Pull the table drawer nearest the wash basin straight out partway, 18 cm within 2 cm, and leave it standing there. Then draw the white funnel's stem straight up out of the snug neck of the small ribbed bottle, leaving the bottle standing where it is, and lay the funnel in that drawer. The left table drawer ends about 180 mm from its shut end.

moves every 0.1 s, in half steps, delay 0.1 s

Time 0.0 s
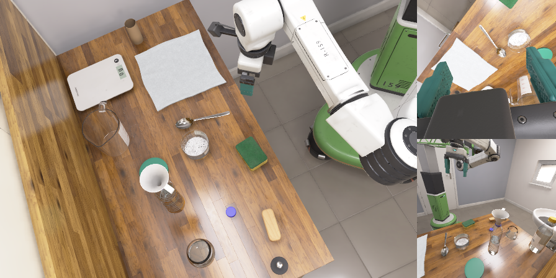C565 R497710382493599511475509404094e557670313

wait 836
R499500504502502500500
R498500508502504500500
R497500512503506503500
R496500516505508503500
R495500519509510504500e490528498
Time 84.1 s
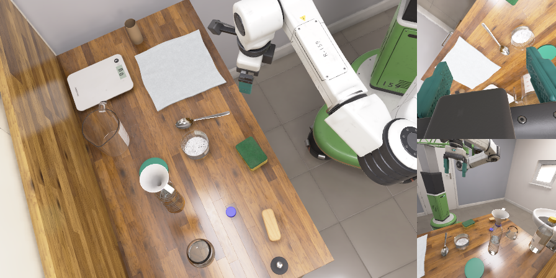C565 R496710384492599514472511405094e556671314

R493500523511512507500e488532499
R492500527510514509500e488534499
R493498531512518509500e488536499
R491498537514520509500e485540501
R491496539516520510500e483546504
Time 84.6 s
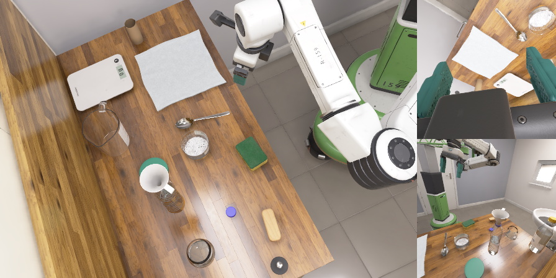C565 R494710391489596525458518411094e553679313

R490496543518522512500e480552508
R490494543519522515500e485556505
R491492545521524515500e481558510
R491490547523524518500e483564510
R491490547524524520500e485572513
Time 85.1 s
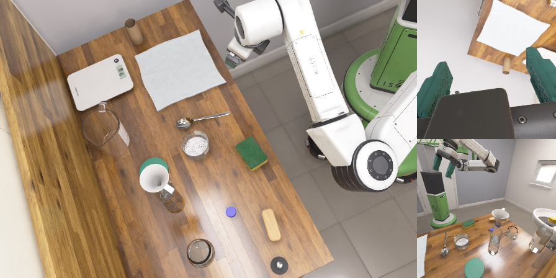C565 R492709403484588544438526426094e549693315

R491488547526524520500e486574517
R491484545528522521500e487576522
R489480545527522525500e488578526
R490484541527520525500e489584530
R491480539529518527500e495584532
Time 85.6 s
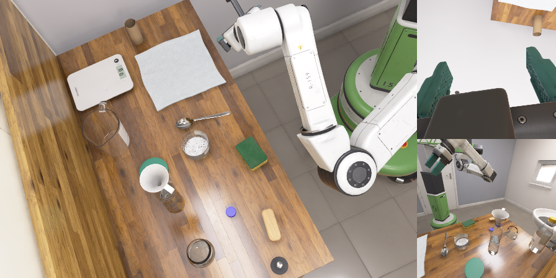C565 R489705415480571567419526448094e545712320

R492480535530516528500e497586538
R491480531530514530500e503588542
R488484524530512530500e506590546
R488486518530508530500e511590550
R487488511530504530500e518590554
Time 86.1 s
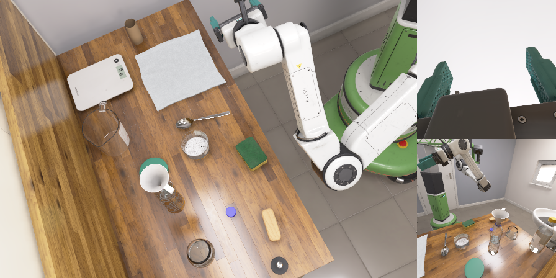C565 R487700423475544586407515465094e544735331

R486492505530500530500e524588557
R485500501528498529500e529586560
R483506494526494529500e535584562
R484512488524490528500e543580563
R485522484521486525500e548578565
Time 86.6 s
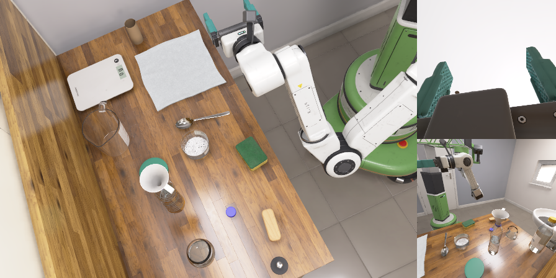C565 R483700423465512593406498465094e551758346

R485532478519482523500e554572566
R486540474516480520500e563568566
R488550471512476519500e569562565
R491558469508474518500e574558562
R494568466507472516500e578552561
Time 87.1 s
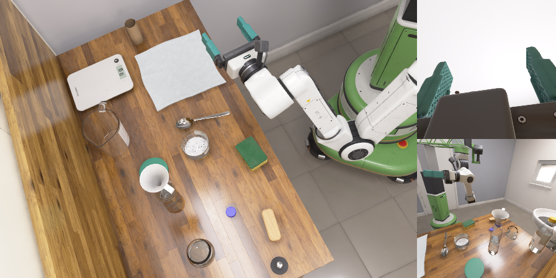C565 R479710416448490585416486447094e566777363

R498576463502472511500e583544558
R505584462498472508500e588536555
R511590462494470507500e591530552
R519596463488470506500
R525598463485472503500
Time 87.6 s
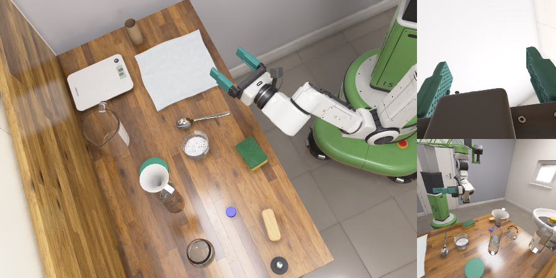C565 R480732406429486569435477428094e589788378

R532600460484472500500
R538600462480474497500e597504535
R546600461476476496500e594498526
R552598463473478494500e593494522
R557596460471480493500e592490520
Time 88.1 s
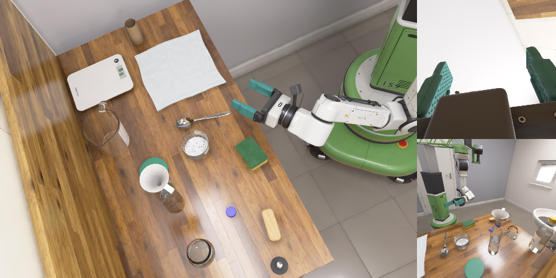C565 R490759395414498551453463420094e615790388

R561590461469482493500e589484517
R565586460467484490500e586480512
R569580461467488490500e582476509
R568572463467490490500e579474506
R568566463467492490500e575470503
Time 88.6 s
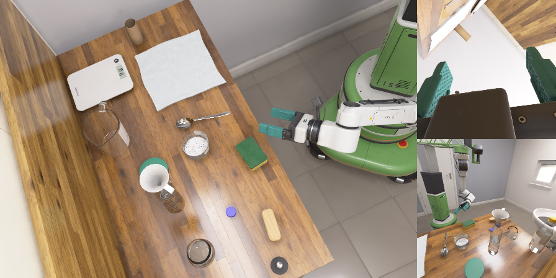C565 R507782385408517536461443428094e639786392

R568560463467494490500e570470500
R568554463467496490500e566468497
R566546464467496490500e561468496
R564538466469498491500e557468495
R561534469471500491500e550470495
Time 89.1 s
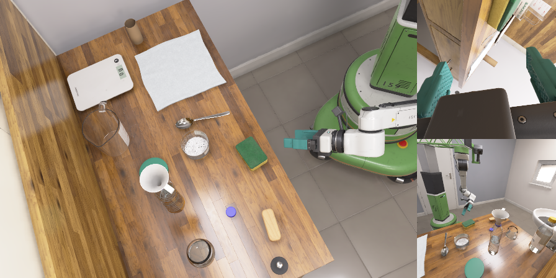C565 R526797375409534524458427446094e657778392

R556530470473500492500e545470494
R550524471475502492500e539470493
R546520472478502491500e534472494
R542516477481502493500
R536512480483502494500
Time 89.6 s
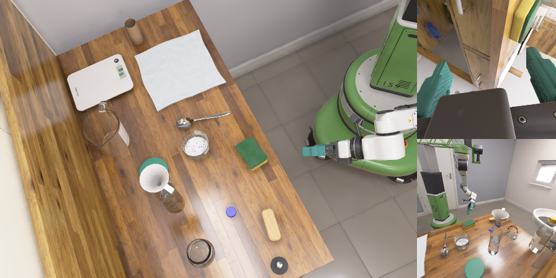C565 R539804367412546516452420464094e669770390

R531510483485502494500
R526508486487502495500
R519504488490502498500
R512502491492502498500
R508502494
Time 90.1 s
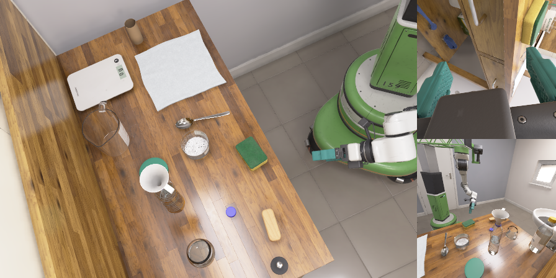C565 R547806363414550512448418475094e675765389

hold
hold
hold
hold
hold
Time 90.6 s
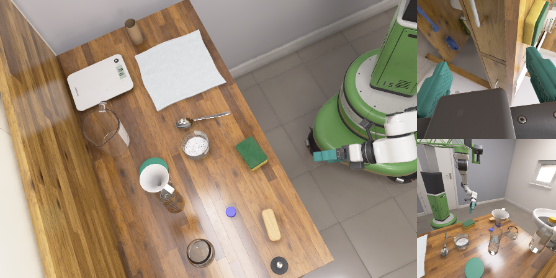C565 R547806362415551511448418476094e675764388

hold
hold
hold
hold
hold
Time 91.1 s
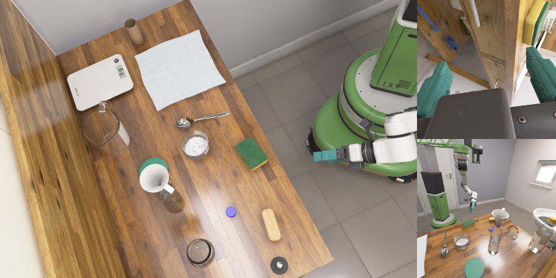C565 R547806362415551511448418476094e675764388

hold
hold
hold
hold
hold
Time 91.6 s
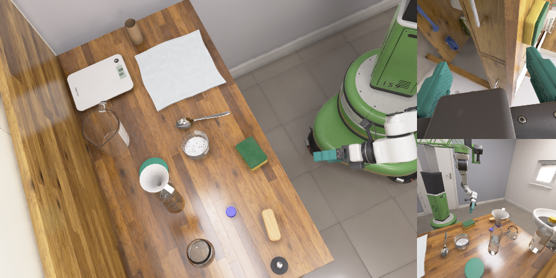C565 R547806362415551511448418476094e675764388

hold
hold
hold
hold
hold
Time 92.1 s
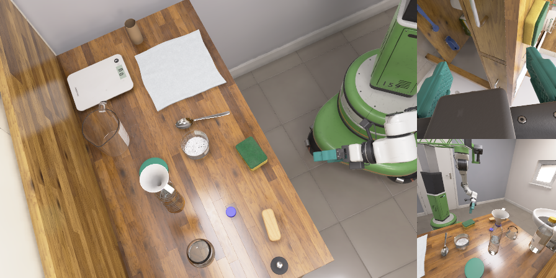C565 R547806362415551511448418476094e675764388

hold
hold
hold
hold
hold
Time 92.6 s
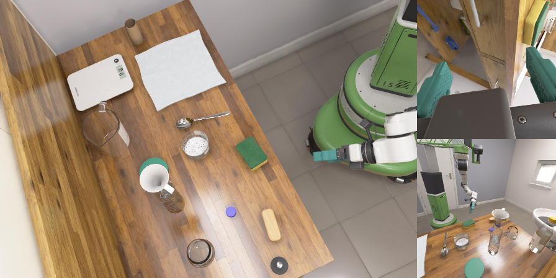C565 R547806362415551511448418476094e675764388

hold
hold
hold
hold
hold
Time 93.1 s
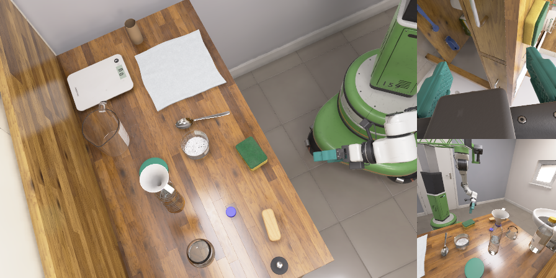C565 R547806362415551511448418476094e675764388

hold
hold
hold
hold
hold
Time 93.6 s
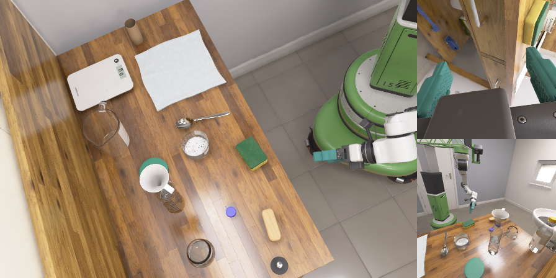C565 R547806362415551511448418476094e675764388

hold
hold
hold
hold
hold
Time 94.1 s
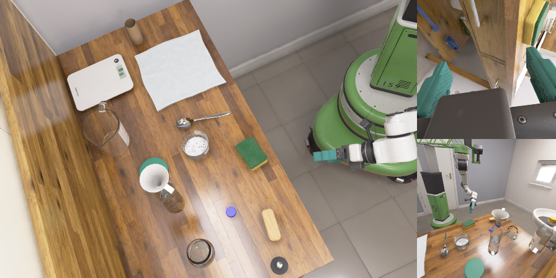C565 R547806362415551511448418476094e675764388

hold
hold
hold
hold
hold
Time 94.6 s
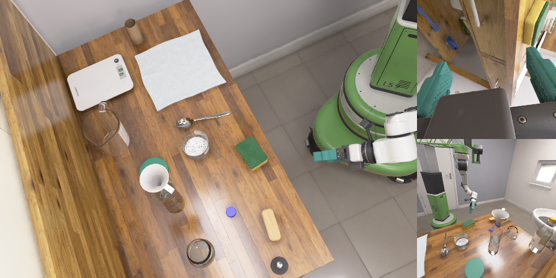C565 R547806362415551511448418476094e675764388

hold
hold
hold
hold
hold
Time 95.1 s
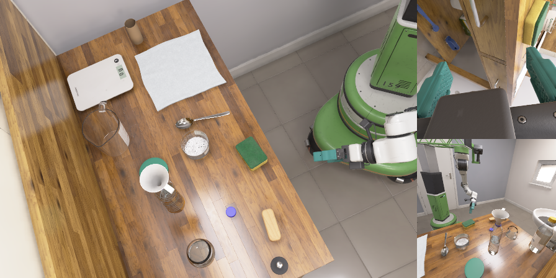C565 R547806362415551511448418476094e675764388

hold
hold
hold
hold
hold
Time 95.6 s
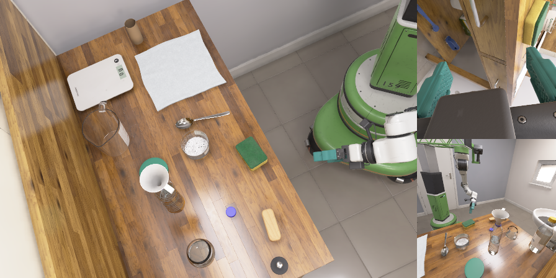C565 R547806362415551511448418476094e675764388

hold
hold
hold
hold
hold
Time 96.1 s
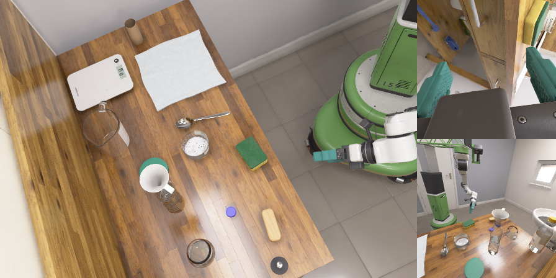C565 R547806362415551511448418476094e675764388

hold
hold
hold
hold
hold
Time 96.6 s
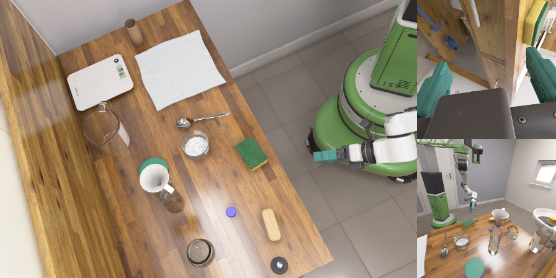C565 R547806362415551511448418476094e675764388

hold
hold
hold
hold
hold
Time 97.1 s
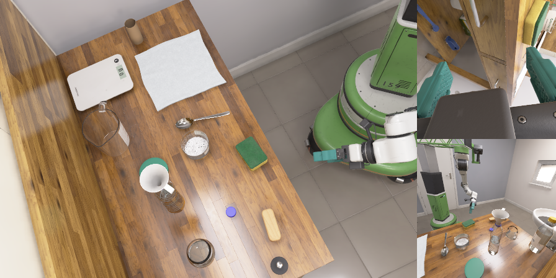C565 R547806362415551511448418476094e675764388

hold
hold
hold
hold
hold
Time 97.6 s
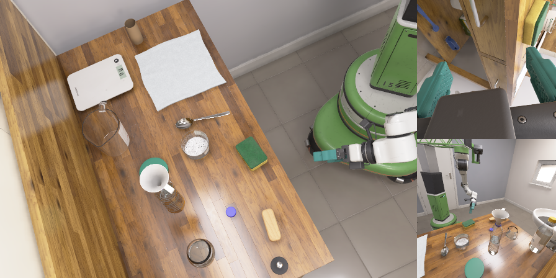C565 R547806362415551511448418476094e675764388

hold
hold
hold
hold
hold
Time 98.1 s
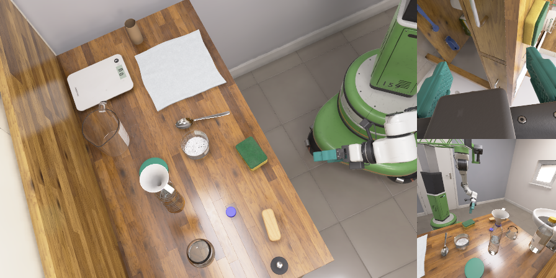C565 R547806362415551511448418476094e675764388

hold
hold
hold
hold
hold
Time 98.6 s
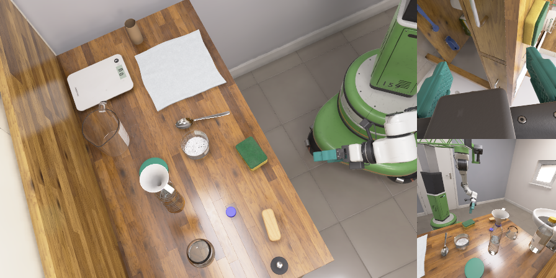C565 R547806362415551511448418476094e675764388

hold
hold
hold
hold
hold
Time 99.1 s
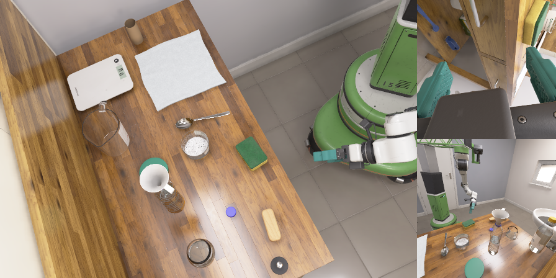C565 R547806362415551511448418476094e675764388

hold
hold
hold
hold
hold
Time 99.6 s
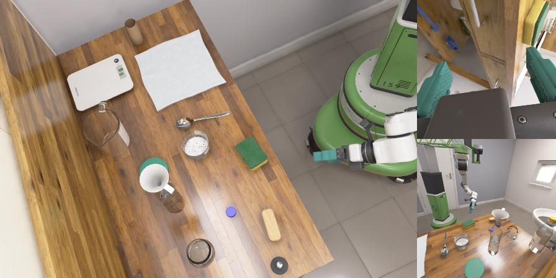C565 R547806362415551511448418476094e675764388

hold
hold
hold
hold
hold
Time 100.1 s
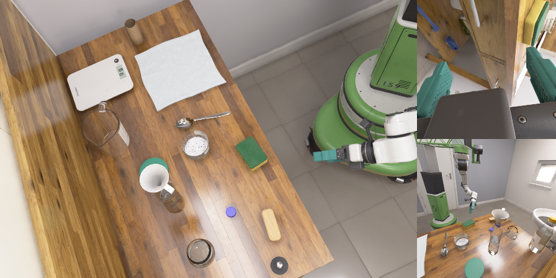C565 R547806362415551511448418476094e675764388

R491512494501498496460
R480524489502498492460
R475530486502498490460
R475530484500498490500
R473530483502498490500
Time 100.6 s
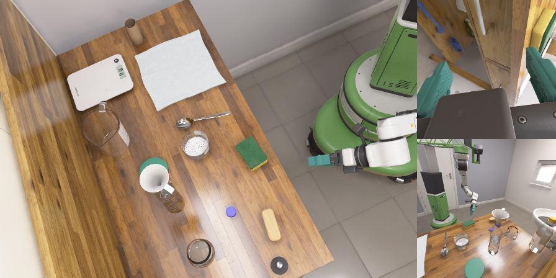C565 R543811360417555511444421474089e670769388

R473530485502498490460
R473530485503498488460
R472530487502500490460
R470528487502500492468
R469528491500498492500
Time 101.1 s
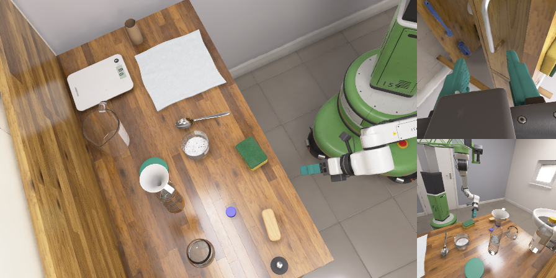C565 R536819356422562512438427472044e659777386

R464526494
R462524497
R461522499500500498500
R461520501
R464522504
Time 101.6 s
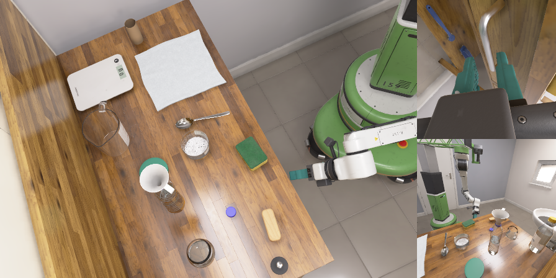C565 R526826355425565511435429472025e648782385

R468522505
R472522504
R475518502
R487510501
R496504501
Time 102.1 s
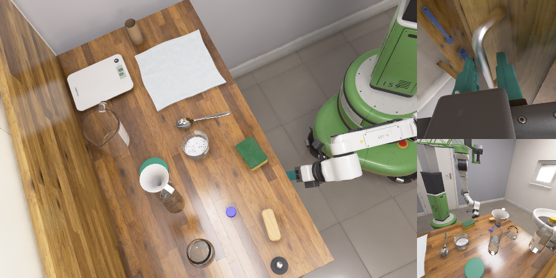C565 R518831356425565511435429472025e640786384

hold
R500500500500500500475
R500498500
hold
hold
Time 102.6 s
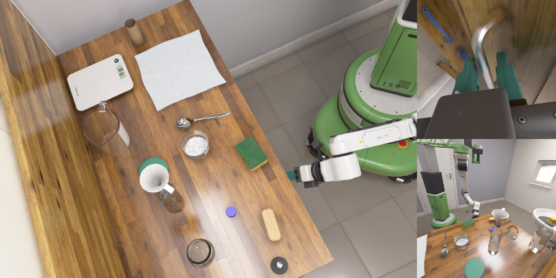C565 R518832356425565511435429472025e639786384

hold
hold
hold
hold
hold
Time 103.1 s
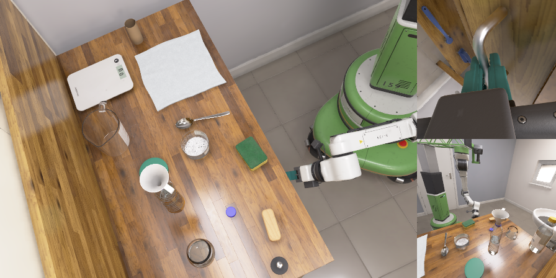C565 R518832356425565511435430471010e639786384

hold
hold
hold
hold
hold
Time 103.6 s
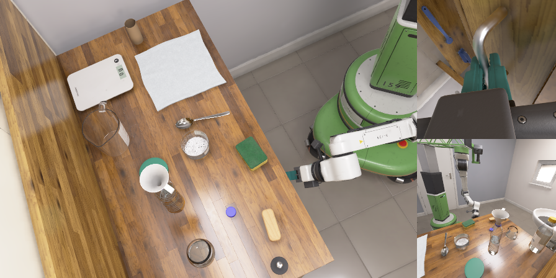C565 R518832356425565511435430471010e639786384

R504498501
R524500510501502496500
R548500522504502491500
R567500530505500487500
R574500534506500485500
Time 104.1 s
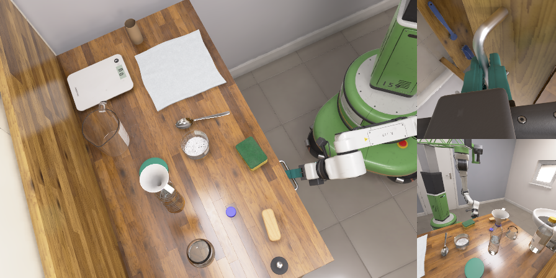C565 R524832358427567513433432470010e643784385

R576500534506502483500
R576500534506502483500e557472503
R574500534506502483500
R574500534506502483500
R574500534506502485500
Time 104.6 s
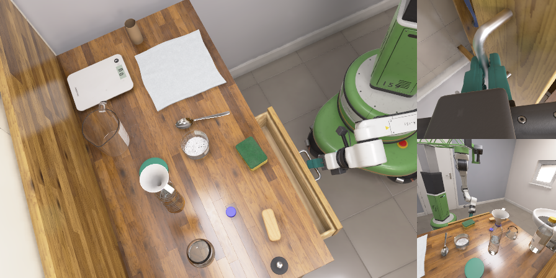C565 R544832367437576517425444466010e659777387

R573500531506502485500
R562500527505502487500
R544500521503502488500
R524500512
R509500504
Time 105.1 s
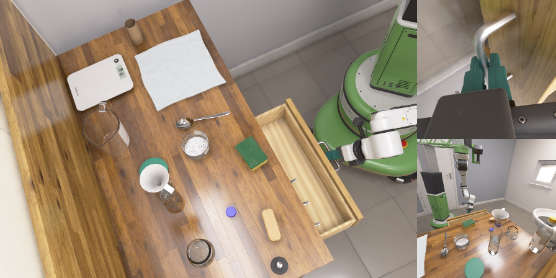C565 R559832374445581520419454463010e670769390

hold
hold
hold
hold
hold
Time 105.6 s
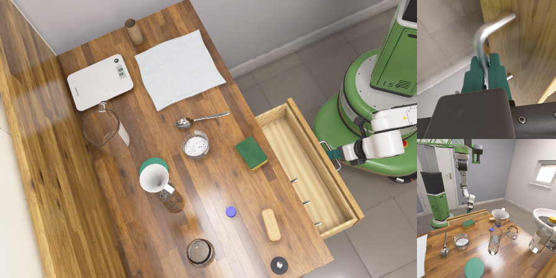C565 R560832374445581520419454463010e670768390

hold
hold
hold
hold
hold
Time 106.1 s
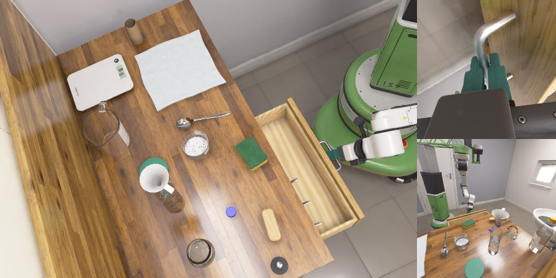C565 R560832374445581520419454463010e670768390

hold
hold
hold
hold
hold
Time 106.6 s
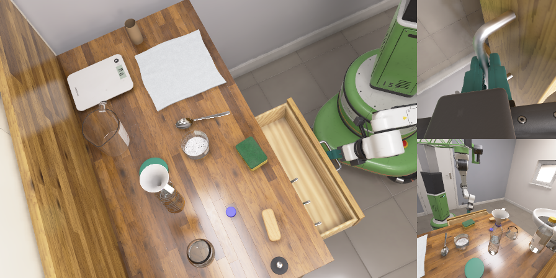C565 R560832374445581520419454463010e670768390

hold
hold
hold
hold
hold
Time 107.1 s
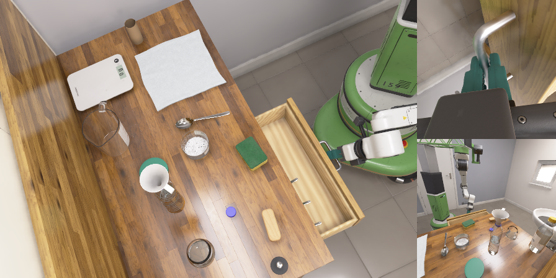C565 R560832374445581520419454463010e670769390

hold
hold
hold
hold
hold
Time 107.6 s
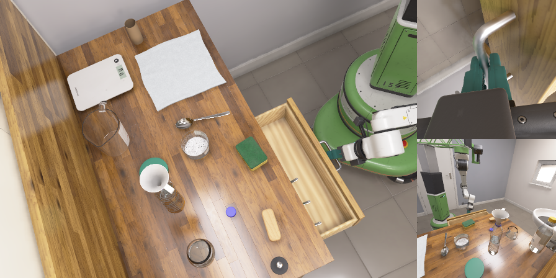C565 R560832374445581520419454463010e670769390

hold
hold
hold
hold
hold
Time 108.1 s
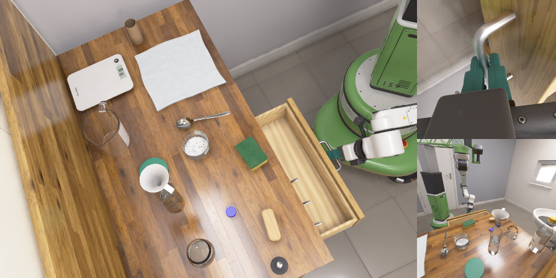C565 R560832374445581520419454463010e670769390

R502500500500502500515
hold
hold
R500500500
hold
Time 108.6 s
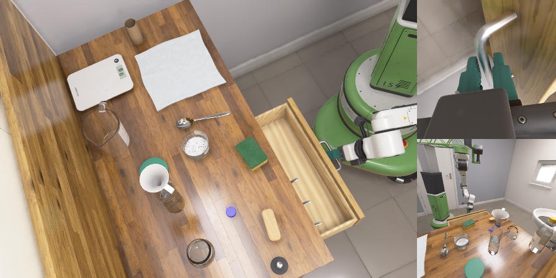C565 R560832374445581521419455464023e671768390

hold
R500498500
R507476497
R514454495
R511464496
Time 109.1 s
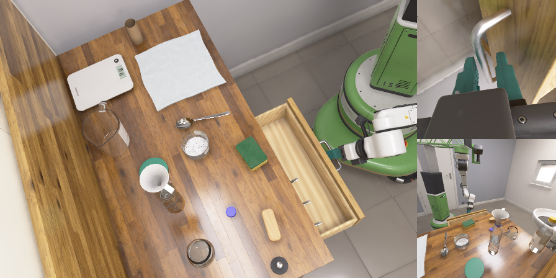C565 R561829374445581521419454464025e671768390

R504486499
hold
hold
hold
hold
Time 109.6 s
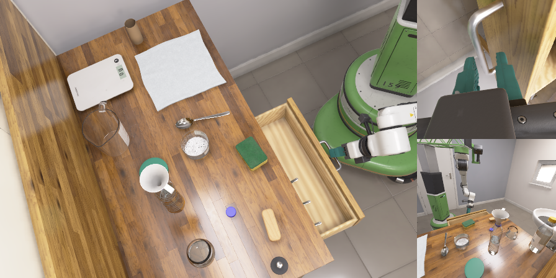C565 R562825373445581521419455464025e673766390

hold
hold
hold
R500494500
R500482500e500484500
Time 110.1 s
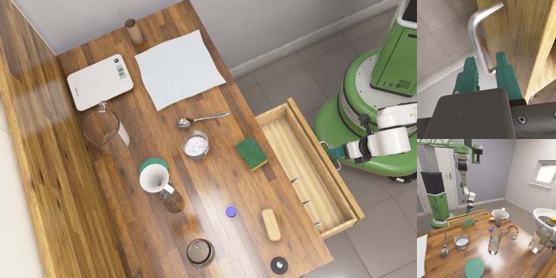C565 R562825373445581521419455464025e673766390

R500468500e498468500
R500454500e500458500
R500450500e500458500
R500452500e500458500
R500456500e500458500
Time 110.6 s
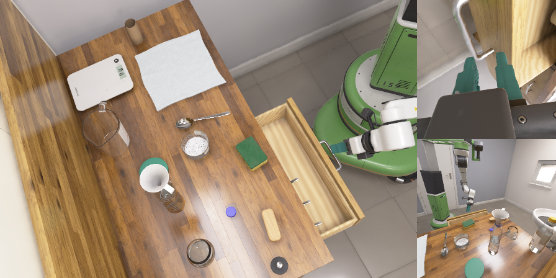C565 R562815373445581521419454464025e673758390

R500460500e500458500
R500458500e500458500
R500458500e500458500
R500460500e500458500
R500470500e498460500
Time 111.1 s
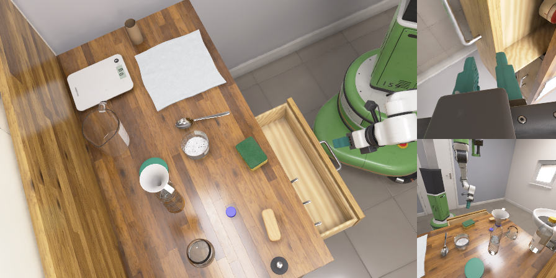C565 R562803373445581521419454464025e673747390

R500482500e498472500
R500494500e500488500
hold
hold
hold
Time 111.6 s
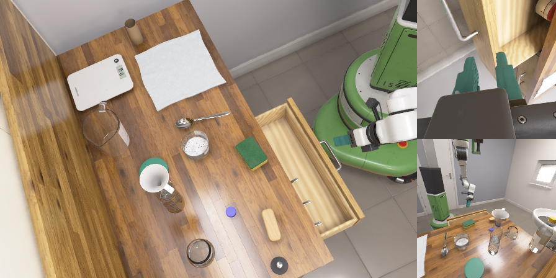C565 R562801373445581521419454464025e673741390

hold
hold
hold
hold
hold
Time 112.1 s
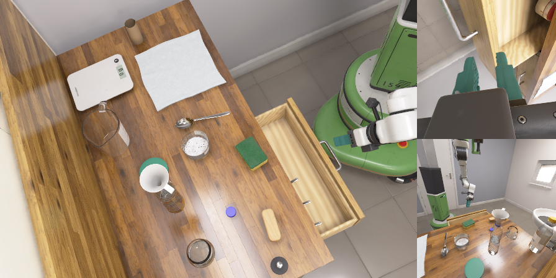C565 R562800373445581521419454464025e673741390

hold
hold
hold
hold
hold
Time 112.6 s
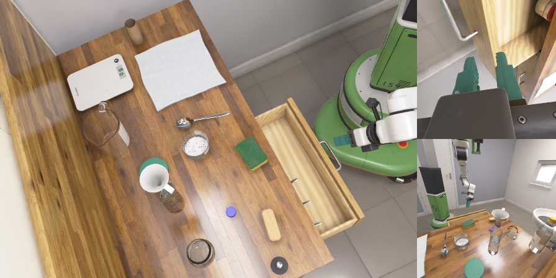C565 R562800373445581521419454464025e673741390

hold
hold
hold
hold
hold
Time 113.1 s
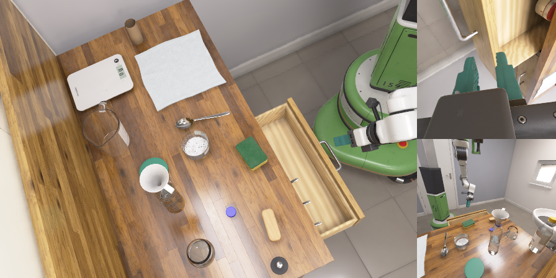C565 R562800373445581521419454464025e673741390

hold
hold
hold
hold
hold
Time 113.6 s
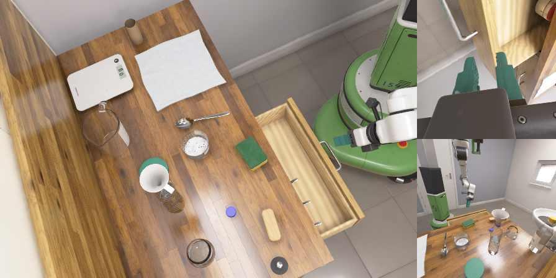C565 R562800373445581521419454464025e673741390

hold
hold
hold
hold
hold
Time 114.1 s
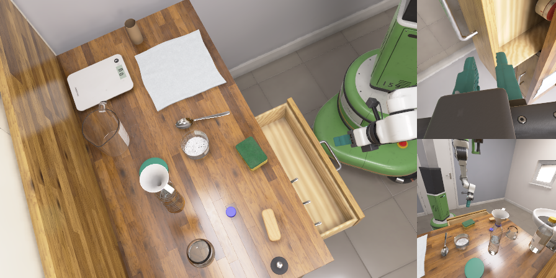C565 R562800373445581521419454464025e673741390

hold
hold
hold
hold
hold
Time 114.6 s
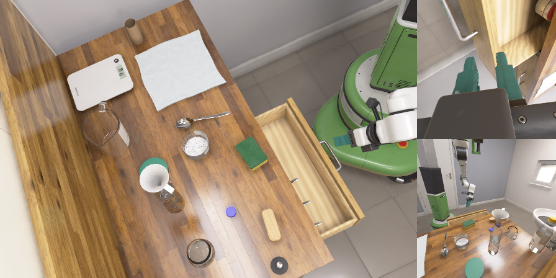C565 R562800373445581521419454464025e673741390

hold
hold
hold
hold
hold
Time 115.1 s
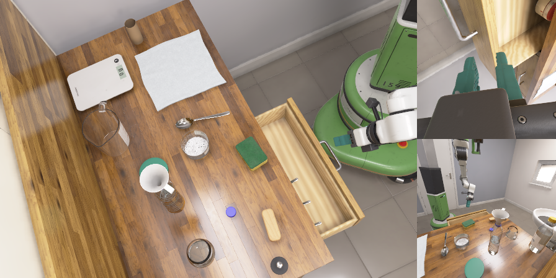C565 R562800373445581521419454464025e673741390

hold
hold
hold
hold
hold
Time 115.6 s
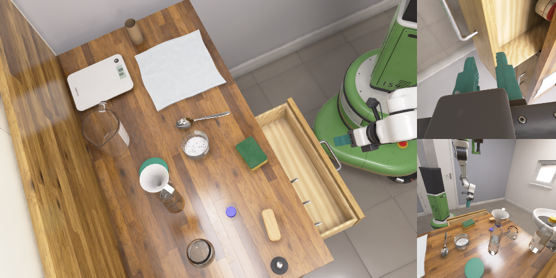C565 R562800373445581521419454464025e673741390

hold
hold
hold
hold
hold
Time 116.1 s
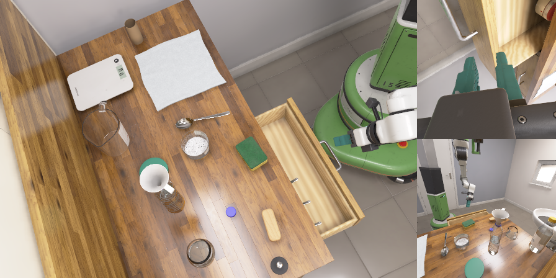C565 R562800373445581521419454464025e673741390

hold
hold
hold
hold
hold
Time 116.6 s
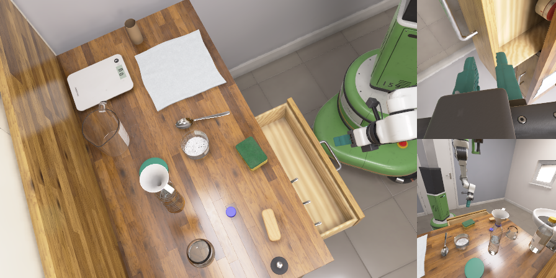C565 R562800373445581521419454464025e673741390

hold
hold
hold
hold
hold
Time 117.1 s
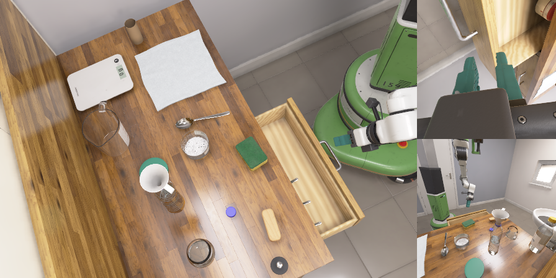C565 R562800373445581521419454464025e673741390

R474490496
R447478492501502502500
R421468488501504504500
R409462487503504507500
R401460483503502507500
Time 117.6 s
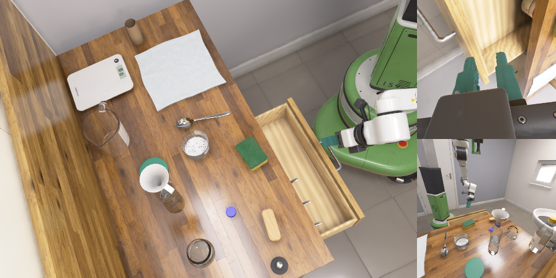C565 R549795371444580522419453465025e665748387

R399460483503504507500
R399458485503504507500
R399458485503504507500
R399460483503504505500
R399458483503504507500
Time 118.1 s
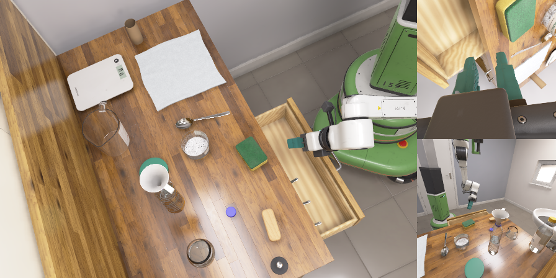C565 R522785367440576527421449467025e637762382

R399456483503502507500
R402456481503502505500
R405452478501502504500
R408448472497502503500
R413442469496500501500
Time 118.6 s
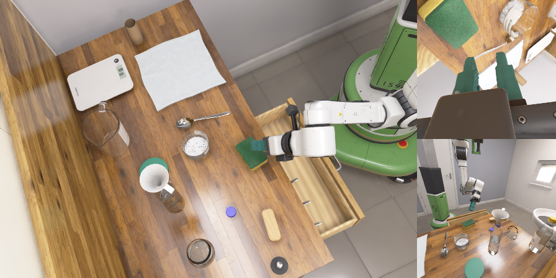C565 R496773362437572530422446468025e604765382

R418438466494498499500
R422434463490496498500
R428432458489496495500
R432428457487496493500
R437424452487494493500e408448464
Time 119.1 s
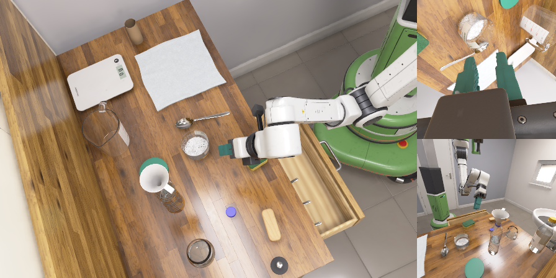C565 R475756352439576523422446470025e572758380

R437424452485494492500e424448445
R438426450483494492500e434444433
R432428457479494491500e438438430
R429432461475494492500e446432426
R432444468473492492500e457432428
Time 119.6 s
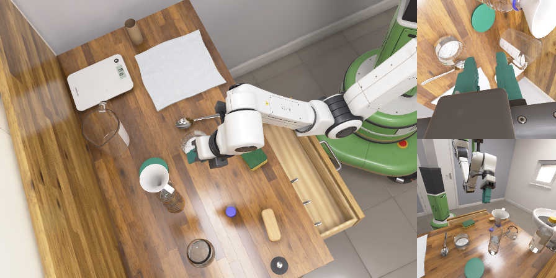C565 R457736340444583508419448475025e551742366

R438458475473492492500e467438439
R452476487477496495500e477454458
R468488495484498498500e486470474
R485494501492498500500
hold
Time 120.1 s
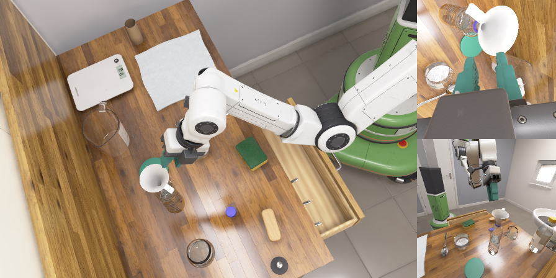C565 R444728334449585488417448481025e543728352

R500500502
hold
hold
hold
hold
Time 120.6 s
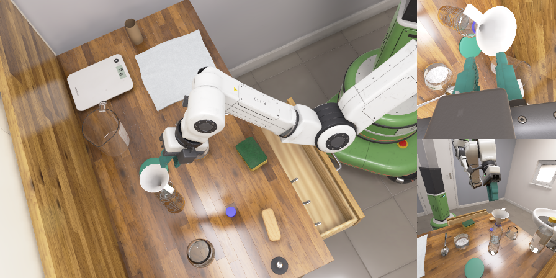C565 R444728335449585488417448481025e542727352

hold
hold
hold
hold
hold
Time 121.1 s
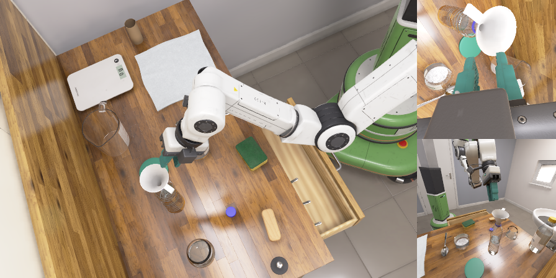C565 R444728335449585488417448481025e542727352

hold
hold
hold
hold
hold
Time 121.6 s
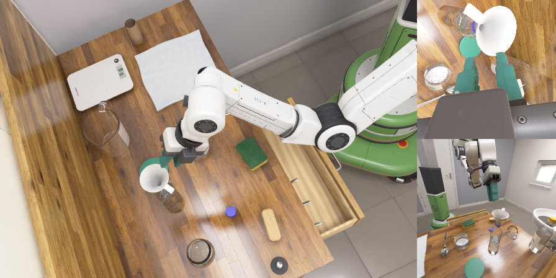C565 R444728335449585488417448481025e542727352

hold
hold
hold
hold
hold
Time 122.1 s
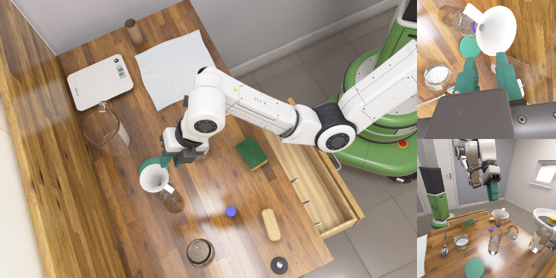C565 R444728335449585488417448481025e542727352

hold
hold
hold
hold
hold
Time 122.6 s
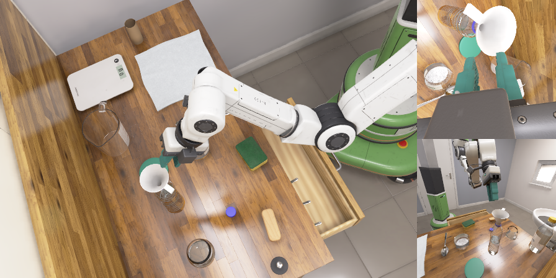C565 R444728335449585488417448481025e542727352

hold
hold
hold
hold
hold
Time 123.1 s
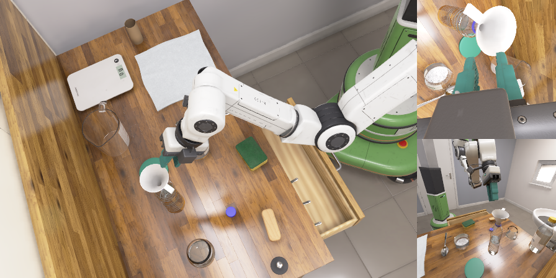C565 R444728335449585488417448481025e542727352

hold
hold
hold
hold
hold
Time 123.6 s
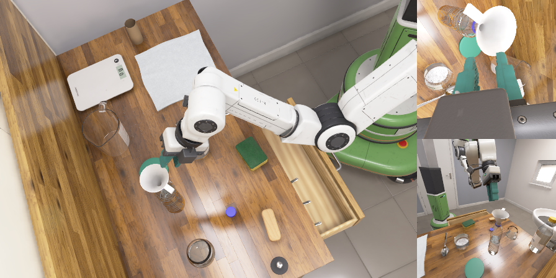C565 R444728335449585488417448481025e542727352

hold
hold
hold
hold
hold
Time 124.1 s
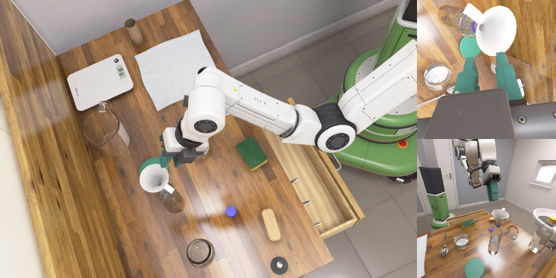C565 R444728335449585488417448481025e542727352

hold
hold
hold
hold
hold
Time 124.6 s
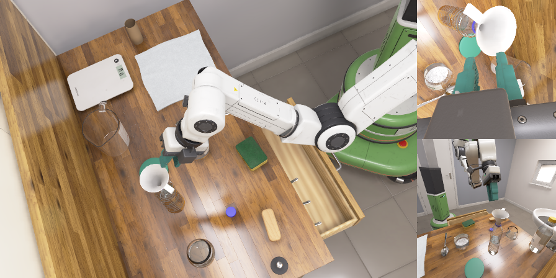C565 R444728335449585488417448481025e542727352

hold
hold
hold
hold
hold
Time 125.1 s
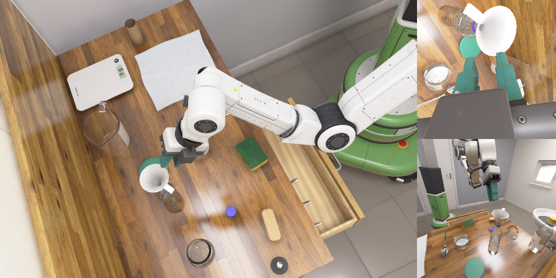C565 R444728335449585488417448481025e542727352

hold
hold
hold
hold
hold
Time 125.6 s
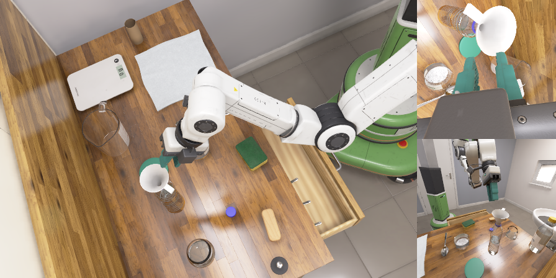C565 R444728335449585488417448481025e542727352

hold
hold
hold
hold
hold
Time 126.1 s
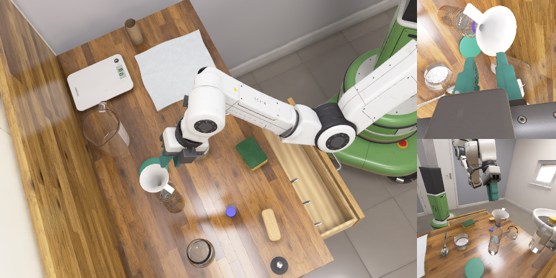C565 R444728335449585488417448481025e542727352

hold
hold
hold
hold
hold
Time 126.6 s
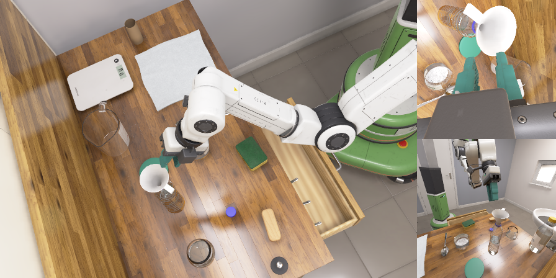C565 R444728335449585488417448481025e542727352

hold
hold
hold
hold
hold
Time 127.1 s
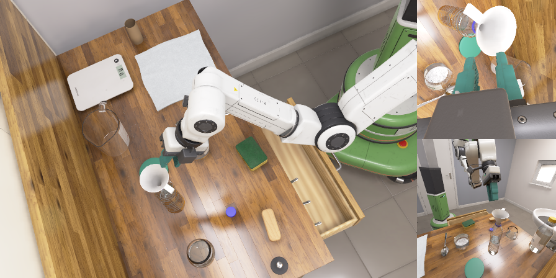C565 R444728335449585488417448481025e542727352

hold
hold
hold
hold
hold
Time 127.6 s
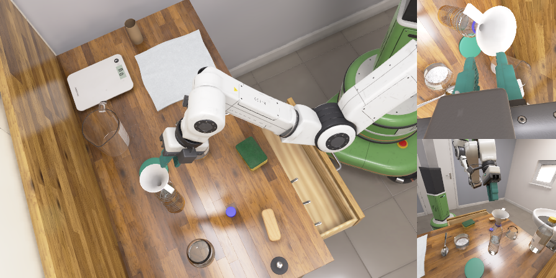C565 R444728335449585488417448481025e542727352

hold
hold
hold
hold
hold
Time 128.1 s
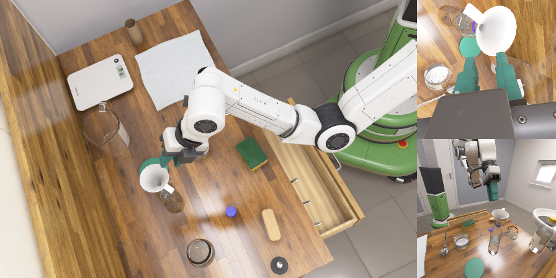C565 R444728335449585488417448481025e542727352

hold
hold
hold
hold
R494520488e508500481
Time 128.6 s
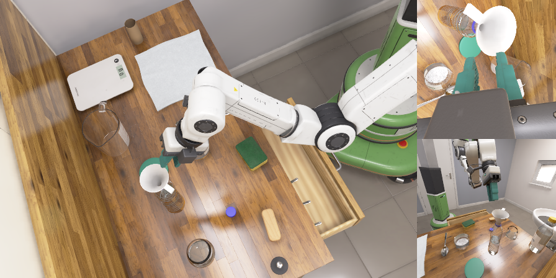C565 R444728335449585488417448481025e542727352

R489542479500500500497e518500465
R483552476e519498461
R479548483e514492466
R480542489e509490471
R483532494e505490479
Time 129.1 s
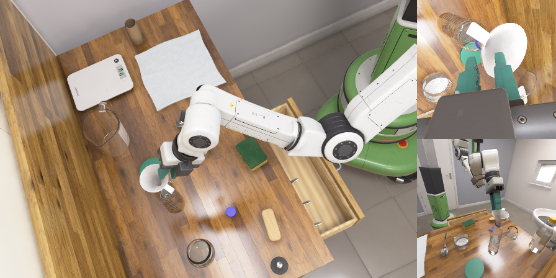C565 R440739330449585488417448481022e546726345

R492518498e503496488
hold
hold
hold
hold
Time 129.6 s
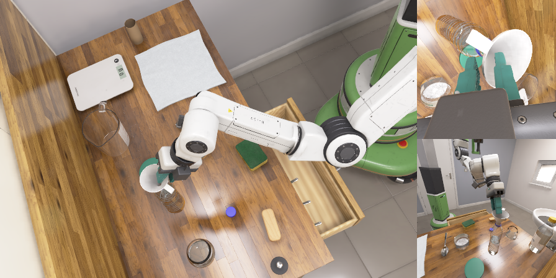C565 R438743330449585488417448481022e547725342

hold
hold
hold
hold
hold
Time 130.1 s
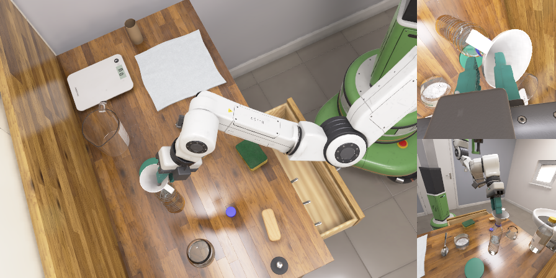C565 R438742330449585488417448481022e547725342

hold
hold
hold
hold
hold
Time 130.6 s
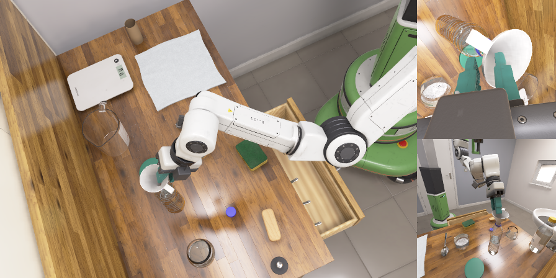C565 R438742330449585488417448481022e547725342

hold
hold
hold
hold
hold
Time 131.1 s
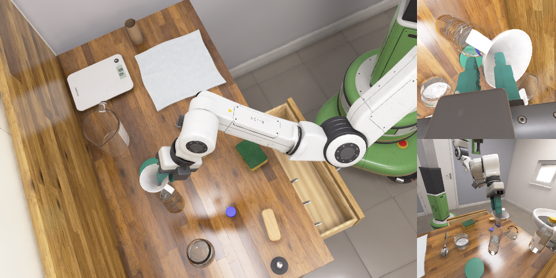C565 R438742330449585488417448481022e547725342

hold
hold
hold
R500498500500500500495
hold
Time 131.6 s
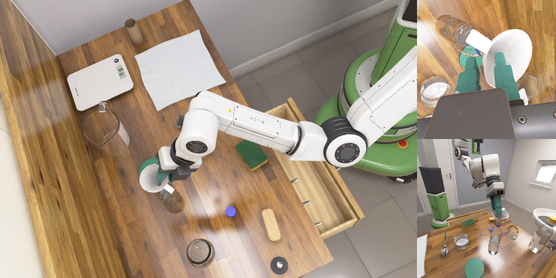C565 R438742330449585488417448481022e547725342

hold
R500500500
hold
R500500500500500500495
hold
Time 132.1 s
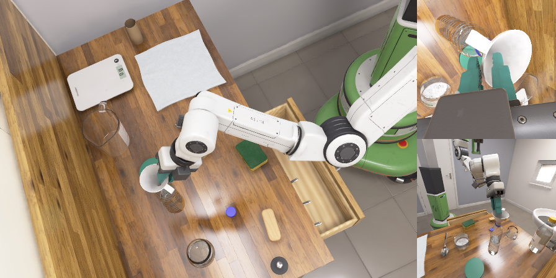C565 R438742329449585488417448481013e547725342

R500500502500500500497
hold
R500498500500500500497
hold
hold
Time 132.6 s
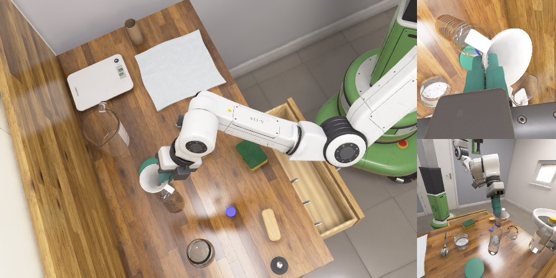C565 R438742330449585488417448481006e546725342

hold
hold
hold
hold
hold
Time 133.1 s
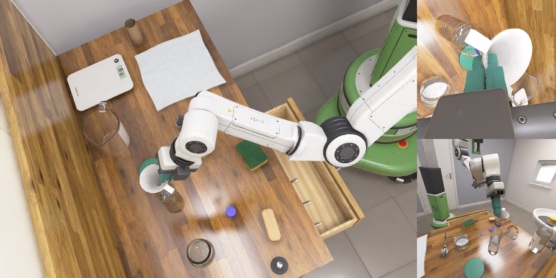C565 R438742329449585488417448481006e546725342

hold
R500482500e499488487
R500466500e498476475
R502456500e497468469
R501456502e497466470
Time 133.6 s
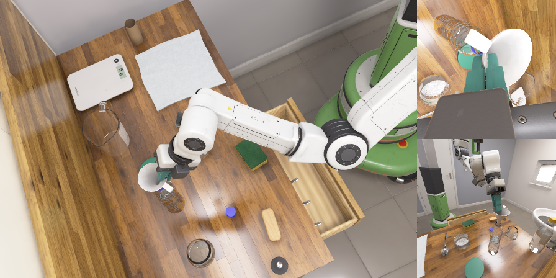C565 R438738329449585488417448481006e546723339

R500460500
R500468500
R500480502
hold
hold
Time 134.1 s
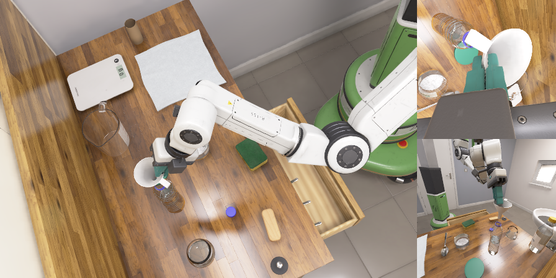C565 R438730330449585488417448481006e545717335

hold
hold
hold
hold
hold
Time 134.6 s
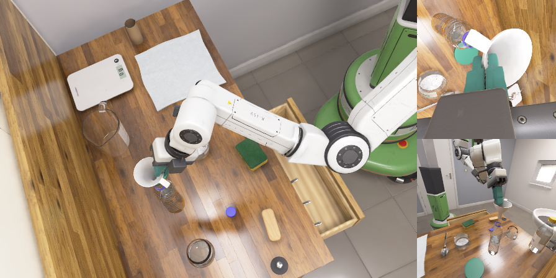C565 R438730330449585488417448481006e545717335

hold
hold
hold
hold
hold
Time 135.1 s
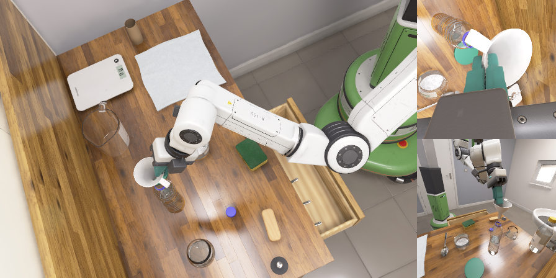C565 R438730330449585488417448481006e545717335

hold
hold
hold
hold
hold
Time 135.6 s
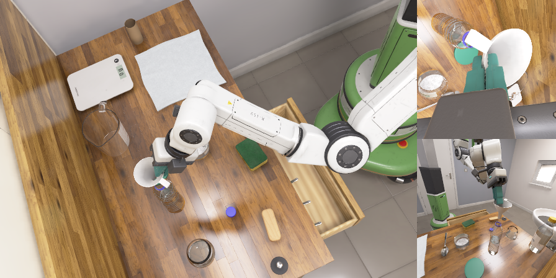C565 R438730330449585488417448481006e545717335

hold
hold
hold
hold
hold
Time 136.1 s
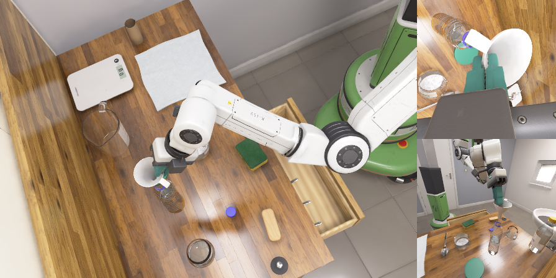C565 R438730330449585488417448481006e545717335

hold
hold
hold
hold
hold
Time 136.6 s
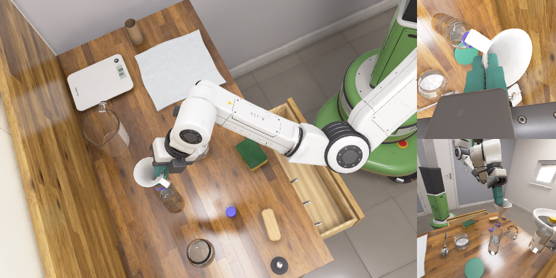C565 R438730330449585488417448481006e545717335

hold
hold
hold
hold
hold
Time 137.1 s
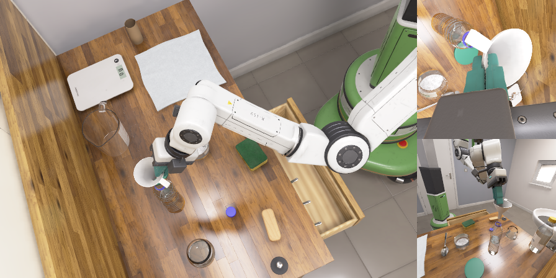C565 R438730330449585488417448481006e545717335

hold
hold
hold
hold
hold
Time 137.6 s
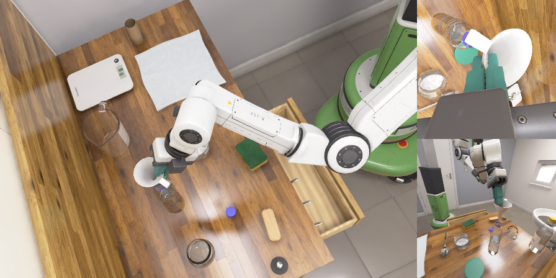C565 R438730330449585488417448481006e545717335

hold
hold
hold
hold
hold
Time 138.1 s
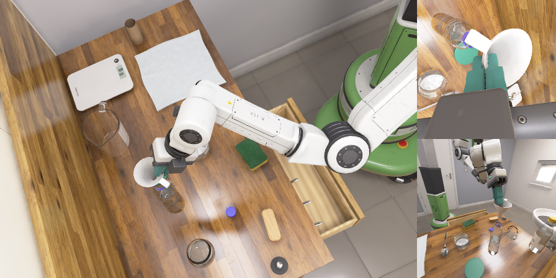C565 R438730330449585488417448481006e545717335

hold
hold
hold
hold
hold
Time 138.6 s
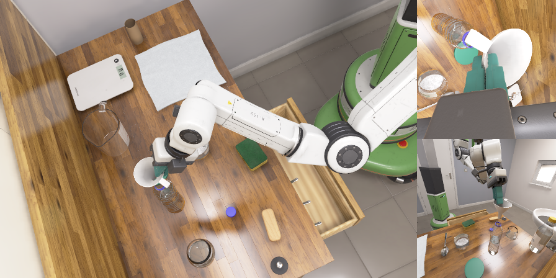C565 R438730330449585488417448481006e545717335

hold
hold
hold
hold
hold
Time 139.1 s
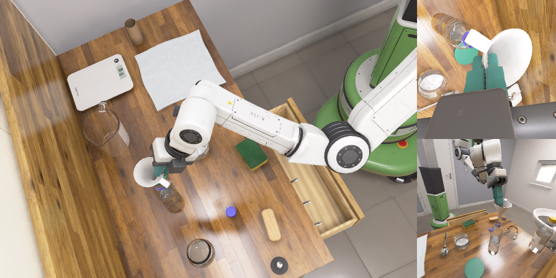C565 R438730330449585488417448481006e545717335

hold
hold
hold
hold
hold
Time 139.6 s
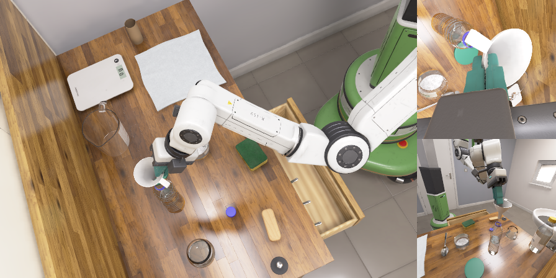C565 R438730330449585488417448481006e545717335

hold
hold
hold
hold
hold
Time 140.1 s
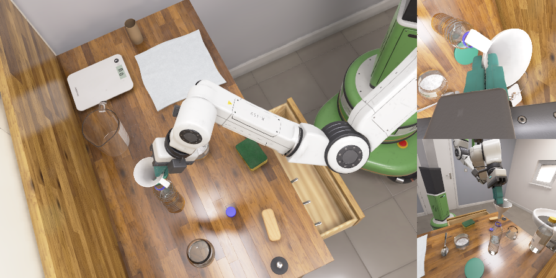C565 R438730330449585488417448481006e545717335

hold
hold
R523504516495508495500
R549510534491514488500e524506475
R573516550488520483500e535496455
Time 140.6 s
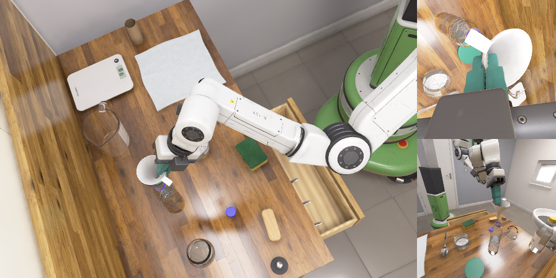C565 R441731332451586488415449485006e546717335

R585518559487524478500e539486446
R592520565485526476500e536472443
R594520565484526474500e530458443
R596522564484528474500e523446448
R596522564484528474500e515434452
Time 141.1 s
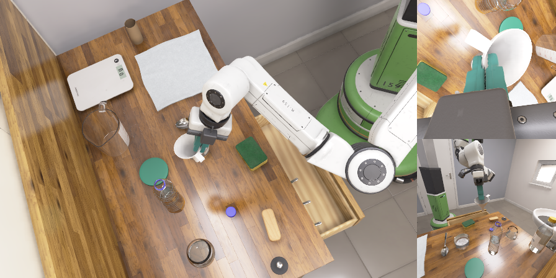C565 R464735348465592484407466512006e555713321

R594520563483526476500e503420460
R594518563483526476500e493410470
R594518563486526474500e482402481
R594520563486526474500e472400496
R591524560483526476500e462404512
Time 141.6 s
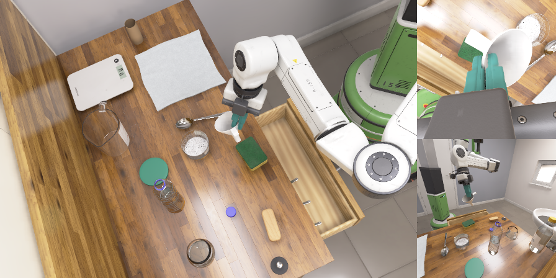C565 R489741365480595476408490538006e555692312

R587528557483526476500e457428525
R580538552483526476500e450448540
R573546546483526476500e450476546
R567554540483526476500e454504547
R559566536485526476500
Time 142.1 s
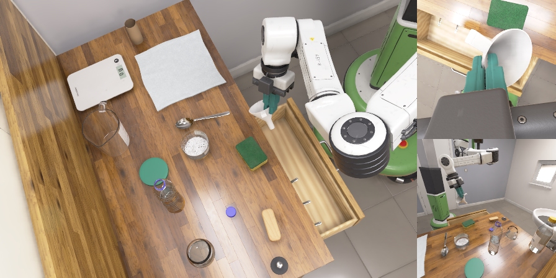C565 R510751378493593464421516559006e544676319

R548580530483526476500
R540588522483526477500
R529598515484526480500
R522604509486524480500
R518606504486524480500
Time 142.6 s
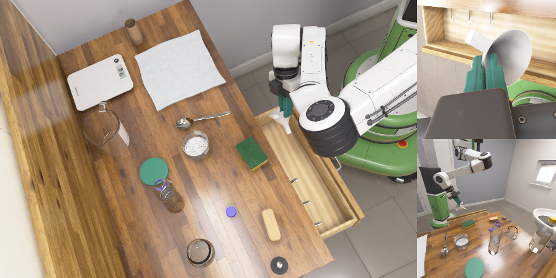C565 R521774384502587451443541571006e533687334

R516606504486522480500e487568556
R510606502488520483500e496574552
R506604501489518485500e506578546
R500600498494514490500e509568539
R495596497497508495500e512558536
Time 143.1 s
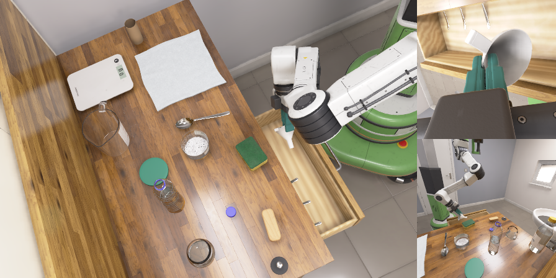C565 R524803385506580440464558573006e531705349

R489588495
R489582495
R488568497
R493550496e520540511
R494538499e527542500
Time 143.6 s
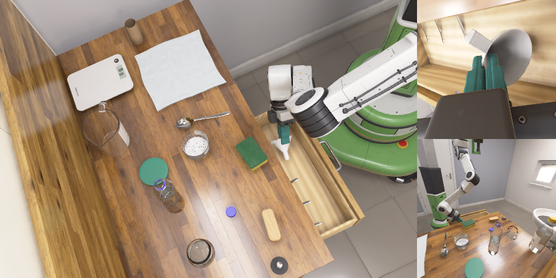C565 R521824384505579439467559574006e534719358

R495530497e522534501
R496516499
hold
hold
hold
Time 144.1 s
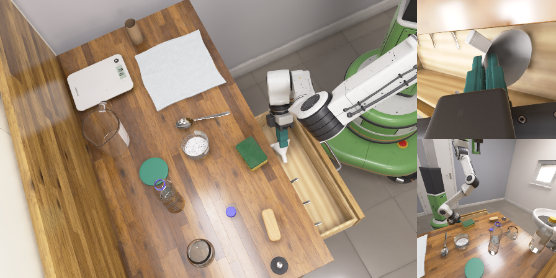C565 R520830383505579439467559574006e538725359

hold
hold
hold
hold
hold
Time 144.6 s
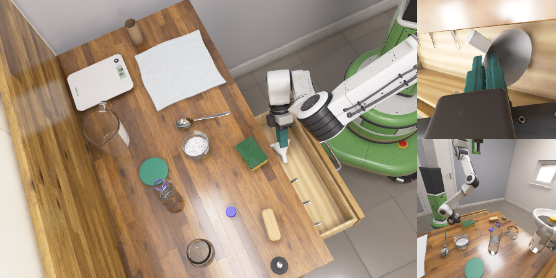C565 R520830383505579439467559574006e538725359

hold
hold
hold
hold
hold
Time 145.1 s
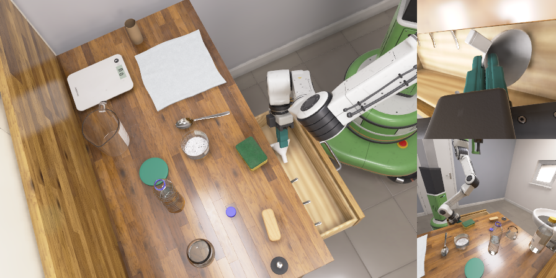C565 R520830383505579439467559574006e538725359

hold
R500500500500500500517
hold
hold
hold
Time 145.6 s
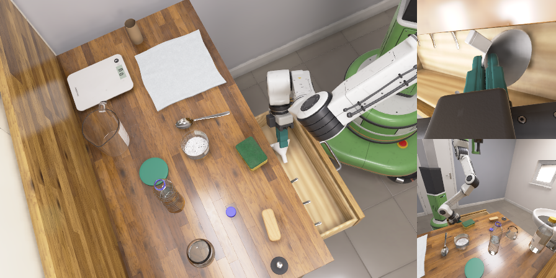C565 R520830383505579439467559574006e538725359

hold
hold
R501492506
R500476518
R498452528502500500508
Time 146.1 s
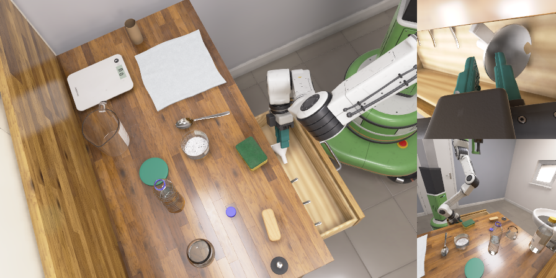C565 R520828384505579439467559574023e538725359

R497428530506500499500
R496412524512500501520
R499406512516500502500e493448441
R499406506518500502523e501448434
R500414502518500502500e504450439
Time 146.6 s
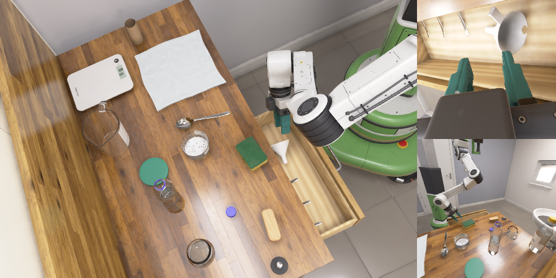C565 R520808390504585448466551579043e534715351

R500426502515500499509e505458452
R501446502511498498500
R500466502506498499500
R500484500
hold
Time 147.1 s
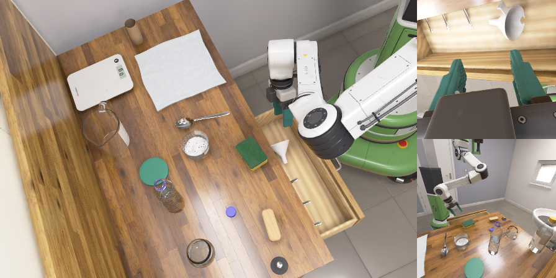C565 R520793391504590457466542584056e535705340

R500500500500500500500
hold
hold
hold
hold
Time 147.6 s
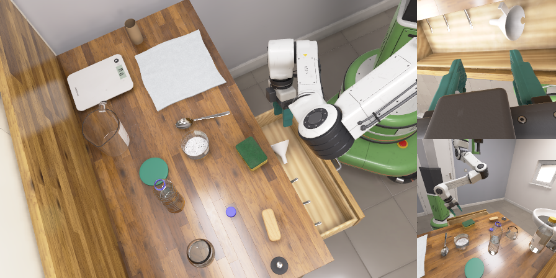C565 R520793390504590457466542584056e535705339

hold
hold
hold
hold
hold
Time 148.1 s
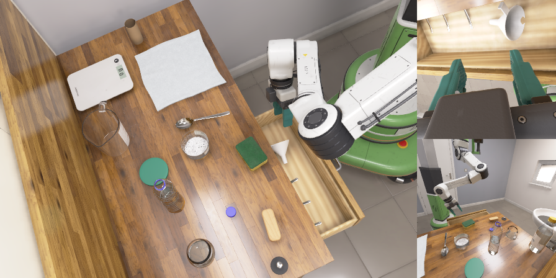C565 R520793390504590457466542584056e535705339

hold
hold
hold
hold
hold
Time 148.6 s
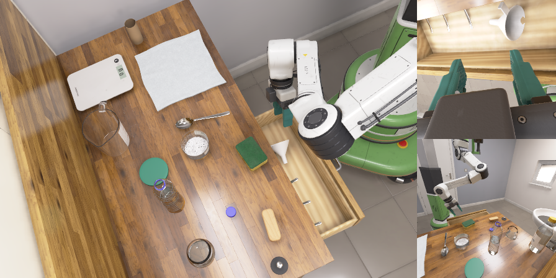C565 R520793390504590457466542584056e535705339

hold
hold
hold
hold
hold
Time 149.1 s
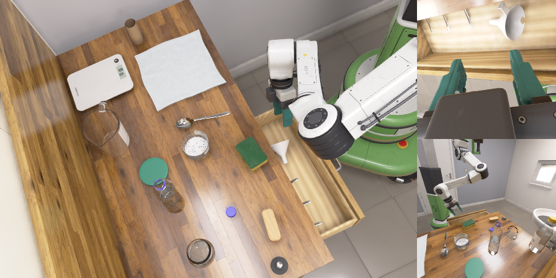C565 R520793390504590457466542584056e535705339

hold
hold
hold
hold
hold
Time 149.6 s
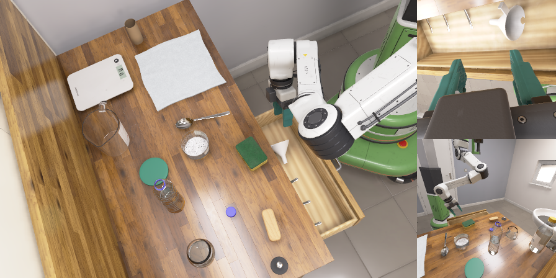C565 R520793390504590457466542584056e535705339

hold
hold
hold
hold
hold
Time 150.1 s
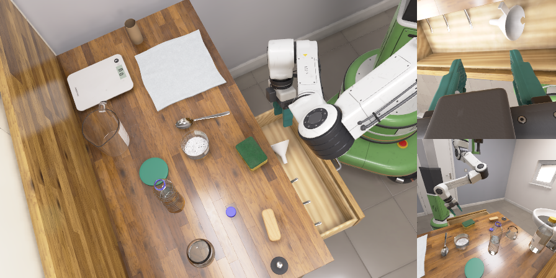C565 R520793390504590457466542584056e535705339

hold
hold
hold
hold
hold
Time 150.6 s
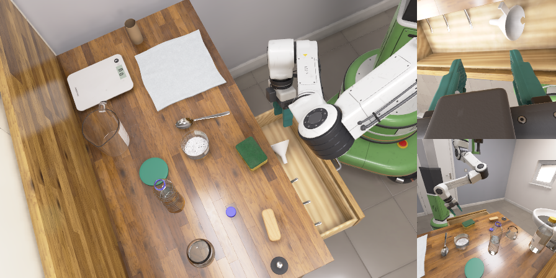C565 R520793390504590457466542584056e535705339

hold
hold
hold
hold
hold
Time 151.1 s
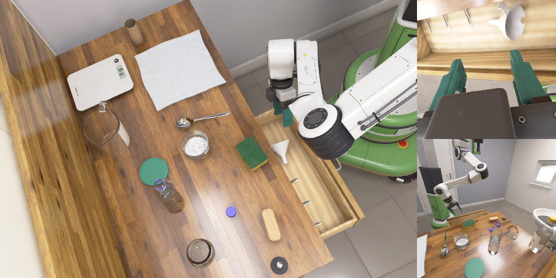C565 R520793390504590457466542584056e535705339

hold
hold
hold
hold
hold
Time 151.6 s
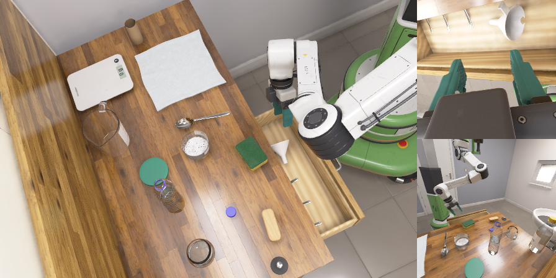C565 R520793390504590457466542584056e535705339

hold
hold
hold
hold
hold
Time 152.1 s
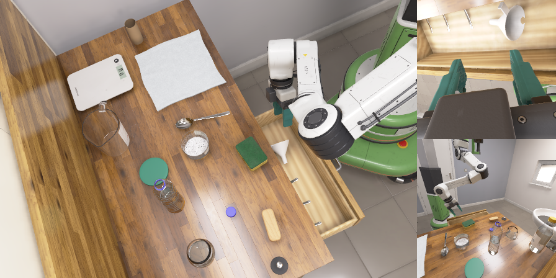C565 R520793390504590457466542584056e535705339

hold
hold
hold
hold
hold
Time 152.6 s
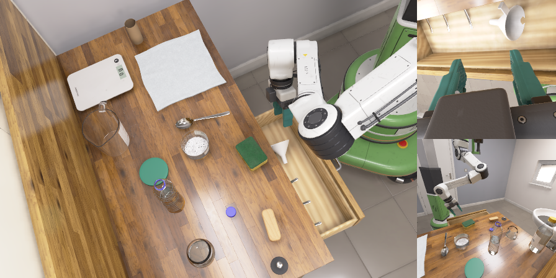C565 R520793390504590457466542584056e535705339

hold
hold
hold
hold
hold
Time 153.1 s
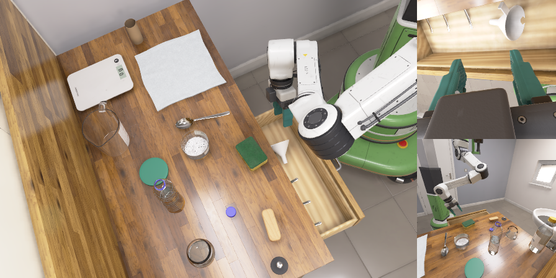C565 R520793390504590457466542584056e535705339

hold
hold
hold
hold
hold
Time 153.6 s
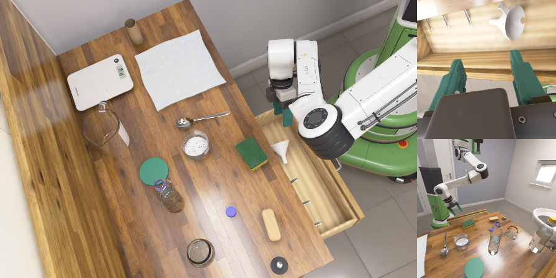C565 R520793390504590457466542584056e535705339

hold
hold
hold
hold
hold
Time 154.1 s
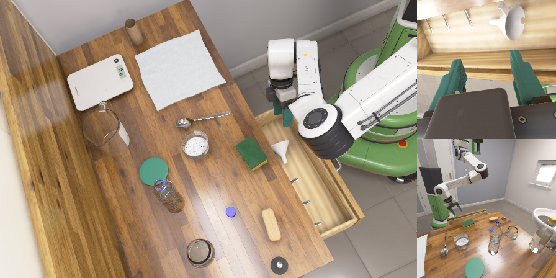C565 R520793390504590457466542584056e535705339

hold
hold
hold
hold
hold
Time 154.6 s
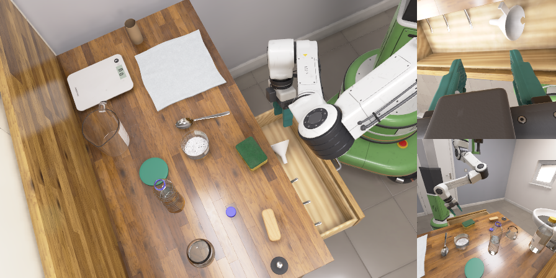C565 R520793390504590457466542584056e535705339

hold
hold
hold
hold
hold
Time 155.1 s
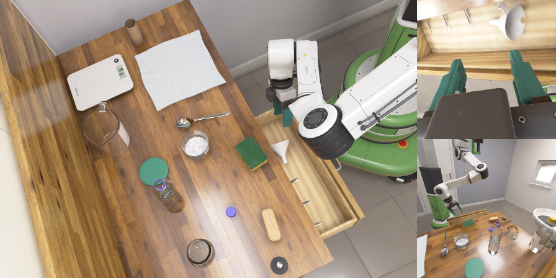C565 R520793390504590457466542584056e535705339

hold
hold
hold
hold
hold
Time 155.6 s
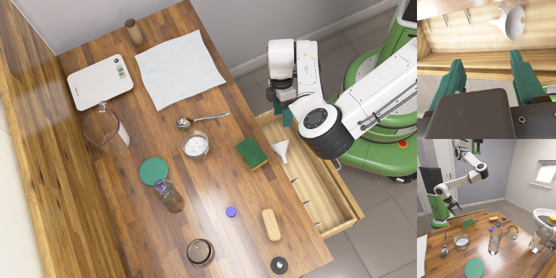C565 R520793390504590457466542584056e535705339

done
